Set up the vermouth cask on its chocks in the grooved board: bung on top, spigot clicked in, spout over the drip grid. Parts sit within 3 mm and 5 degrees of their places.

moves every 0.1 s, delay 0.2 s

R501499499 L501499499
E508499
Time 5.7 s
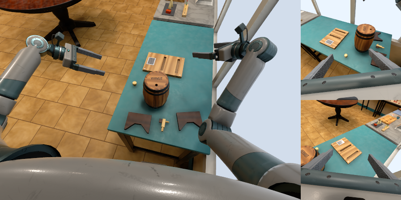C559 R568622400461559571587500548128e562635294 L437636387579559518531488406128e363607293 E508560

E529496
E559492
R501499498 L501498498 E592487
E622483
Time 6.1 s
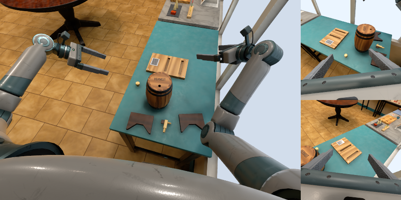C558 R583622393468559574592500540128e567635288 L451636392580559511522488403128e369607305 E514559

E644480
E656478
E658478
E649479
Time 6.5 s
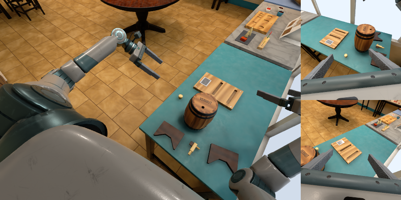C554 R652623324512559580599500486128e584636243 L540637393574559467468488406128e424608362 E545554

E630482
E602486
E567490
hold
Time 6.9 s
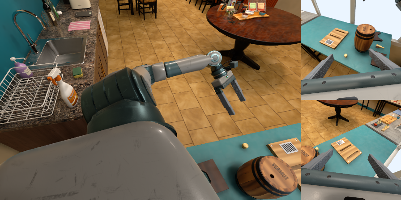C549 R675624224554559560575500434128e574637194 L620638343543559432421488439128e506610381 E579550

hold
hold
hold
hold
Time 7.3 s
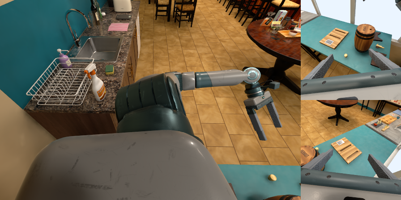C548 R673624202561559553566500425128e568637185 L632638327535559427415488449128e524610379 E586549

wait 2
B500502499
B500506497
B500512493
B501519489
B501525486
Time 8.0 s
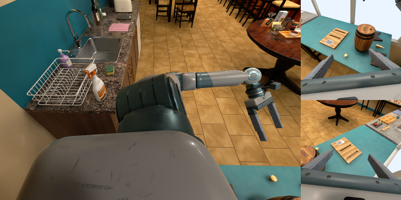C548 R673625202561559553566500425128e568637186 L632638328535559427415488449128e525610381 E586549

B501531483
B501537480
B502542476
B502547473
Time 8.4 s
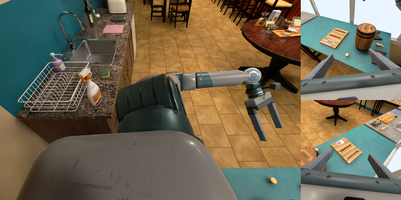C548 R673625202561559553566500425128e567637187 L632638328535559427415488449128e525610381 E586549

B502552471
B503556469
B503559467
B503562465
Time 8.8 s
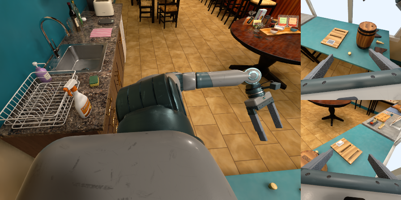C548 R673624202561559553566500425128e568637185 L632638328535559427415488449128e524610380 E586549

B503565464
B504567463
B504568462
B504569461
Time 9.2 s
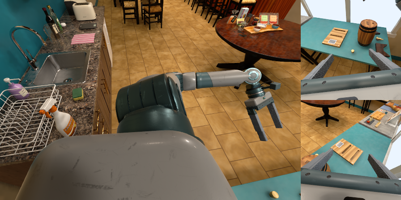C548 R673624202561559553566500425128e567637188 L632638327535559427415488449128e526610382 E586549

B503570461
B503570461
B504568461
B504566462
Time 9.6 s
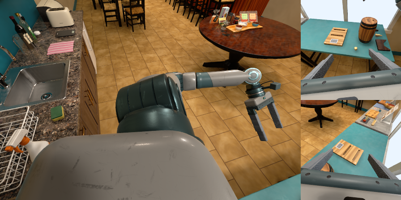C548 R673625202561559553566500425128e567637187 L632639327535559427415488449128e526610382 E586549

B503564464
B503562466
B503559467
B503555469
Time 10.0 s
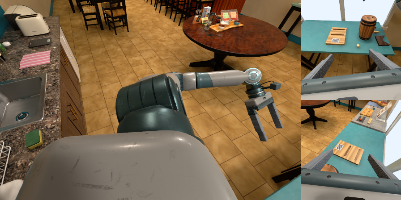C548 R673625201561559553566500425128e567637187 L632639327535559427415488450128e526610381 E586549

B502551471
B502546474
B502541477
B502535481
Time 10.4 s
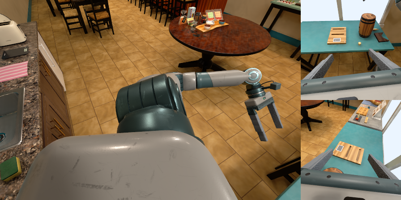C548 R673624201561559553566500425128e568637185 L632639327535559427415488450128e526610380 E586549

B501530483
B500524486
B500517490
B500511494
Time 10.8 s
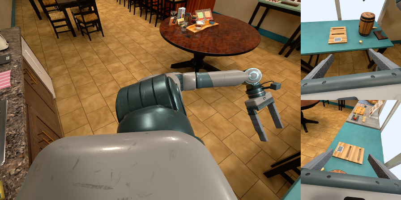C548 R673625201561559553566500425128e567637185 L632639327535559427415488450128e525610379 E586549

hold
B502504497
B505507492
B508514485
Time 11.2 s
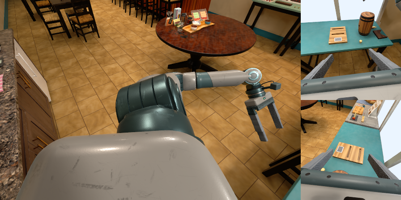C548 R673624201561559553566500425128e568637184 L632638327535559427415488450128e525610379 E586549

B512520479
B516526473
B520532466
B523537461
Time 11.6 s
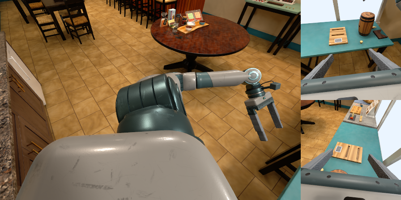C548 R673624202561559553566500425128e569637186 L633638328535559427415488449128e527610381 E586549

B526541456
B529545451
B532549446
B535553442
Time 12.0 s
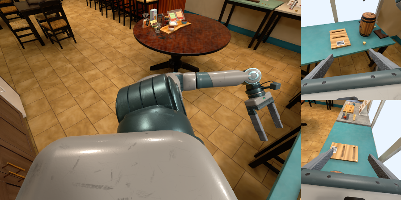C548 R673624202561559553566500425128e569637186 L633638327535559427415488449128e529610381 E586549

B537556438
B539558436
B540560434
B541562432
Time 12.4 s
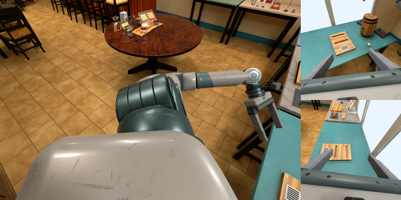C548 R673624202561559553566500425128e569637186 L633638327535559427415488449128e530610381 E586549

B542563431
B543563431
B542562431
B541561432
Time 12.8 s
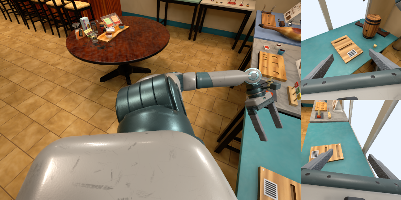C548 R673624201561559553566500425128e569637186 L633638327535559427415488450128e530610381 E586549

B540560434
B539558436
B537556439
B534553443
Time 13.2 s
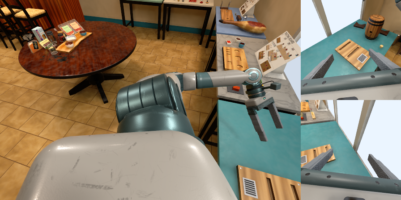C548 R673624201561559553566500425128e569637185 L632638327535559427415488450128e529610381 E586549

B532549447
B529545451
B526540456
B522535461
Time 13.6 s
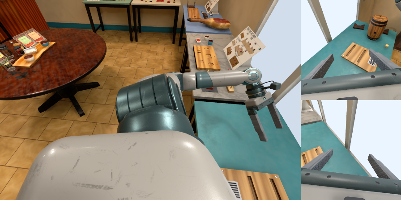C548 R673624201561559553566500425128e568637184 L632639327535559427415488450128e524610378 E586549

B519530467
B516526473
B512520479
B508513485
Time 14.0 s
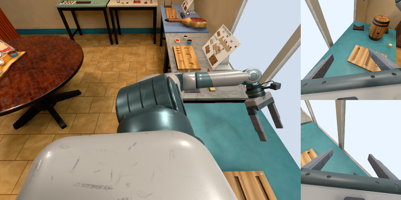C548 R672625201561559553566500425128e568637185 L632638327535559427415488450128e526610379 E586549

B504507492
hold
hold
hold
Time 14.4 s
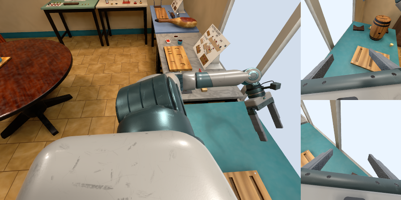C548 R672624201561559553566500425128e567637184 L632638327535559427415488450128e523610379 E586549

hold
hold
hold
hold
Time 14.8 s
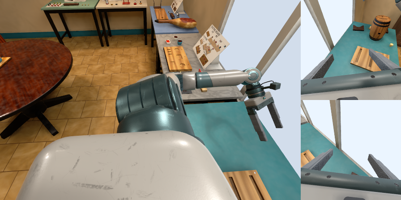C548 R673624202561559553566500425128e568637185 L632638327535559427415488449128e524610379 E586549

hold
hold
hold
hold
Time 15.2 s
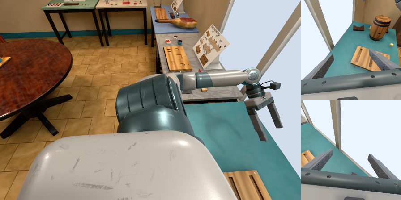C548 R673624202561559553566500425128e568637185 L632638327535559427415488449128e524610379 E586549

E499500
E488500
E466500
E437500
E407500
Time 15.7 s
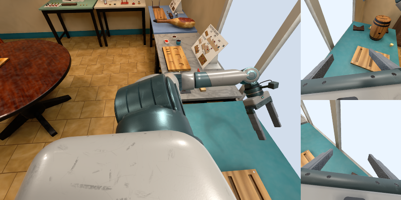C548 R674624209558559556569500428128e570637188 L628638333538559429417488446128e518610380 E583549

E380500
E357500
E340500
E330500
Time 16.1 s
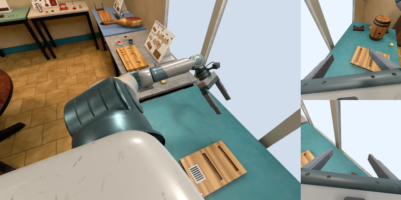C548 R668624287528559575594500465128e583637223 L573638379565559452449488415128e453610374 E558549

E327500
E332500
E344500
E363500
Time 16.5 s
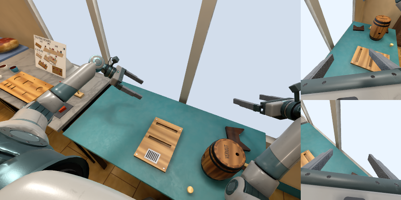C548 R591624385471559575593500536128e570637281 L459638391581559507517488402128e372610308 E516549

E387500
E416500
E448500
hold
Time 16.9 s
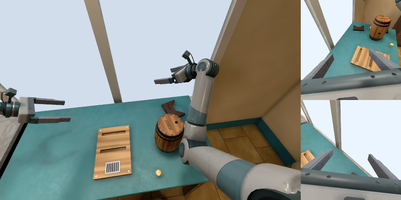C548 R497624411436559549560500580128e534637312 L382638346565559549567488426128e353610230 E484549

hold
hold
hold
hold
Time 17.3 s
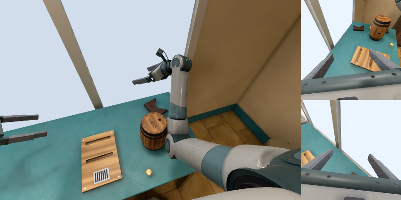C548 R486624410433559545556500583128e529637314 L375638339562559552571488430128e353610221 E481549

hold
R493505500499496496500
R484510502499492492500
R478506509500487488500
R479500517500485486470
R493499523499488485500
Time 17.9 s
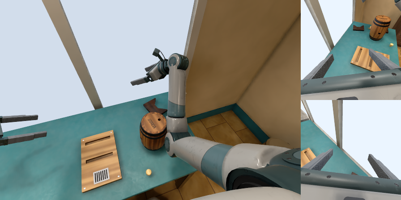C548 R481627412435565539547496588123e529635317 L375638339562559552571488430128e353610221 E481549

R509508524497494484500
R522529517493502484500
R528549507490510486500
R529564498488515487500
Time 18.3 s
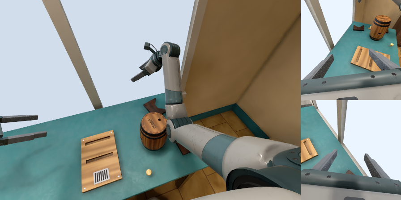C548 R482629419443576532540492591098e532627328 L375639339562559552571488430128e353610221 E481549

R529572494487518488500e506514486
R529573493487518488500
R530574493487518487500
R530573493487518487500
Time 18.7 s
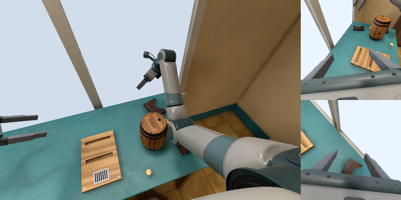C548 R491651418460587528555498584098e534631325 L375638339562559552571488430128e353610221 E481549

R529573492487519488500
R529572491487519488500e500503497
R528569490488518488500e500500501
R525559491490515489500
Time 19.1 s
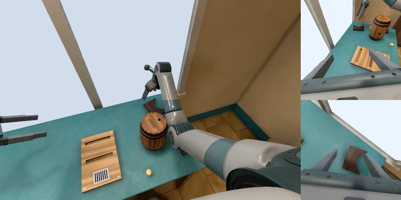C548 R500675416477595521571501571098e534633322 L375638339562559552571488430128e353610221 E481549

R520546493492512492500
R513528496495508495500
R507514497
hold
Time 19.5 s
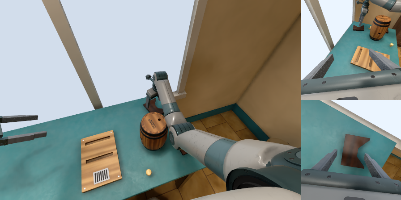C548 R506692414490599513580500560098e534633322 L375638339562559552571488430128e353610221 E481549

hold
R501499499
hold
hold
hold
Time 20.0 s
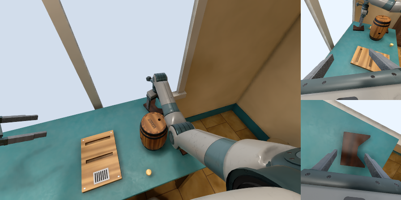C548 R507693414491599513581500558098e534632322 L375638339562559552571488430128e353610221 E481549

R501498499
R502498499
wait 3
R498509500500499500500
R495520500
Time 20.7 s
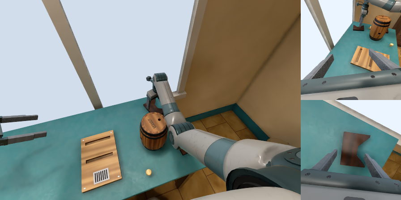C548 R507693414491599513581500558098e534632322 L375638339562559552571488430128e353610221 E481549

R494531501
R494535503
R496532503
R498525502
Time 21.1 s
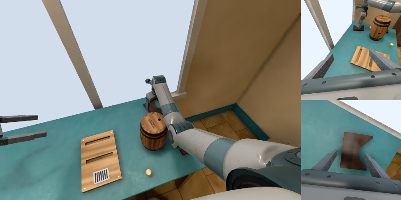C548 R505701414491599512581500559098e533631323 L375638339562559552571488430128e353610221 E481549

R500515501
hold
hold
R501500499500500500460
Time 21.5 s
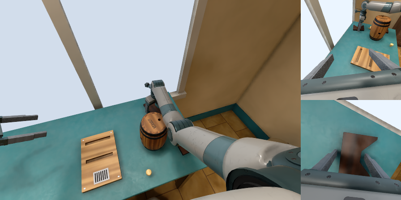C548 R504708415491599512581500559098e533630325 L375638339562559552571488430128e353610221 E481549

R501499499500500500460
R501499499500500500460
R501499499500500500460
R501496499500500501490
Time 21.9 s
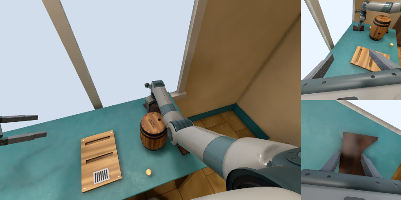C548 R504708415491599512581500559069e532630325 L375638339562559552571488430128e353610221 E481549

R501484499500500500490
R500469499501499500490
R498451497502496499500e501503496
R495439494504492499500
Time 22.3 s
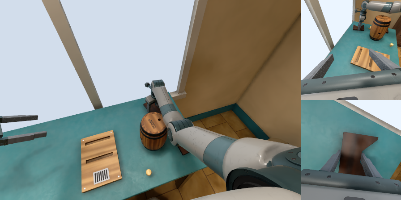C548 R504705415491599513581500559069e532631324 L375638339562559552571488430128e353610221 E481549

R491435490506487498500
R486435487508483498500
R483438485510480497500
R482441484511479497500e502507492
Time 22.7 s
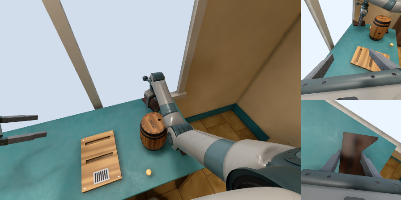C548 R501685413491598518573494568069e533634320 L375638339562559552571488430128e353610221 E481549

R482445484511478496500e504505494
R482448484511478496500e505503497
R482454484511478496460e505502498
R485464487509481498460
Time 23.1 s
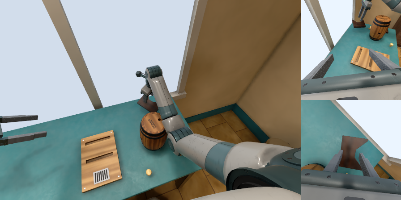C548 R495667408490595528555482582059e534636317 L375638339562559552571488430128e353610221 E481549

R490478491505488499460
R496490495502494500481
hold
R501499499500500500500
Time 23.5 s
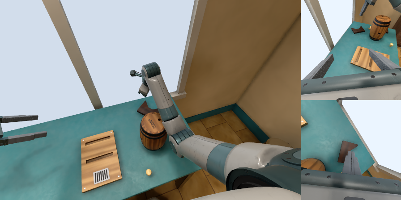C548 R491658405487593534540474588000e535637317 L375639339562559552571488430128e353610221 E481549

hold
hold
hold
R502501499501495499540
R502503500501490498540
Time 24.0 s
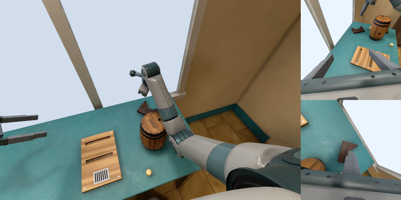C548 R491658405487593533540474588000e535637317 L375639339562559552571488430128e353610221 E481549

R502506500502484497540
R502507500503479496540
R503508500503477495540
R503509500503476495517
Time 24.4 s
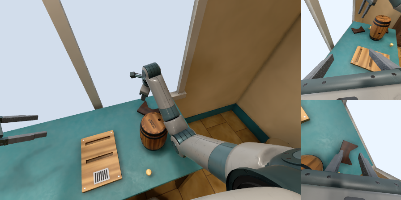C548 R491660405484593533523471593094e538637317 L375639339562559552571488430128e353610221 E481549

R503509500503476495500
R502509500503475496500
R502509500503475496500e522497508
R502509500503475495500e522496509
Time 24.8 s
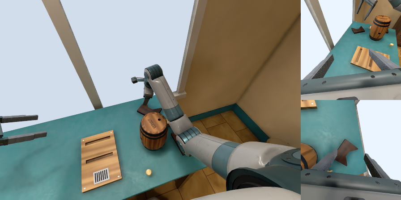C548 R491663405482593532499467595098e544637319 L375639339562559552571488430128e353610221 E481549

R503509500503476495500
R503509500503476495500
R503509500503476496500
R503509500503476496500
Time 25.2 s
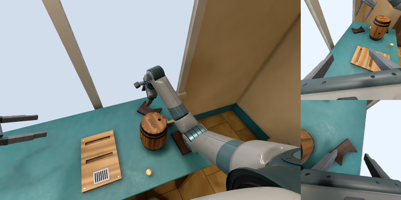C548 R492666405479593529471465589098e551636321 L375638339562559552571488430128e353610221 E481549

R502509499503476495500
R502509500504476495500
R503509500504475495500
R503509500503475495500
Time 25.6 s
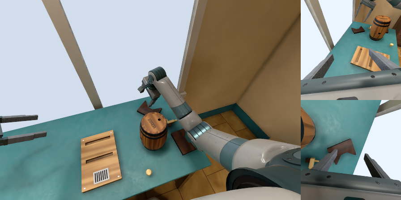C548 R492669406477594526447465577098e556634323 L375638339562559552571488430128e353610221 E481549

R503509499503476495500
R503509499503476495500
R504510499503476496500
R503509499503476496500
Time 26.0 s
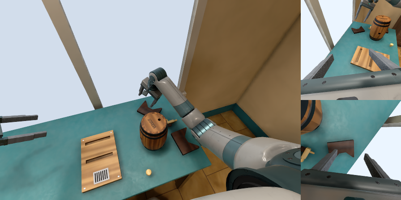C548 R493673406475594523424467555098e560632326 L375638339562559552571488430128e353610221 E481549

R503509500503476495500
R503509500503476495500
R503509500503476495500
R504510499503476495500
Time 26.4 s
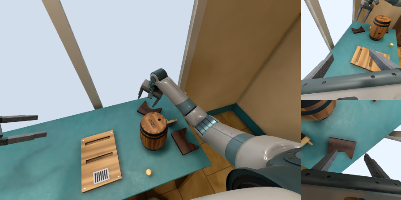C548 R493677406475595519410470531098e563630328 L375638339562559552571488430128e353610221 E481549

R504509500503475495500
R504509499503475495500
R504509500503475495500
R504509500503476495500
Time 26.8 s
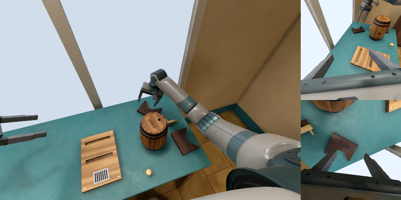C548 R494679406476596516404474508098e565627331 L375638339562559552571488430128e353610221 E481549

R504509500504476495500
R503509499503476495500
R503510499503476495500
R503509500503476495500e500489510
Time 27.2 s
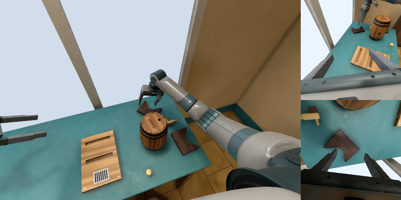C548 R495683406478597513404480480098e566625333 L375638339562559552571488430128e353610221 E481549

R504509500503476496500
R505509500503476495500
R505509500503476495500
R504509501504476495500
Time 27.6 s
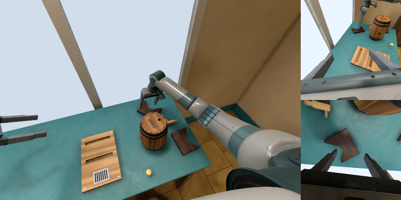C548 R495686406480597510412486455098e567622336 L375638339562559552571488430128e353610221 E481549

R504509500504476495500
R504510499503476495500
R504508500503476495500
R504508500503476495500
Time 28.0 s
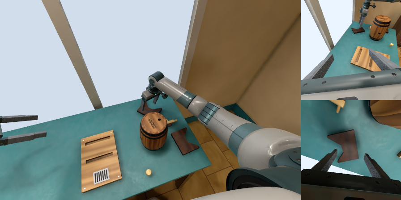C548 R496690406483598509427494432098e566620338 L375638339562559552571488430128e353610221 E481549

R503507500503480496500
R503506500502484497500
hold
R502501500501495499500
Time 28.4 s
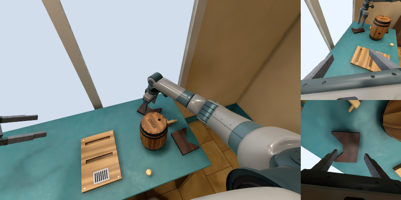C548 R497692407486599508445499417098e565618339 L375638339562559552571488430128e353610221 E481549

hold
hold
hold
R501499499
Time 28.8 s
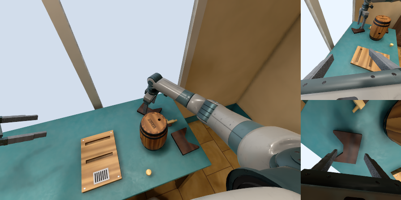C548 R497693407487599508449500414098e565618340 L375638339562559552571488430128e353610221 E481549

hold
R501500498
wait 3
R500509500
R499521501
R498532501500499501500
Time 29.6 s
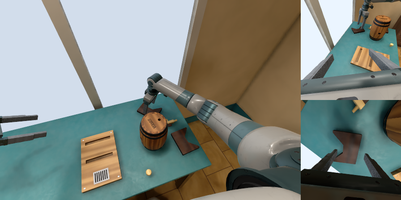C548 R497693407487599508449500414098e565618339 L375638339562559552571488430128e353610221 E481549

R498537501
R497533501
R498526501
R499515501
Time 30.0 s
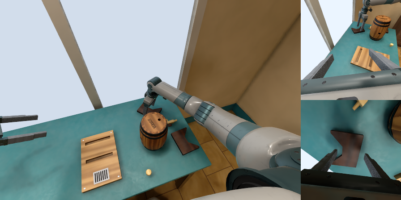C548 R496703407486599508449499414098e560620338 L375638339562559552571488430128e353610221 E481549

hold
hold
R501500499500500500460
R501500499500500500460
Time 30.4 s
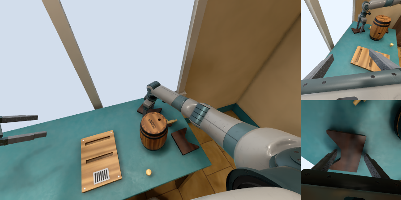C548 R496708408486599508449500414098e557621338 L375638339562559552571488430128e353610221 E481549

R501499499500500500460
R501499499500500500460
R501496499500500500490
R501484499500500500490
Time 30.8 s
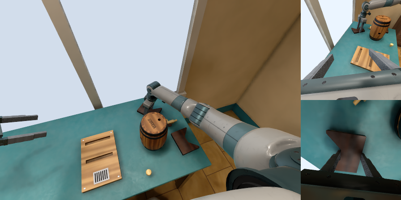C548 R496709408486599508449500414070e557621338 L375638339562559552571488430128e353610221 E481549

R500467498501499500490
R498449496503498500500
R494436492506495500500
R489431486510492500500
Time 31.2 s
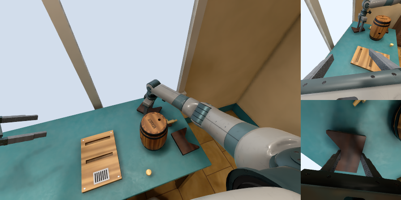C548 R495701407486599509450501413069e561620338 L375638339562559552571488430128e353610221 E481549

R484430482514489500500e525491504
R480431478517488499500e521491504
R477432476518486499500
R475435475519486499500
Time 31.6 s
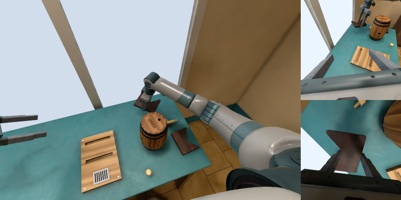C548 R491679403485597521459514410069e570618339 L375638339562559552571488430128e353610221 E481549

R475439475519485499500
R474447474520485500500
R474457474520484500500
R474470474520484500500
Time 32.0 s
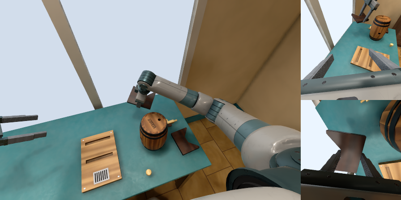C548 R482659395482590539474534410069e573615340 L375638339562559552571488430128e353610221 E481549

R474481474520484499500
R474489473521485499500
R474493473521485499500
R474495473521485500500
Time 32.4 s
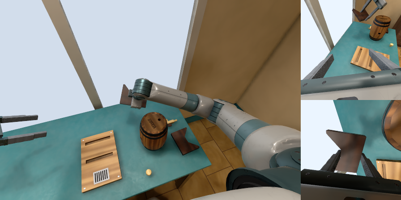C548 R474652387474580555490554416069e573617339 L375638339562559552571488430128e353610221 E481549

R473495472520485500500 L504498500500500501460
R473497472520484500500 L516495503497503503460
R473497471521484499500 L531491507493506505460
R473499471521484499500 L548487511488510508460
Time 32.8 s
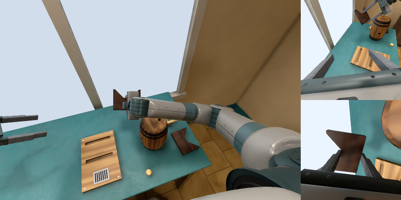C548 R464650378464564568505574433069e572621336 L377638340562560551570488430088e353610222 E481549

R473501471521485499500 L560485514485513510460
R473502471521485500500e495511490 L566483515483514512460
R474503471520485500500 L568482516482514513473
R474503470520484500500 L568481515482514513500
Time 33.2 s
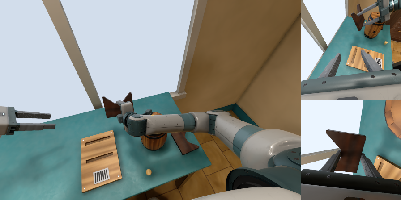C548 R455651370454550573515586451069e571626332 L393634344561572534563483424048e353607238 E481549

R474503470520485499500 L565481515483514512500
R478502473517487500500 L556483512485513510500
R483502479514490500500 L545486509488510508500
R490501486 L528490505493506506500
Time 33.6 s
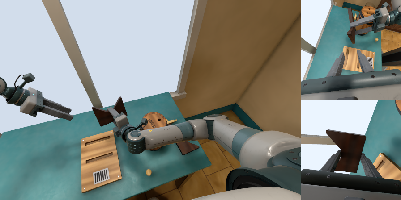C548 R447652360442534574522594473069e569629328 L414629348554584510553476419046e360602264 E481549

R495500492504496500500 L515494502
hold
hold
hold
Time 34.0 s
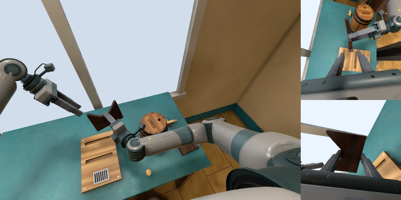C548 R444653357438529572523596481069e568630327 L420627350550587502550473418046e364600273 E481549

hold
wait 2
R501498500 L503499498
hold
hold
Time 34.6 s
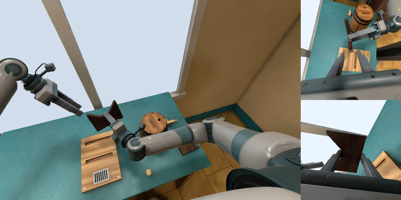C548 R444653357437529572523596481069e569630327 L420627350550587502550473418046e364600273 E481549

R501499500501500500500
hold
hold
hold
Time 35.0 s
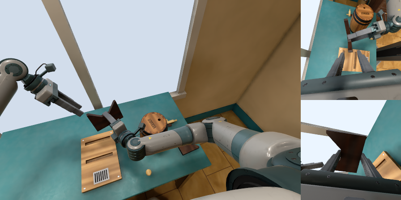C548 R444653358437529572523596482069e569630327 L421627350550587502550473418046e364600273 E481549

L506508500
L512519500
L519533501499501500500
L524541502
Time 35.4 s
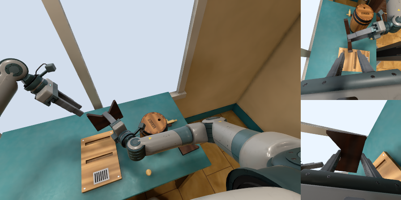C548 R444653358437529573523596482069e569630327 L421628350550587502550473418046e365601273 E481549

L525543502
L525542501
L521534501
L516526500
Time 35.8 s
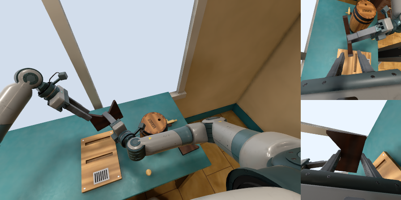C548 R444653358437529572523596482069e569630327 L429641351550587501549472417046e370608273 E481549

L510515500
L505508499
hold
L501500499501500499460
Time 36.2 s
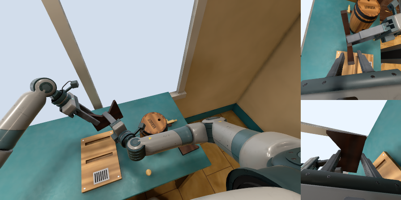C548 R444653358437529572523596482069e569630327 L433649351550587501549472417046e372611272 E481549

L501499499501500500460
L501499499500500500460
L501498499500500500483
R501499499500500500529
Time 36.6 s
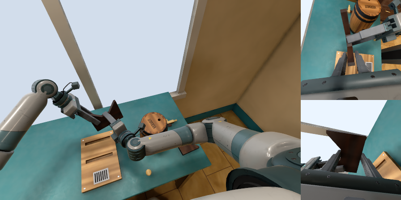C548 R444653358437529572523596482070e569630327 L433650351550586502549473417018e372612272 E481549

hold
hold
hold
R503498497
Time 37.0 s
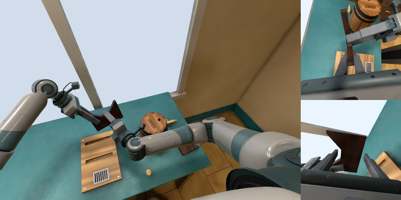C548 R444653358437529572523596482099e569630327 L433650351550586501549473417018e372612272 E481549

R511494488
R521488479499501500460e514500497
R533477477497502498460e520494501
R541468483494503496460e523486509 L500500498
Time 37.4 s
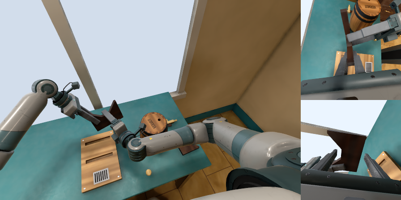C548 R446651355438529572523596482094e571630326 L434650351550586501549473417018e373612272 E481549

R546467501489505492484 L491510497502502502500
R549472517484507490500 L480522496505505505500
R552482527481508488500 L467536494508508508500
R553490529480508487500 L458546493510511510500
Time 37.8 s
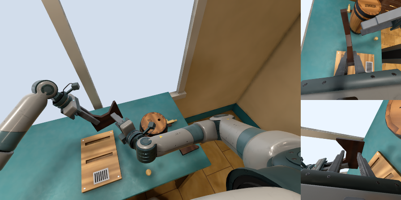C548 R460642354443540572528591471047e578625331 L431653351549587502548475416018e371612271 E481549

R556497528480508486500e528458525 L454552491511512511500
R557500527480509486500 L454554491511512511500
R558502526480509486500 L459555491510511510500
R558503525479509487500 L466554493508509508500
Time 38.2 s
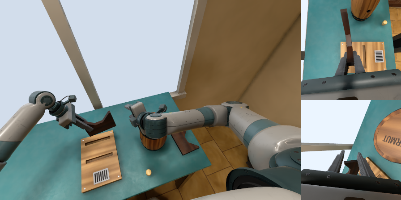C548 R477641363457563565537578449047e588612338 L417669349539592506539490409018e368614262 E481549

R558503524479509487500 L478548495505506506500
R558502523479509487500 L488539497
R558502522479509487500 L496524499
R558502521479508486500 L499512499
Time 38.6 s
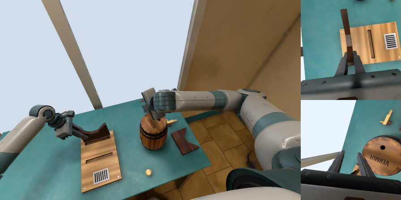C548 R496642371474582551541558429047e597600342 L408685347533594510532499405018e368617257 E481549

R558505520479508487500
R557509519480508487500
R556522518480509487500
R553534517482508488500
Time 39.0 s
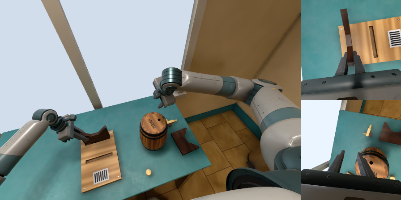C548 R514644378491594532541533415047e604591343 L408689347532594510532499405018e369618257 E481549

R545549515484507489500
R537560512487505491500
R527567509491504493500
R520570506494503495500
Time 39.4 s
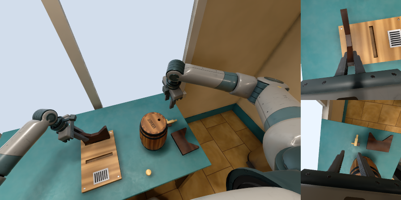C548 R529658384504599514536511407047e605591342 L408689347532594510532499405018e369618257 E481549

R515571504496503496500
R513569504497502497500e484524495
R511560503497502498500
R509547503498501498500
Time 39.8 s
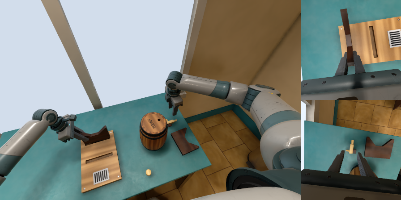C548 R535681386510599506533502406047e601599340 L408688347532594510532499405018e369618257 E481549

R505529501
hold
R501504499
hold
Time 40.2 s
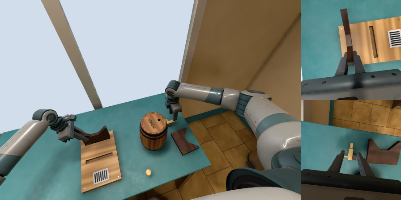C548 R538693387512599504532500405047e598603339 L408689347532594510532499405018e369618257 E481549

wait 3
R499499499 L499498499
hold
hold
R499498499 L498498498
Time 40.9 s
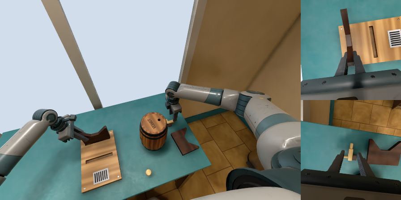C548 R537694387512599504533500405047e598603339 L408689347532594510532499405018e369618257 E481549

L497499498
L496500497501500501500
L496501497
L497501498500500502500
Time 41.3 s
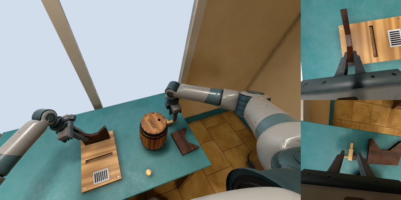C548 R537693387512599504533500405047e598603339 L407689347532594510532499405018e368618256 E481549

L499502499500500503500
L501503499499500503500
L502504499499500503500
L502503500499500503500
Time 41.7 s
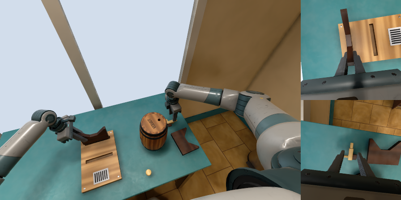C548 R537693387512599504533500405047e598603339 L406689347529595510532500405018e368618257 E481549

L502502500
L503501500
L504500500
L503501500501500499500
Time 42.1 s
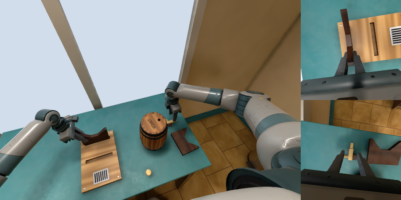C548 R537693387512599504533500405047e598603339 L407691347526596509532500405018e369619258 E481549

L502502500501500498500
L500503499
L500502499501500497500
L499503499
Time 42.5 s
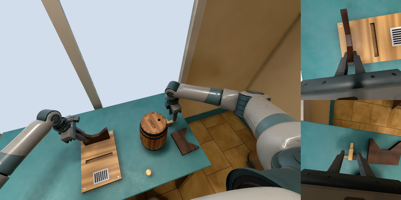C548 R537693387512599504533500405047e598603339 L407692347527596509532500405018e370619258 E481549

L499503499501500498500
L499504499501500498500
L499504499501500498500
L499504499501500498500
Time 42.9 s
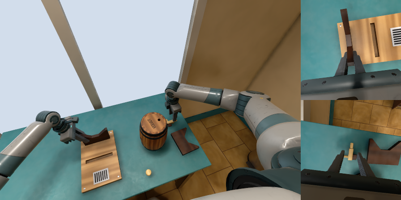C548 R537693387512599504533500405047e598603339 L407693347530595510532500405018e370620257 E481549

L499504499501500498500
L499504498
L498505498501500499500
L498505498501500499500
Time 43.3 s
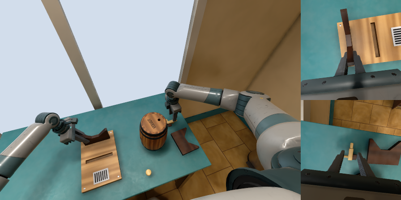C548 R537693387512599504533500405047e598603339 L407695347532594511532500405018e370621256 E481549

L499504499
hold
hold
hold
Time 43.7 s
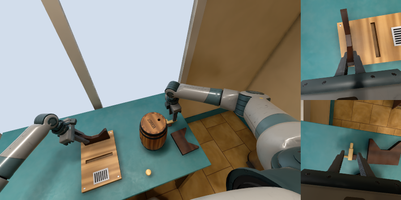C548 R537693387512599504533500405047e597604340 L406695347533594511532500405018e370621256 E481549

L499500499500500500500
hold
hold
hold
L500499499
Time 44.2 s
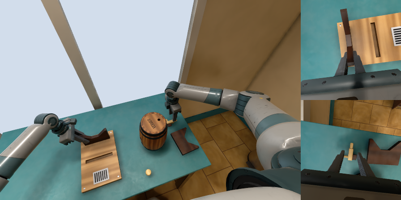C548 R537694387512599504533500405047e598604339 L406695347533594511532500405018e370621256 E481549

hold
hold
hold
L500499499500500500528
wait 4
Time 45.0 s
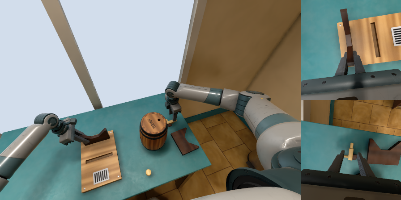C548 R537693387512599504533500405047e598603339 L407695347533594511532500405018e370621256 E481549

hold
R500501499 L499497498
R501510499500499500500 L496490497501500500500
R501522499 L491480496
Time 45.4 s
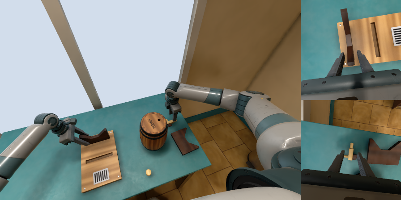C548 R537693387512599504532500405047e598603339 L407695347533594511532500405046e370621256 E481549

R501532498500498500500 L486467494
R501536498500498500500 L484458493
R502532499500498500500 L485459494
R502525499 L489466495
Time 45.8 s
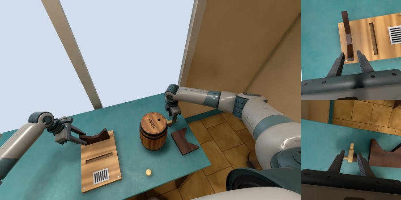C548 R537704387512599504534499406047e596607338 L402685345533594512532501405046e366617253 E481549

R502514500 L493479497
R502507499
L499496498
R500500499500500500460
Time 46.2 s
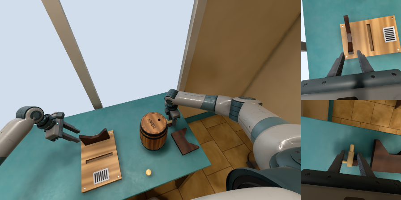C548 R538709387512599504535499406047e594610337 L400678345533594512532501405046e363614252 E481549

R500499499500500500460
R500499499500500500468
hold
R500495499 L503498501500501500500
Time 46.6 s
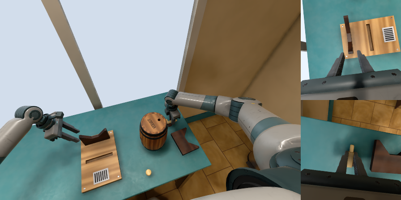C548 R538709387512599504535499406019e594610337 L400678344533594511532500405046e363614252 E481549

R500483499 L512496505501505501500
R498468500500500502500 L523492511503510502500
R492455502498500507500 L536488518505516503500
R486451502495500513500 L544484523506520503500
R478459503493500518500 L550482526507523503500
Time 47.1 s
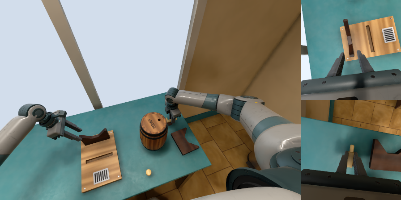C548 R537699387508600503535500406019e597607338 L407676348533594511520504402046e365614257 E481549

R474470504492500521500 L551482527507524504500e523494543
R471479504492501523500 L552483527507524504500e525493544
R471482505492501524500 L551482527507524504500
R471483505492501525500 L551482527507524503500
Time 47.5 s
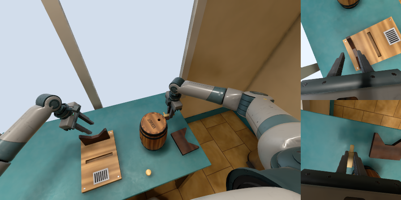C548 R529690389489599496535500406019e600603338 L421671356532594509497511401046e371613269 E481549

R471483505492501525500 L551482526507524503500
R471483505492501524500 L551482526507524504500
R471482505492501524500 L551483527507524504500
R471482505492501524500 L551482527507524504500
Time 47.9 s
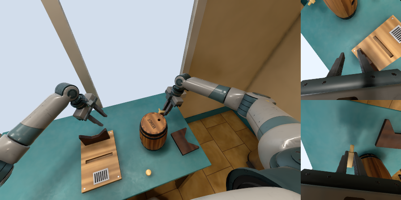C548 R520685390463592487534500406019e600605337 L438666365530595508470517406046e381611283 E481549

R471481505492501524500 L551482527507523503500
R471481504492500524500 L551482526507523503500
R472480505492500524500 L551482526508524503500e539479538
R471480505492500524500 L550482526508524504500
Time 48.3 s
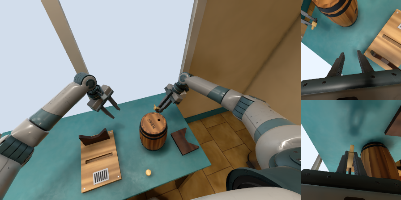C548 R511680392440577479533500406019e596609336 L454661374529596507446522419046e393606295 E481549

R472480505491501524500 L550482527508524504500
R472480505492501524500 L550481527507523503500
R474480504492501523500 L551481527507523503500
R478483504493501519500 L550482526507523503500
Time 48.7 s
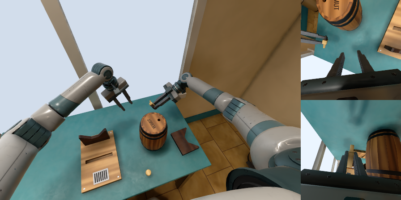C548 R501673395420553472533500406019e587613337 L473655384527596507424526441046e406599307 E481549

R483486502495501515500 L548483525507523504500
R489491501 L540485521507519503500
R494494499499500504500 L531488515505515502500
L519492508504509501500
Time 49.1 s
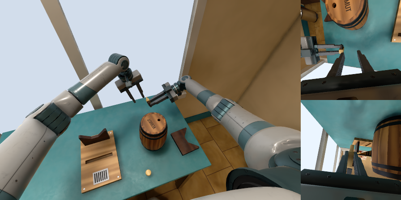C548 R496670396413538470532500405019e578616338 L486650392525597507412526461046e422591315 E481549

hold
R499498498
hold
hold
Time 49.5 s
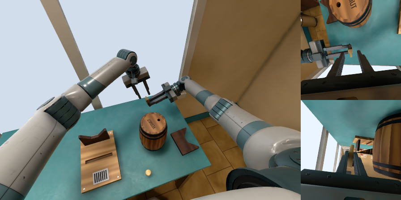C548 R495669396412537470533500405019e577616338 L491648394525597509409526469046e427589317 E481549

hold
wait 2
R500498497
hold
hold
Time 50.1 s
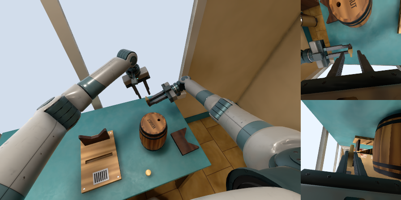C548 R495669396412538470533500405019e577615338 L491648394525596509409526469046e427589317 E481549

L499499498
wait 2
L502509499499500501500
L506519500499500502500
L510530501499501503500
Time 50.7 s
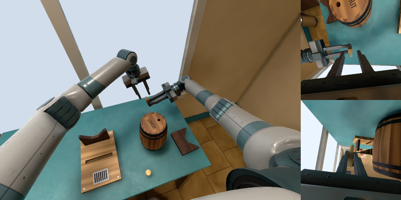C548 R495669396412538470533500405019e577616338 L491649394525597509409526469046e427589317 E481549

L512535502499501504500
L510533501
L507527500
L503517499
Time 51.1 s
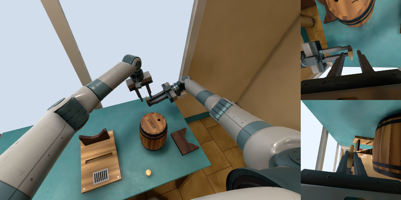C548 R495669396412538470533500405019e577616338 L495660395521597506408522469046e437590317 E481549

hold
hold
L500499498501500500460
L500498498500500500460
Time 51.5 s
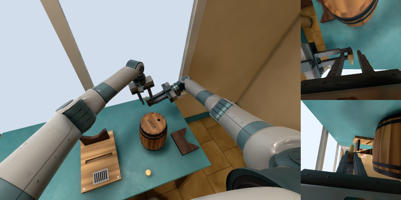C548 R495669396412538470533500405019e577616338 L496664395521598507407522469046e439592316 E481549

L500498498500500500463
hold
R500499498500500500527
hold
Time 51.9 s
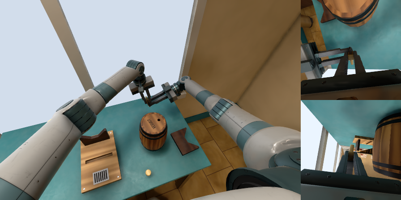C548 R495669395412537470533500406019e577616338 L496664396521598507407522469019e439592316 E481549

hold
hold
hold
R500498498
R501497499
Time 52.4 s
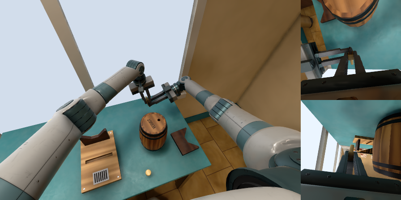C548 R495669395412537469533499406040e577616338 L496664396521598507407522469019e439592316 E481549

R512492502
R526485506500501499540e514488505
R538472506499504497540e537487497
R543461501498508495522e559486488 L500497497
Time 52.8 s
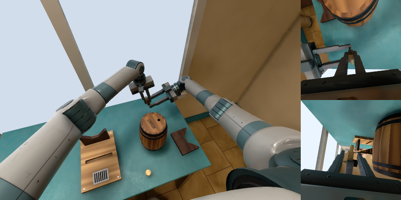C548 R497668396412537469533499405061e579615338 L496664396521598507407522469019e439592316 E481549

R537454493497511493500 L501489494501503501500
R528451485496514491500 L503479489501507501500e494491504
R520451479495515490500 L504468485501512502500e491486505
R517449475495517489500 L505456479501517502500e488481508
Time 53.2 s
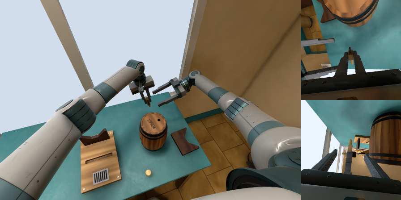C548 R510657397412542477524496403098e600610332 L496663395520598507407521470019e438591316 E481549

R517448472494519488500 L507448475500521503500
R518451471494520487500 L510443472501523504500
R519457470493521487500 L511446470501524504500
R520467469493520487500 L511452470501525504500
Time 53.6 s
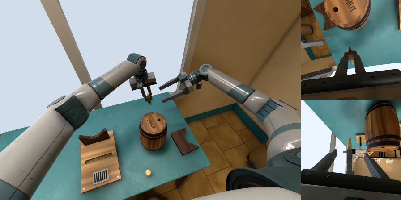C548 R517639389417555493500488401098e623598323 L499647388518598504402519492019e432585319 E481549

R520477470493520487500 L510463470500525504500
R520488471494520487500 L510476471500525504500
R520495472494521487500 L510488471501525504500
R520499472494521487500 L510495471501525504500
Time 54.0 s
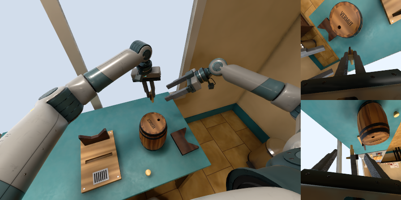C548 R522631381425565506478483404098e636583317 L501635380515599502402514516019e430580321 E481549

R521502472494521487500 L510497471501525504500
R521505473493520486500 L510498471501525504500
R522513473493520486500 L510497471501525504500
R522526473493521486500 L511496471501525504500
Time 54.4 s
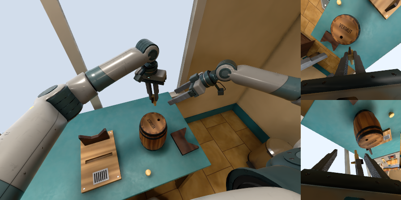C548 R529631373438576518453482413098e642574313 L505633372510599499410510542019e431580321 E481549

R522541472494521486500 L510494472501525504500
R521555471494520487500 L510493472502525504500e506489504
R519563472495518488500 L510494472502524504500e504482505
R518568473495516489500 L510498472502524504500e503481505
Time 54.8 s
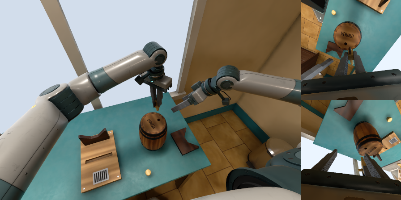C548 R537643363458587525430486430098e643576311 L509632362505600499427504568019e432578321 E481549

R516570474496515490500 L508506475501521504500e505489503
R516571474496514490500 L505517482500515503500e505501500
R515570475496514490500 L503521489500509502500e504508498
R516569475496514490500 L501517494e504509498
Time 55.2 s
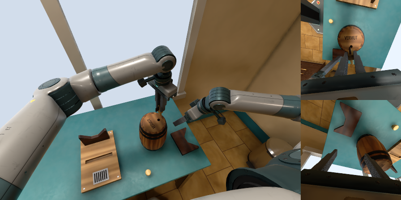C548 R542663356471592526419490442098e640587309 L512632355501600501444500583019e433574322 E481549

R515565477496513491500 Le502504499
R512555479497511492500
R509541484498508494500
R505523490499505496500
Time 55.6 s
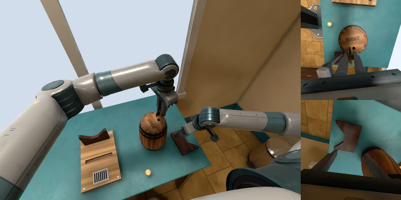C548 R548685349484595525410497456098e635599306 L512637353500600500449499586019e433576322 E481549

hold
hold
hold
R499499498
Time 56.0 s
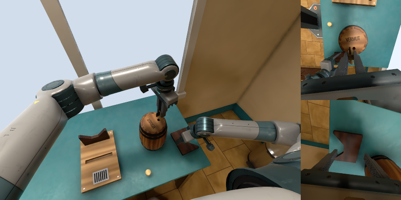C548 R549693346490596524408500461098e634603305 L512637353499600500449499586019e434576322 E481549

hold
L498500500
L497501501
L496502503500500499500
L496503503
L495503503
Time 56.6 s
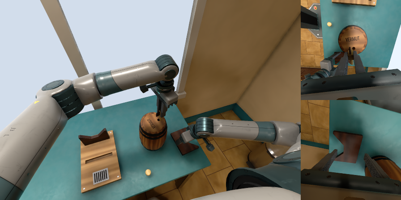C548 R549693346490596524408500461098e633603305 L512638354499600500449499586019e433576322 E481549

L495503503
L495503503
L495503503
L496504502
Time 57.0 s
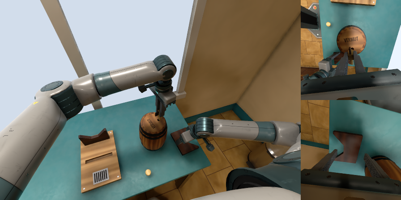C548 R549693346490596524408500461098e634603305 L511639355500600500449500586019e432577322 E481549

L498505500
L499506499
L499506498
L499506499
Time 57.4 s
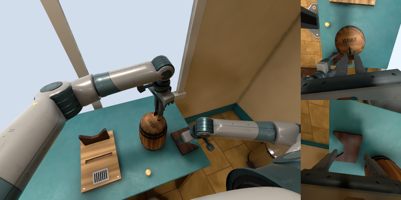C548 R549693346490596524408500461098e634603305 L510641356500600500449500586019e432578321 E481549

L499506499
L499506499
L500506498
L500507498
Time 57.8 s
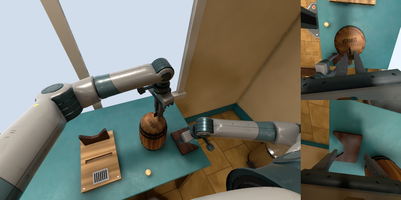C548 R549693346490596524408500461098e634603305 L510643356500600500449500586019e432579321 E481549

L500507498
L499507498
L499507499
L499507499
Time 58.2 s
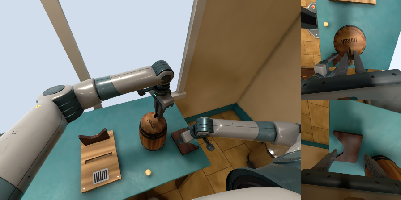C548 R549693346490596524408500461098e634603305 L510646356500600500449500586019e432580321 E481549

L499507499
L499507498
L499510498
L499512498
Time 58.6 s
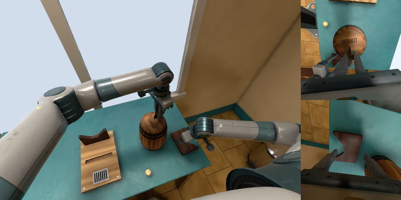C548 R549693346490596524408500461098e634603305 L510647357500600500449500586019e432581321 E481549

L499499500500500500500
L499499499
hold
hold
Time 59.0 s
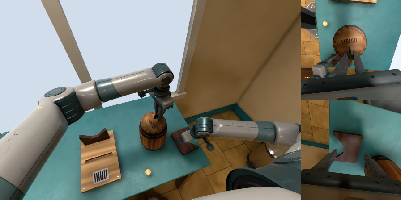C548 R549693346490596524408500461098e634604305 L510647357500600500449500586019e433581321 E481549

hold
hold
L499497498500500500500
L499495498500500499500
hold
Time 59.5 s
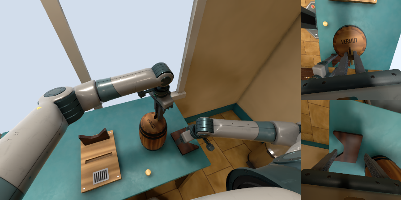C548 R549693346490596524408500461098e634603305 L510647356500600500449500586019e432581321 E481549

hold
hold
L500495498
hold
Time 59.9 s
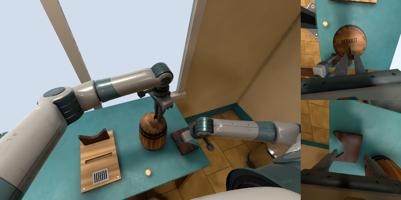C548 R549693346490596524408500461098e633603304 L510647356501600500449500586019e432581320 E481549

hold
L500495496500505500500
L501495495500511500500
L501495493500518500500
L502495493500523499500
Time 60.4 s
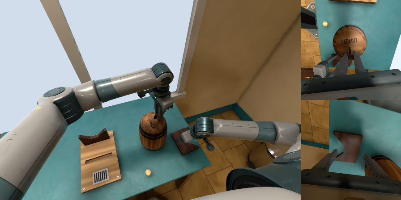C548 R549693346490596524408500461098e634603304 L510647355501600500452500588019e432581320 E481549

L502495492500525500500
L502495491500526500500
L502495490500527500500
L501495490500527500500
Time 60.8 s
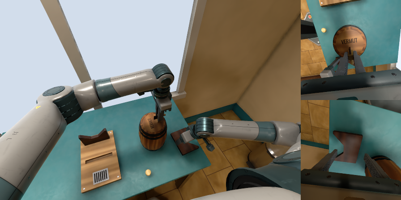C548 R549693346490596524408500461098e634603304 L511647354501600500476500597019e432580320 E481549

L500495491500527500500
L499495491500526499500
L499495491500526499500
L498495491500526500500
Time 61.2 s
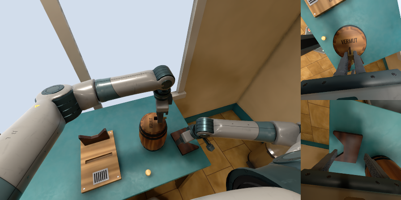C548 R549693346490596524408500461098e634603304 L511647351501600500505500600019e431579321 E481549

L498495491500527500500
L497495492500527500500
L496495491500527500500e496491502
L496495492500526500500e496491502
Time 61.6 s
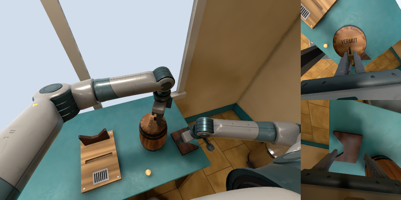C548 R549693346490596524408500461098e634603304 L511647349500600500534500594019e430578321 E481549

L495495492500526500500e496491502
L495490493500526500500
L495490493500527500500
L495490493499527500500
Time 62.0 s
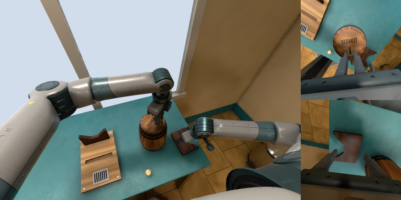C548 R549693346490596524408500461098e634603304 L509647347500600500559500581019e428576321 E481549

L495491493500526500500
L494492493501526500500
L493492494501526500500
L493493495502525500500
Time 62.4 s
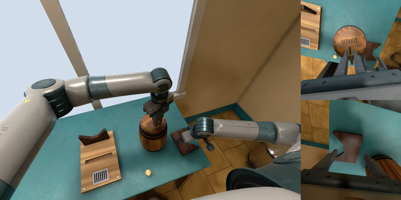C548 R549693346490596524408500461098e634603304 L508646345500600498580501559019e426574321 E481549

L494493496501521500500
L495499497501517500525
hold
hold
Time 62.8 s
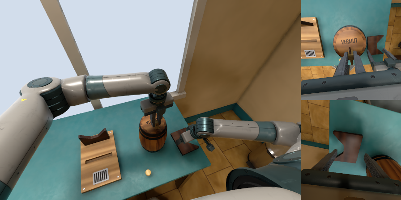C548 R550693346490596524408500461098e634603304 L506646344499600498593501538019e424573321 E481549

hold
L498501498500501500500
hold
hold
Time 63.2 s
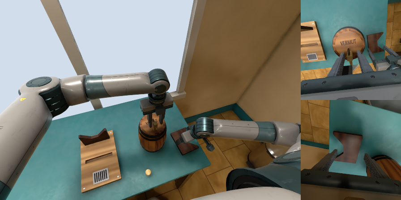C548 R549693346490596524408500461098e634603305 L505646345500600499594501533044e424573322 E481549

L499499498
hold
hold
R498509501 L500484499
R496520504 L500470499
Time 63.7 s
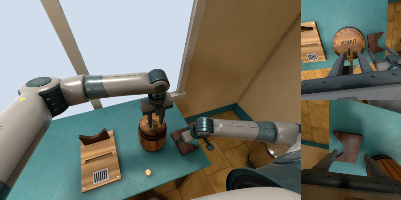C548 R549693346490596524408500461098e634603305 L505646344500600499594501533044e424573322 E481549

R494530506 L500459499
R494534507 L499461498
R495531507 L499472498
R496525505
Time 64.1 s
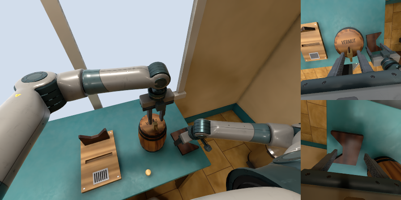C548 R548703348490596524408500461098e630608304 L505635345500600499595501533044e423567323 E481549

R498515503
hold
hold
R499499499500500500460
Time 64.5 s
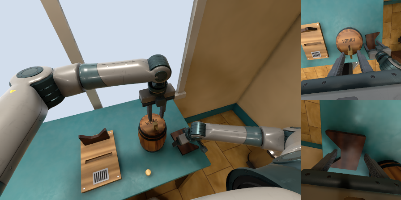C548 R547708350490596524408500461098e628612304 L505633344500600499594501533044e424565323 E481549

R499499499500500500460
R499499499500500500460
R499499499500500500460
R499496499500500500490
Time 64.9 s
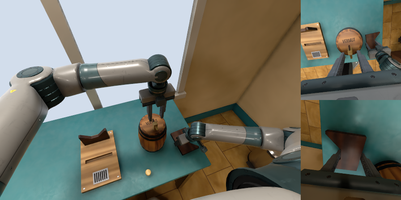C548 R547708350490596524408500461069e628612304 L505633345500600499594501533044e424565323 E481549

R499484499500499500490
R499467501501499500490
R497449507502496500500 L499498498
R494437514504493500500
R489433524506488501500
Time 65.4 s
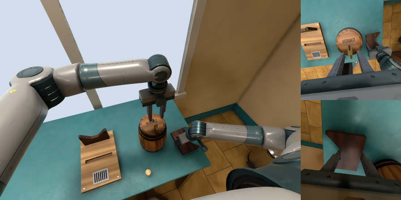C548 R547700350489596525409500460069e630608305 L505633344500600499594501533044e423565323 E481549

R486434532508485501500e506469522
R483436539509482502500
R482437542510480502500
R481437543510479502500
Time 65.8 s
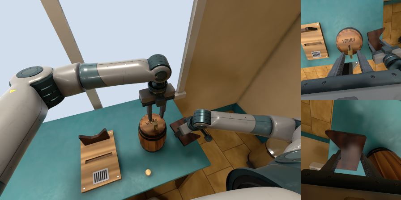C548 R544682358485595529414502449069e632599311 L505632344500600499594501533044e423565323 E481549

R481437543510479502500
R481437542511480501500
R481437542511480502500
R480439541512479502500
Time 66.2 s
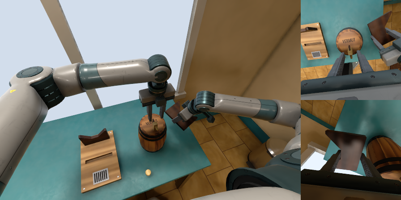C548 R538660374475590535430508429069e632591318 L505633344500600499594501533044e423565323 E481549

R479442539512478502500
R480448535512477502500
R480455530512477502500
R481464523512477502500
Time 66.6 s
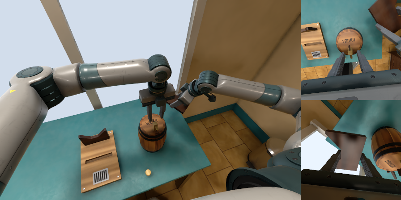C548 R532644386466586538446515417069e631584323 L505633344500600499594501533044e423565323 E481549

R481472518512477502500
R482481511512478502500
R483488506512478502500
R484493501512478502500
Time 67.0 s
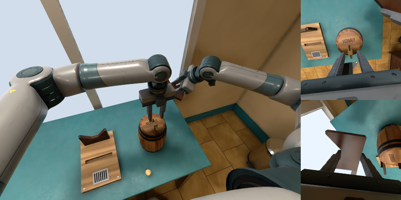C548 R526633394454580538469526408069e630582325 L505633344500600499594501533044e423565323 E481549

R484495497513477503500
R484496493512477503500
R484497490512477502500
R485497487512477502500
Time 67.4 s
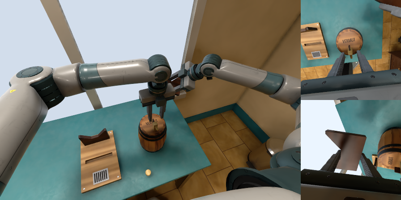C548 R521631394443574535492537408069e631581324 L505633344500600499594501533044e423565323 E481549

R485497484512477502500
R485497483512477502500
R485497483512477502500 L498498500501500499503
R484498485512477502500 L494495505503501496500
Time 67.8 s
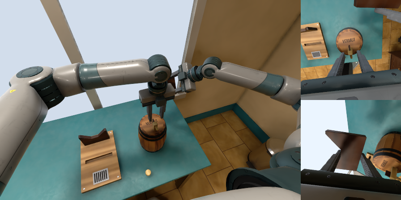C548 R516631391433569528514549414069e632582324 L505633344500600499594501533044e423565323 E481549

R484498488512477502500 L488490512505503492500
R483498493512477502500 L481485520508506488500
R483498497512477502500e485510511 L475481526510508485500e449499487
R483499501512477502500e482512513 L472478530512509483500
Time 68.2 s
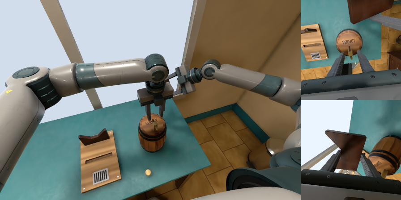C548 R511631387426564518534560428069e629584325 L503631347504600502595495531047e416565322 E481549

R484500504512478502500 L471476532512509482500
R484500507512478502500 L472475532512509482500
R485500509512478502500 L472475531512509482500
R484500511512477502500 L472475531513509482500
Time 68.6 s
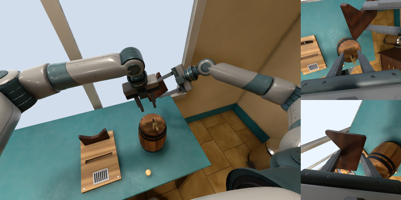C548 R507631387421561507549569447069e624587329 L495624357523596513595474520047e399566315 E481549

R484501511512477502500 L471475531513508481500
R484501511512477502500 L471475531513508481500
R485501511511478502500 L471475529512508482500
R487500509510481502500 L475478525511507485500
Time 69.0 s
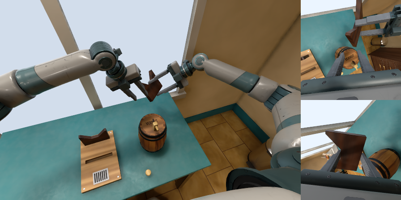C548 R502632391420559494558576470069e614592335 L487617367544587522589454506047e384570306 E481549

R490500507508485501500 L481482519508506488500
R494500503505491501500 L489489511505503493500
L495493504503502496500
hold
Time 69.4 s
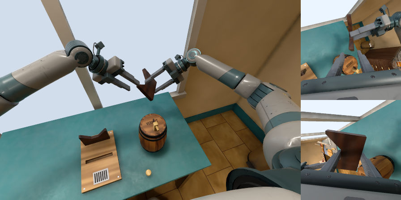C548 R498632395421559483561579491069e606594340 L480610375559576527580440493047e378574300 E481549

R500498498
hold
hold
hold
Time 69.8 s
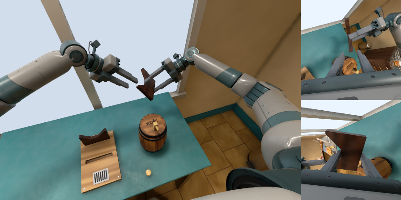C548 R498632395421559482561579493069e605594340 L479609376561574527578439491047e377575300 E481549

hold
R499499499 L499500498
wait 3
L506507501
L514516505500500501500
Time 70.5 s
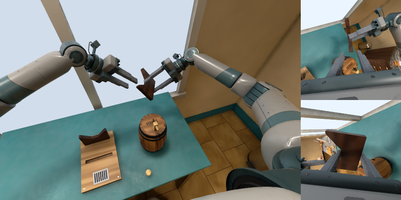C548 R498633395421559482561579493069e604594340 L478610376561574527578439492047e377575300 E481549

L523527509
L529534513
L531537513500500501500
L529536512
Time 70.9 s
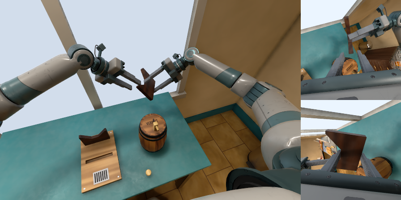C548 R498633395421559482561579493069e604594340 L484617379561575527579439492047e382579303 E481549

L524528509501500501500e525512511
L517521506
L510513503
hold
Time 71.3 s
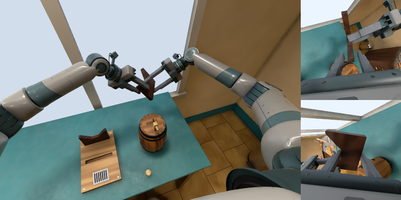C548 R497632395421559482561579493069e604594340 L493628383560575527580440491047e390583306 E481549

hold
L500499498500499500460
L500499498500499500460
L500499498500500500471
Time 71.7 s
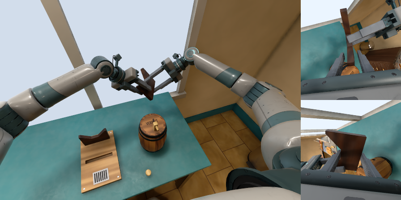C548 R497632395421559482561579493070e604594340 L494629384560575527580440492018e392584307 E481549

hold
R499498499500500499529
L499499498
R499499498
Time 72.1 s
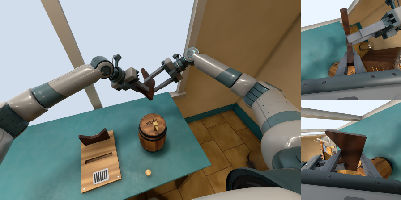C548 R497632395421559482561579493098e604595340 L494629384560575527579440492018e392584307 E481549

hold
R500498498
R506494500e501494502
R514488502
R523481504
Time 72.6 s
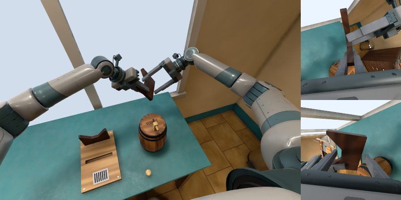C548 R498632395422559482561579493099e604594341 L494629384560576527580440492018e392584307 E481549

R528477505 L498499498500499500500
R526478504 L494499494499495501500
R522482503 L489500490498490502500
L483501484496484504500
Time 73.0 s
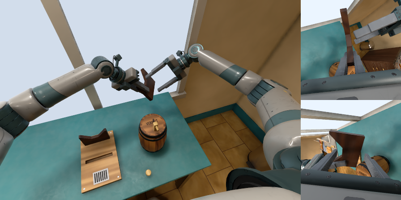C548 R505627397421559482561579493099e609590340 L494629384559576527580440492018e392584307 E481549

R506493500 L478502480494480505500
R501497499 L476502478493477505500
L474503477493476506500
L475503477493476506500
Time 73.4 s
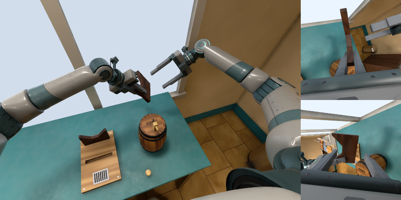C548 R509624398422559482561579493099e610589339 L488630378549580534582445513018e387583304 E481549

L474503477493477506500
L474502476493477506500
L474502476493476506500
L474501475493476506500
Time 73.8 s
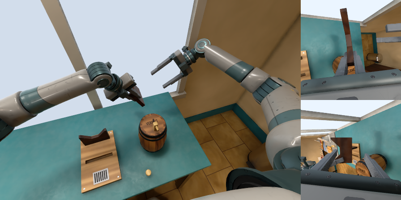C548 R509624398422559482561579493099e610589340 L481632372536585538580451536018e384582303 E481549

L474501475493476506500
L474500475493476506500
L474500475493476507500
L474500474492476507500
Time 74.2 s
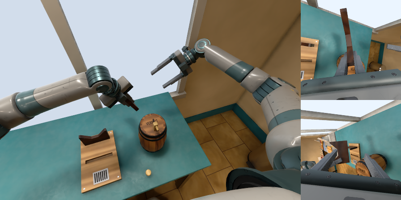C548 R509624398422559482561579493099e610589340 L473632365520590538570460559018e383581303 E481549

L474500474492476507500
L474500473492476506500
L474501473493476506500
L474505472492476506500e502498502
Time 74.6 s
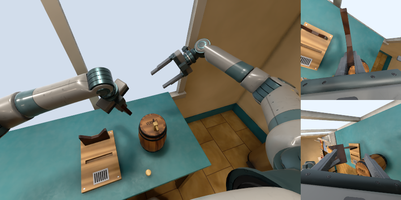C548 R509624398422559482561579493099e610589340 L464633357503594534553470579018e384580304 E481549

L475512472492477507500e501490504
L475521472492477507500e500484505
L475530472492476507500e499490503
L475540472493476506500e500497501
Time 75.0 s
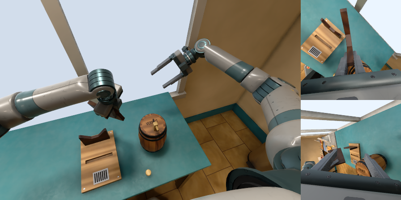C548 R509624398422559482561579493099e610589340 L455636348488597523529481594018e384578304 E481549

L475548471492476506500e501506499
L475555471493476506500e502518495
L475560471493476506500e504528492
L476563471493476506500e505537488
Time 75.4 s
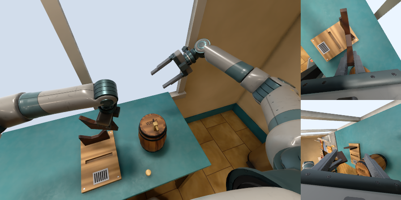C548 R509624398422559482561579493099e610589340 L448651339476597510503491600018e384579304 E481549

L477564472493477506500
L480563475494480506500
L484561479495484505500
L490553486497489503500
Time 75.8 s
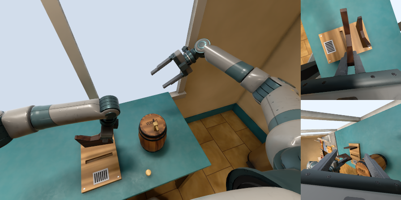C548 R509624398422559482561579493099e610589340 L441669332470595496480498598018e385591299 E481549

L494543491
L497526496
L499513497
hold
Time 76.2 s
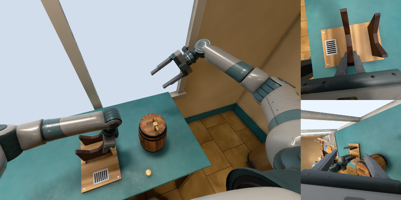C548 R509624398422559482561579493099e610589340 L438687327468594489468501595018e387600296 E481549

hold
hold
hold
hold
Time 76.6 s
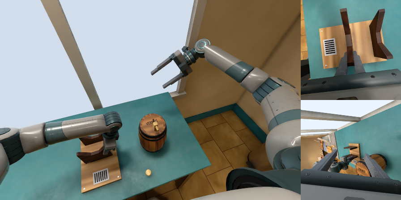C548 R509624398422559482561579493099e610589340 L438689327468594489468500595018e387601296 E481549

hold
L500498499
L500498500
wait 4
L500500499
L500502499501499499500
L499504499501499498500
L498504499502499497500
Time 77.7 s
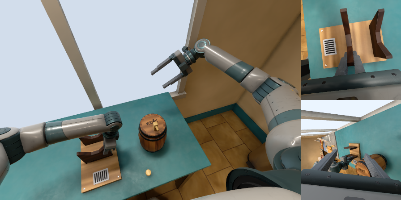C548 R509624398422559482561579493099e610589340 L438689328468594489468500595018e388601296 E481549

L498504499502500496500
L498504498
L497503498501500498500
L497502498
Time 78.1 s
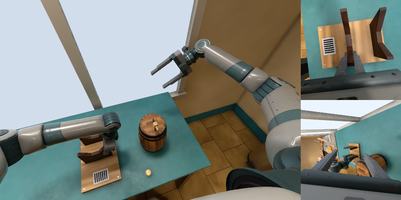C548 R509624398422559482561579493099e610589340 L438690328472595491468500595018e385602294 E481549

L496501498
L496501498
L497501498
L498502498499500502500
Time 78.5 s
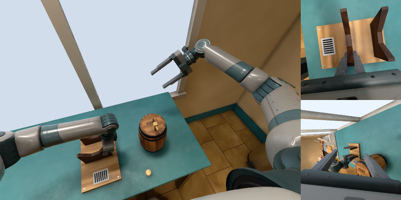C548 R509624398422559482561579493099e610589340 L437692328473596491468500595018e384602293 E481549

L499503498
L499504498499500503500
L499505498499500503500
L499505498
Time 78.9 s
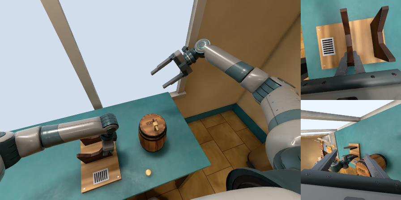C548 R509624398422559482561579493099e610589340 L437692328472596491468500595018e385602293 E481549

L499505498499500502500
L499505498499500502500
L499505499
L500505499499500503500
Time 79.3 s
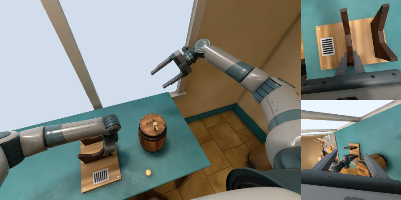C548 R509624398422559482561579493099e610589340 L437694328470595490468500595018e387603294 E481549

L500505499
L500505498500500502500
L499504498500500501500
R499499498
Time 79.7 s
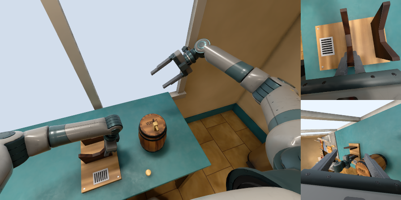C548 R509624398422559482561579493099e610589340 L437696328467594489468500595018e389604295 E481549

hold
hold
hold
R499498499 L499499499500500500500
hold
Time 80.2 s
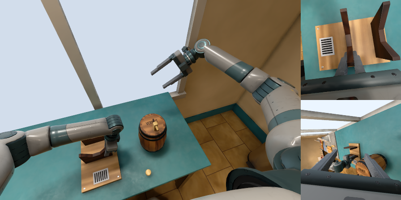C548 R509624398422559482561579493099e610589340 L437696328467594489468500595018e390604295 E481549

hold
hold
R500497498
hold
hold
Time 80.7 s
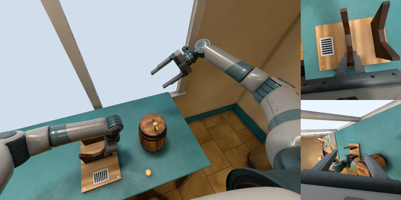C548 R509624398422559482561579493099e610589340 L437695328467594489468500595018e390604295 E481549

hold
R499499498 L500499499500500500528
hold
hold
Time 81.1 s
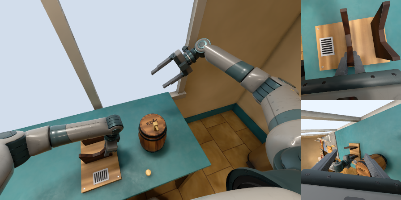C548 R509623398422559482561579493099e610589340 L437696328467594489468500595023e390604295 E481549

hold
R499499498501500500530
R501503496498501499500 L502491499
R503511491494502498500 L507479501500500501540
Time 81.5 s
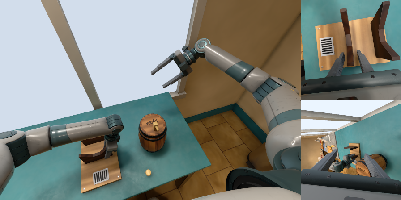C548 R509623398422559482561579493110e610589340 L438695328467594489468500595046e390604295 E481549

R506520485488504496500 L514462503501498500540
R509527480484506494500 L520448504502496499540
R511531477481507493500 L520446504503490497540
R511532475480508492500 L517455502504485495540
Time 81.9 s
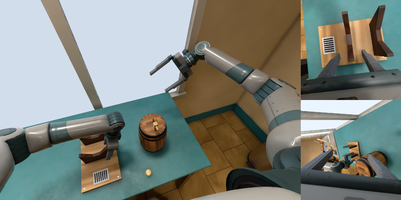C548 R511629395423560479563575483128e611590338 L441686329468594489466499594087e390601298 E481549

R511534474479508492500 L513467500505480493500
R511534474479509491500 L510475500507477492500
R511534475480509490500e503505495 L509479500507476491500
R512534475481509489500 L508480500507476491500
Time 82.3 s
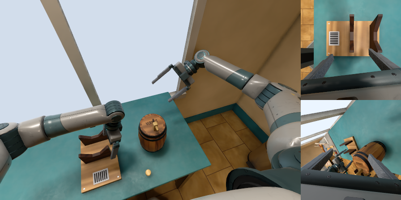C548 R515640387426561472567563461128e613593336 L446673330476596489449497586127e388598298 E481549

R512534475482510488500 L509480500507476491500
R513535475483510487500 L509480500507476491500e487500490
R513535476484511486500 L509480500507477491500
R513535476485512485500 L509480500507477492500
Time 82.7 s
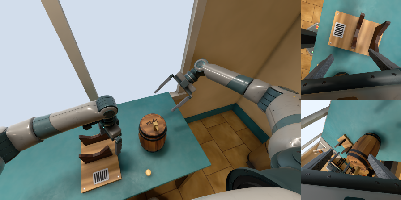C548 R519651380430563467568544442128e615594333 L449667330488599492427497569127e383599294 E481549

R512534477486513485500 L509480500507477491500
R512535476487513485500 L509481501506476491500
R512534477487514486500 L509482501505476491500
R512534477488514486500 L509484500505476491500
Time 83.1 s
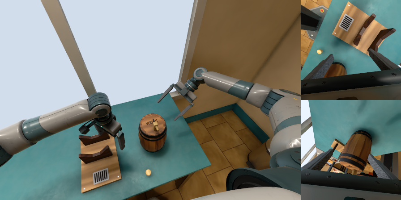C548 R523663372436568465564522427128e617595331 L452661331499600498412500547127e379600290 E481549

R511530479490513487500e504501496 L509486501504476490500
R509525483492510489500 L509488500504477490500
R506516488495507493500 L508491500503477489500
R503508493497504496500 L508493500502477489500
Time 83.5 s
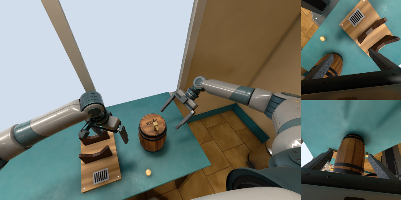C548 R527673366441573465555504416128e619596329 L456656332509599504403508522127e377603286 E481549

R501503496 L508495501501477488500
L509496501500477488500
L509498500500477487500
L509498500500477487500
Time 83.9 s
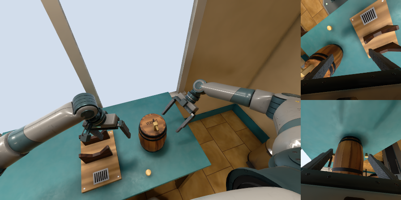C548 R528676365443574465552500414128e620596328 L459654332521597510403522494127e375607281 E481549

L509498500499477487500
L508498500498478487500
L509499500498478487500
L508498501497478486500
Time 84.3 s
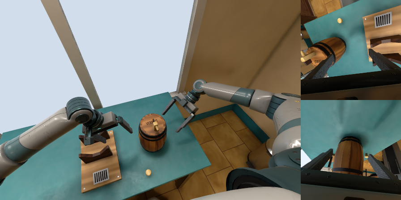C548 R528676365443574465552500414128e620596328 L462654333531594515410534472127e375613274 E481549

L509498501497478486500
L509498500496479485500
L509498500496479485500
L508498500495479485500
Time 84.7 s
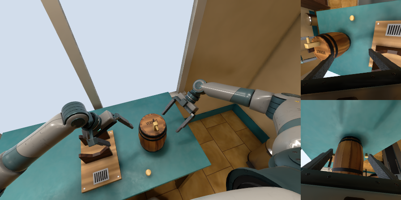C548 R527676365443574465552500414128e620596328 L465654334542588521428546448127e375619267 E481549

L508498500494480485500
L508500500494480485500
L508501500493481484500
L508503500493481484500e506517477
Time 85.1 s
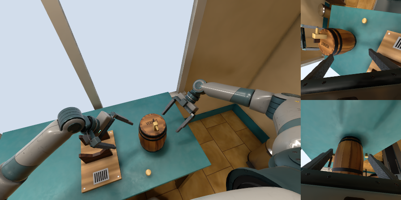C548 R528676365443574465552500414128e620596329 L467653334550583525447552433127e377624260 E481549

L508506500492481484500e506517476
L508509500492482483500
L508511500491482483500
L509513500490483482500
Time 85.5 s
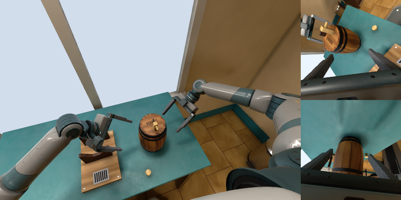C548 R527676365443574465552500414128e620596329 L471656335559575530476552418127e379630253 E481549

L509515500490484482500
L508518500489485482500
L508519499489485482500
L508520500489485482500
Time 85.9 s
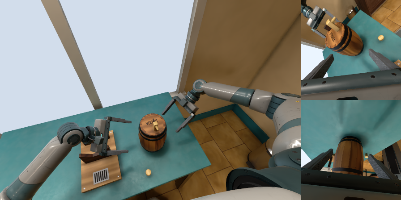C548 R527676365443574465552500414128e620596329 L473660335567567532498545411127e383636244 E481549

L508520500489485482500
L507519500489485482500
L507519500489485482500
L507519500489485482500
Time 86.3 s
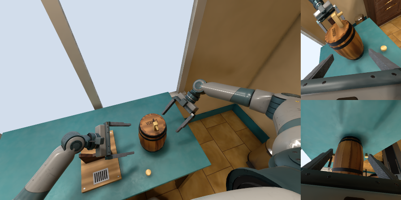C548 R527676365443574465552500414128e620596329 L476667335574557536521531407127e388642236 E481549

L507520501489485482500
L506519501489485482500
L506518501490486484500
L504514500492489487500
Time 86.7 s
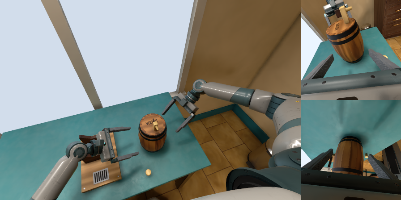C548 R527676365443574465552500414128e620596329 L478673336578547542541513410127e395646228 E481549

L503510500495492491500
hold
L500502499499498498500
hold
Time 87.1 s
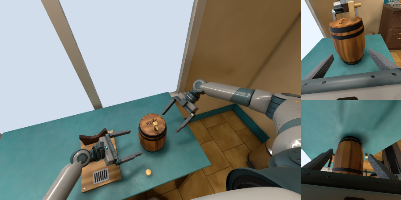C548 R527676365443574465552500414128e619596329 L480677336579540547551500414127e400649224 E481549

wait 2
R498500498 L501500499
R492506495501499499500 L507506503500499500500
R485514491502499497500 L514512507
R476521487503499496500 L522518512500498500500
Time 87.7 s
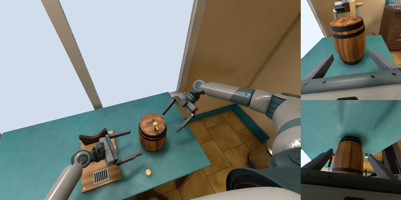C548 R527676365443574465552500414128e619596329 L480677336579540547551500414127e401649224 E481549

R472523485503499495500 L526520515
R473519484503499496500 L526516515
R475512485 L523510513500499501500
R479505486 L519505511
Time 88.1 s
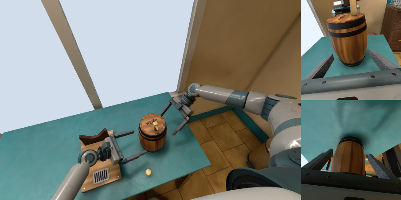C548 R519683361447578467553500415128e614600330 L488684341578540548553500415127e408652228 E481549

R482502488 L516502508
R487500490 L511501505
hold
hold
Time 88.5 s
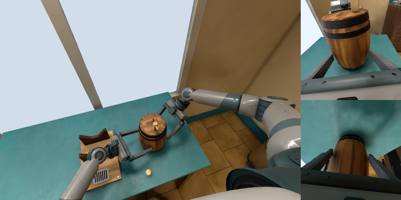C548 R515685359448579468553500415128e613602331 L492685344577541549554500416128e412653231 E481549

hold
R489500492 L511500504
R487498491 L513498505
R487489491 L513489506
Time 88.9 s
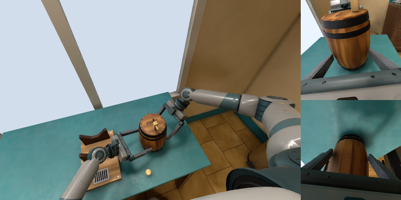C548 R515685359449580468553500415128e613602331 L492685344577541549553500415128e412653231 E481549

R486478491e500492505 L512478506
R484465491499500503500 L510466505502500499500
R480456490501500504500 L507455504504500499500
R474455487504500506500 L501453502508500499500
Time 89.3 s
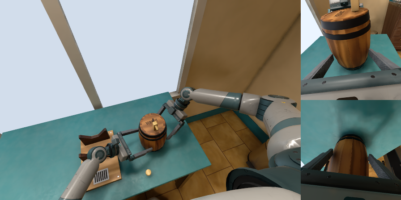C548 R515681358450581469553500415128e614599331 L492683343576543548553500415128e412652230 E481549

R468457486507500507500 L495454501511501500500
R460461486511499509500 L486459502515501501500
R453465486514499511500 L479462502519501503500
R447466485517499512500 L473466501522501504500e473492489
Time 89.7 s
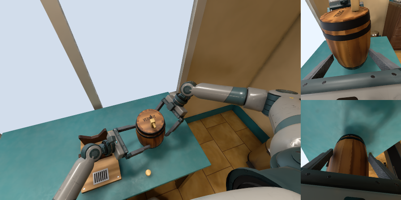C548 R509668357448583479552511415128e617594332 L485670343575541552553511416128e407651229 E481549

R444466484519498513500 L470466500524501505500
R442465483520498513500 L468467499525502505500
R442465482520497513500 L468467499525502505500
R442467482520497513500 L468469499524502506500
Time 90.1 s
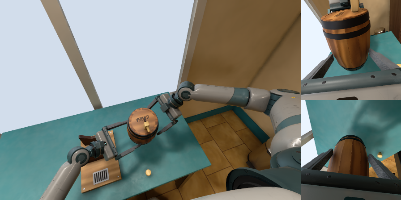C548 R498661356442582497550532420128e617595331 L474662342572535560551532420128e396647222 E481549

R442469482520496513500 L468471500524502506500
R442472481520496513500 L467474500524502506500
R442475481520496513500 L467477500524502507500
R443478480520495513500 L467480500524502507500
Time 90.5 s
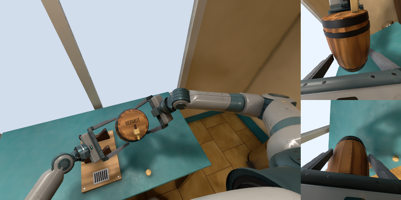C548 R484652354436575517546555431128e611602331 L460655341570524567546556431128e386641215 E481549

R443481480520495513500 L467482500524502507500
R444484480520495512500 L468485500524502507500
R444487480521495512500 L468487500524502507500
R445489480521495511500 L469489500524502507500
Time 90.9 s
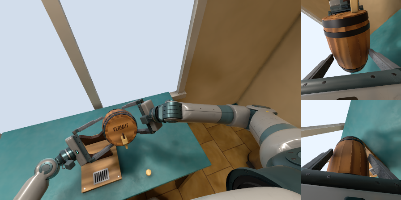C548 R470648352429562534540575447128e602616327 L446651340569513571540575447128e384640208 E481549

R445490480521494511500 L469490500524502507500
R445491479521494510500 L469490500524501507500
R445492480522494510500 L469490500524501508500
R446494480522495510500 L470491500524501508500
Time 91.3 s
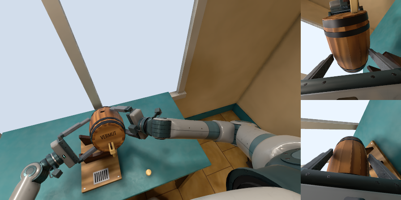C548 R455646350424545548532589468128e590630318 L431650338570501572532589468128e391643205 E481549

R447498480522495510500 L471494500523502508500
R450505480521495509500 L473501501522502507500
R454513481519494508500 L477508501520501506500
R462521483514494506500 L486516502515501505500
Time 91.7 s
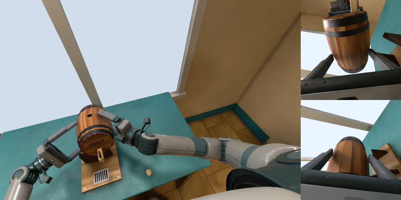C548 R442646347422524557524597491128e579643305 L417651337571489570523597492128e395646209 E481549

R472526485510494504500 L496520503511501503500
R481528486 L505522505
R486525487 L511519505
R489517488 L513510506
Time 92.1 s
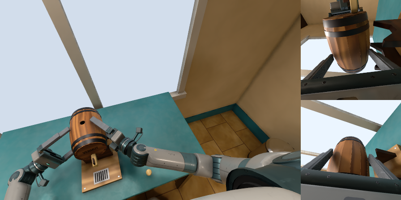C548 R435654346420512559519598505128e573650291 L410660336572483568518598505128e397647216 E481549

hold
L514494506
hold
hold
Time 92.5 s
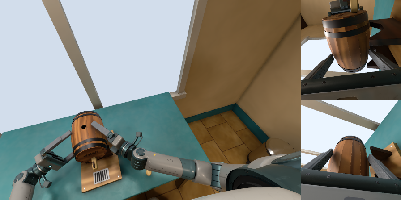C548 R434660345420512558519598505128e572651287 L409665336571483568518598505128e398648218 E481549

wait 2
R491502491502498500500 L517495506503503499500
R492507490503500500500 L518501506504505499500
R493511489503501500500 L518506506504506499500
R492512488503500500500 L517506506503506499500
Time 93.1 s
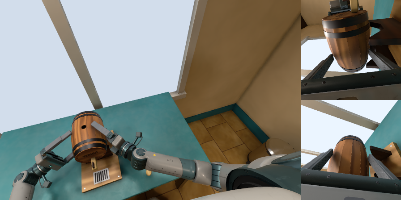C548 R434660345420512559519598505128e571652284 L409666336572483568518598506128e398648220 E481549

R491511489 L516505506
R491510490e492501498 L516503505502503499500
R490506491e494499505 L516499505
Re495498509 L516496505
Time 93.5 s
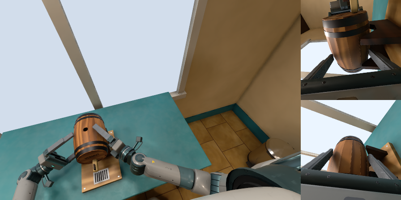C548 R435665344423511563519598507128e569654276 L410670336575481564518598507128e398647226 E481549

hold
hold
hold
R494501495500498500500 L512497503501501499500
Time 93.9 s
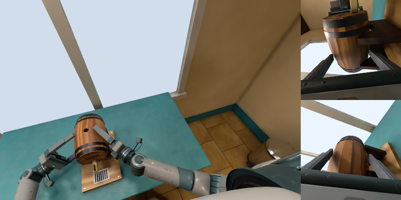C548 R435666345423510563519598507128e568654278 L410671337575481563518598508128e397647228 E481549

R501499498500500500500 L508497502
R514496502 L504498500500500500500
R529493505500499499490 L498499498
R547492506500497496490 L487501495
R556494503500496493460 L474504491
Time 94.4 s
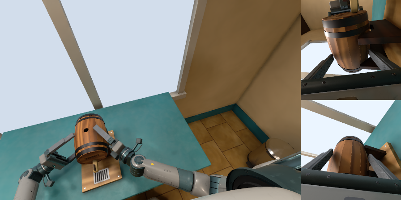C548 R438665345424510564519598507120e572654277 L410671337575481563518598507128e398647228 E481549

R550500494499494487460 L457505487
R538507484499492482474 L445505483
R529513477499491478500 L438499480
R526517474498490477500 L437491478
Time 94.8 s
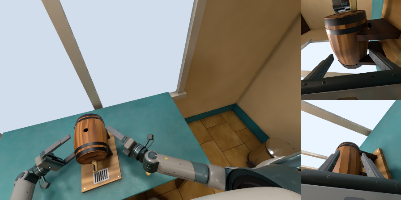C548 R453664344422520560530595508062e588647288 L398673333575481563518598508127e391644231 E481549

R526518473498490476500 L438484478
R527517472498490476500 L441482478
R528517472498490476500 L451483482
R528517473498490476500 L462486486
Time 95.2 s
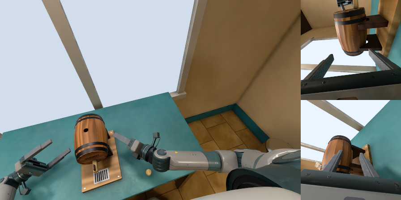C548 R461669337424538552550586510062e598638302 L381671327575481563519598508127e381637236 E481549

R528517473498489476500 L477491491
R528517473498489475500
R528516473498490475500
R528515473498490475500
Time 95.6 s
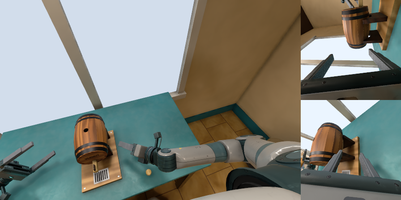C548 R470675327432561542571568516062e600631312 L368667323575481563518598508127e375631240 E481549

R529515473498490476500
R529515474498490476500
R529515474498490476500
R529514474498490476500
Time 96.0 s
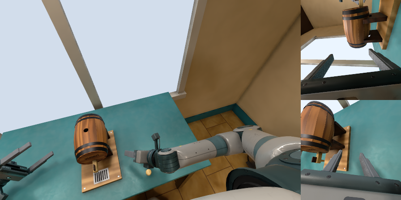C548 R478680320445576535583550522062e597628318 L368667323575481563518598508127e374631240 E481549

R530514474498490476500
R530514474498490476500
R530513475498490476500
R529512475498491476500
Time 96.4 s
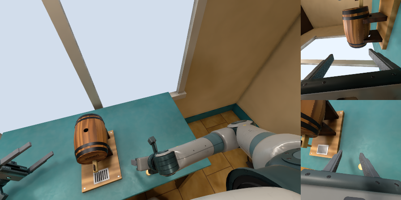C548 R489685311466590528591525532062e592627322 L368667323575481563518598508127e374631240 E481549

R525510479499492479500
R520507483499494484500
R513504489499496490500
hold
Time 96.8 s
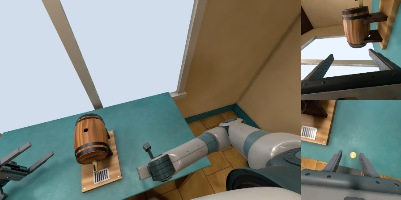C548 R497689304485596524591504541062e584629324 L368667323575481563518598508127e374631240 E481549

hold
R501500499500500499500
hold
hold
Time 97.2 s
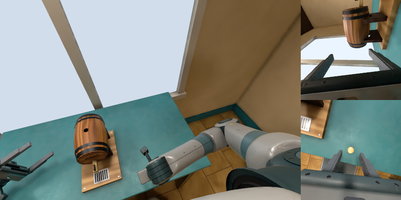C548 R499690303489597523591500542062e582629324 L368667323575481563518598508127e374631240 E481549

hold
hold
hold
R503500500 L503498500
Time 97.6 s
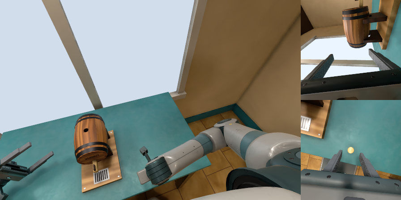C548 R499690303489597523591500542062e582629324 L368667323575481563518598508127e374631240 E481549

hold
R503500500
hold
hold
R500510501
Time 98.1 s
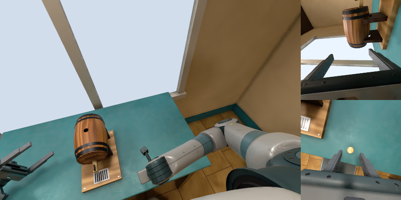C548 R499690303489597523591500542062e582629324 L368667323575481563518598508127e375631240 E481549

R498521504
R497531506
R496535507
R497532506
R498525505
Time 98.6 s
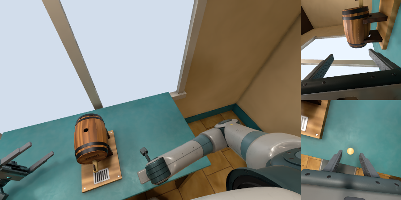C548 R498698305490597523591500542062e583630323 L368667323575481563518598508127e375631240 E481549

R499515503
hold
hold
R501500500500500501460
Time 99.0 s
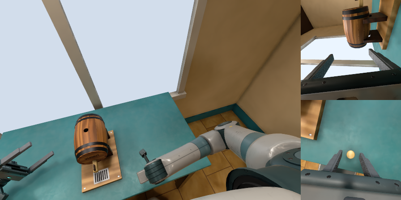C548 R497704306490597523591500542062e583631322 L368667323575481563518598508127e375631240 E481549

R501499500500500501460
R501499500500500500460
R501499499500500500468
R501497499
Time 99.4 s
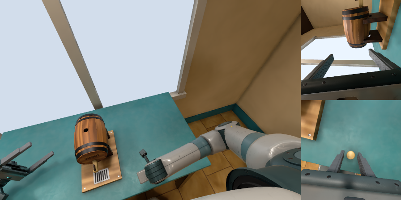C548 R497705306489597523591500542028e583631322 L368667323575481563518598508127e375631240 E481549

R501486500
R500471500
R496454503500499500500
R491442505500497500500
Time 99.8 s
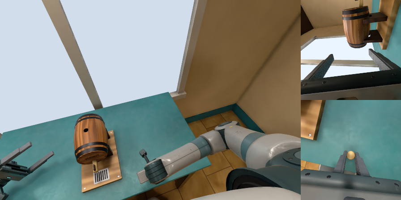C548 R497703306489597523591500542028e583630323 L368667323575481563518598508127e375631240 E481549

R484437509500495500500 L502499499
R477436514501494500500
R472437517500492500500
R469438518500492500500
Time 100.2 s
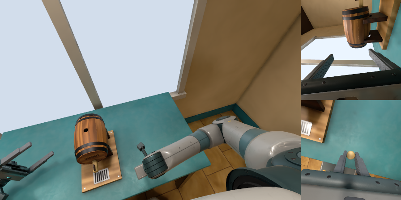C548 R494685308488597523589501545028e577626330 L368667323575481563518598508127e375631240 E481549

R469439519500491499500e456458543
R469439518500491500500e453439552
R468439519500491500500e453423555
R468440518500491500500e458423548
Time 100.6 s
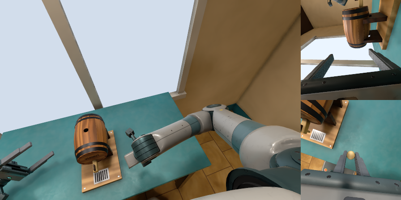C548 R482663315486596522584500554028e563614343 L368667323575481563518598508127e375631240 E481549

R467440517500490500500e462420540 Le497497501
R466442515499488500500e467429529
R464449512500485500500e470441520
R461460508499481500500
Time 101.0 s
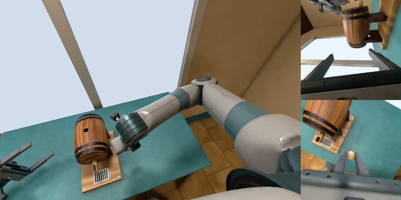C548 R473646320484596521579500562028e550589357 L368667323575481563518598507127e375631239 E481549

R457475507500478500500
R453487509500477501500
R446494514500477501500
R441497520500477501500
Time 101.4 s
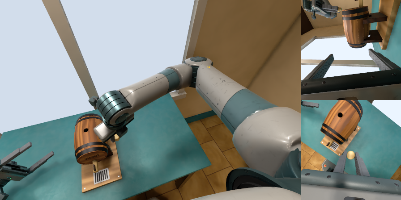C548 R460634324481597516564499577028e541577360 L368667323575481563518598508127e374631239 E481549

R437497525500476501500
R437498526500476502500
R442503526500477502500
R452511522500479502500
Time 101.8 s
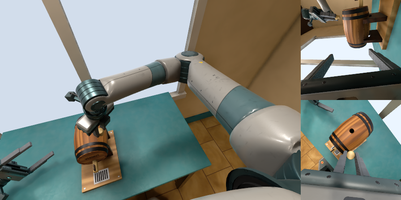C548 R441633330478597510542500591028e531572359 L368667323575481563518598508127e374631239 E481549

R472519515501485502500
R491523508
R503519502501497501500
hold
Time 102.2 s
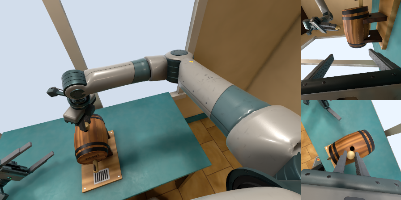C548 R426637337475597505521501598028e525573357 L369667323575481563518598508127e375631238 E481549

hold
hold
hold
hold
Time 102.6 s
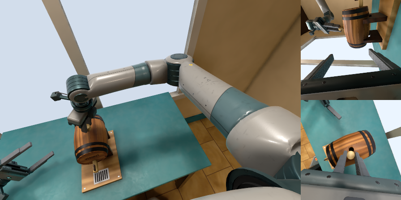C548 R427641337474597505520500598028e526575357 L368667323575481563518598508127e374631239 E481549

R501500500
R499500500
R496501501
R494501501
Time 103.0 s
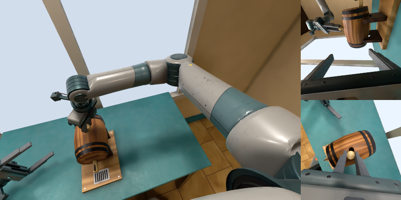C548 R427641337475597505520500598028e526575357 L369667323575481563518598508127e375631239 E481549

R494501501
R494501501
R495501501
R495501501
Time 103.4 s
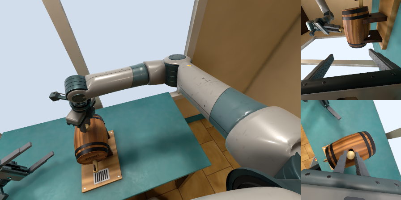C548 R425642338475597505520500598028e524576357 L369667323575481563518598508127e375631239 E481549

R496501500
R498503500
R499504500
R501505500
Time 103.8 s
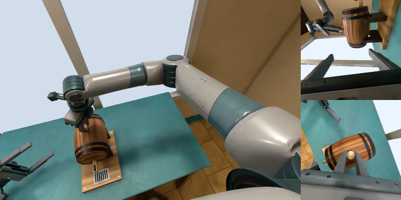C548 R423643338475597505520500598028e522576356 L369667323575481563518598508127e375631239 E481549

R501505500
R502506499
R502506499
R502506499
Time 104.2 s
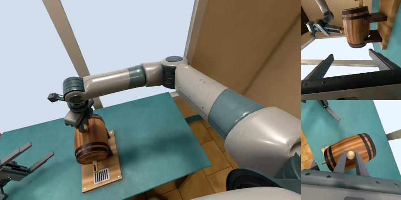C548 R422644338475597505520500598028e522577356 L369667323575481563518598508127e375631239 E481549

R502505499
R501505499
R501505499
R501506499
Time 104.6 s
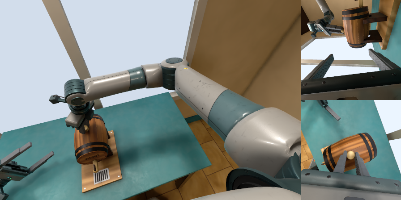C548 R422647338475597505520500598028e522578355 L369667323575481563518598508127e375631239 E481549

hold
R502504499
R501499499
hold
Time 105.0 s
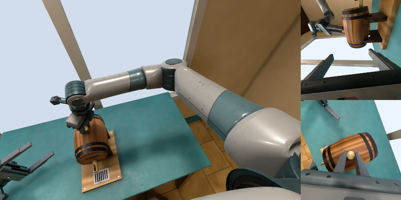C548 R422648338474597505520500598028e522579355 L368667323575481563518598508127e374631239 E481549

hold
hold
hold
hold
R502498499500500500534
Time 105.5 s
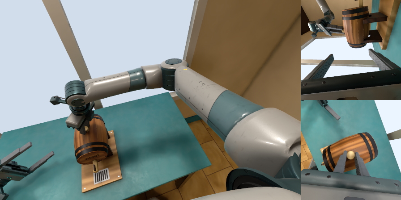C548 R422648338475597505520500598028e522579355 L369667323575481563518598508127e375631239 E481549

R502496499
R505486499
R508473497
R512458493
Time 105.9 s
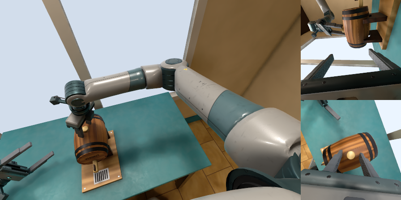C548 R423647338475597505520500598062e522578355 L369667323575481563518598508127e375631239 E481549

R514447487
R514442480
R513443476
R510452477
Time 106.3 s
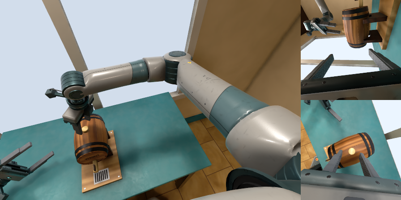C548 R426632335474597505520500598062e524570358 L368667323575481563518598508127e375631239 E481549

R508463481
R506477487
hold
hold
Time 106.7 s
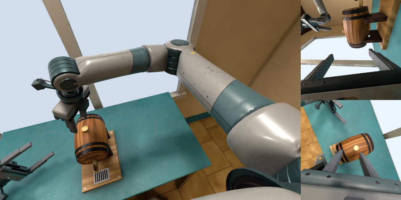C548 R429618328475597505520500598062e523562359 L369667323575481563518598508127e375631239 E481549

hold
hold
hold
hold
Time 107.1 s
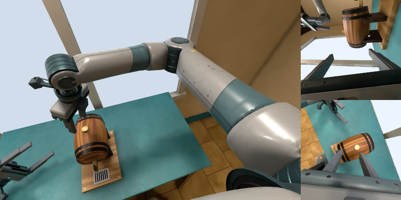C548 R429618328475597505520500598062e523562359 L369667323575481563518598508127e375631239 E481549

hold
hold
hold
hold
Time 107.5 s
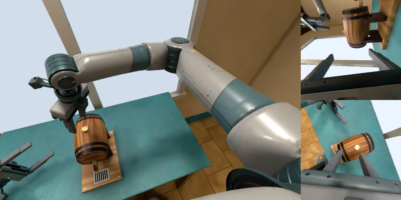C548 R429618328475597505520500598062e523562359 L369667323575481563518598508127e375631239 E481549

hold
hold
hold
hold
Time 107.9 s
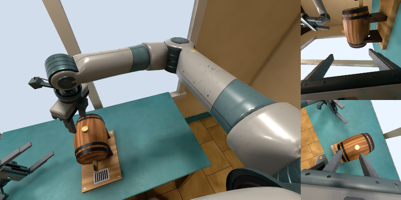C548 R429618328475597505520500598062e523562359 L369667323575481563518598508127e375631239 E481549

done
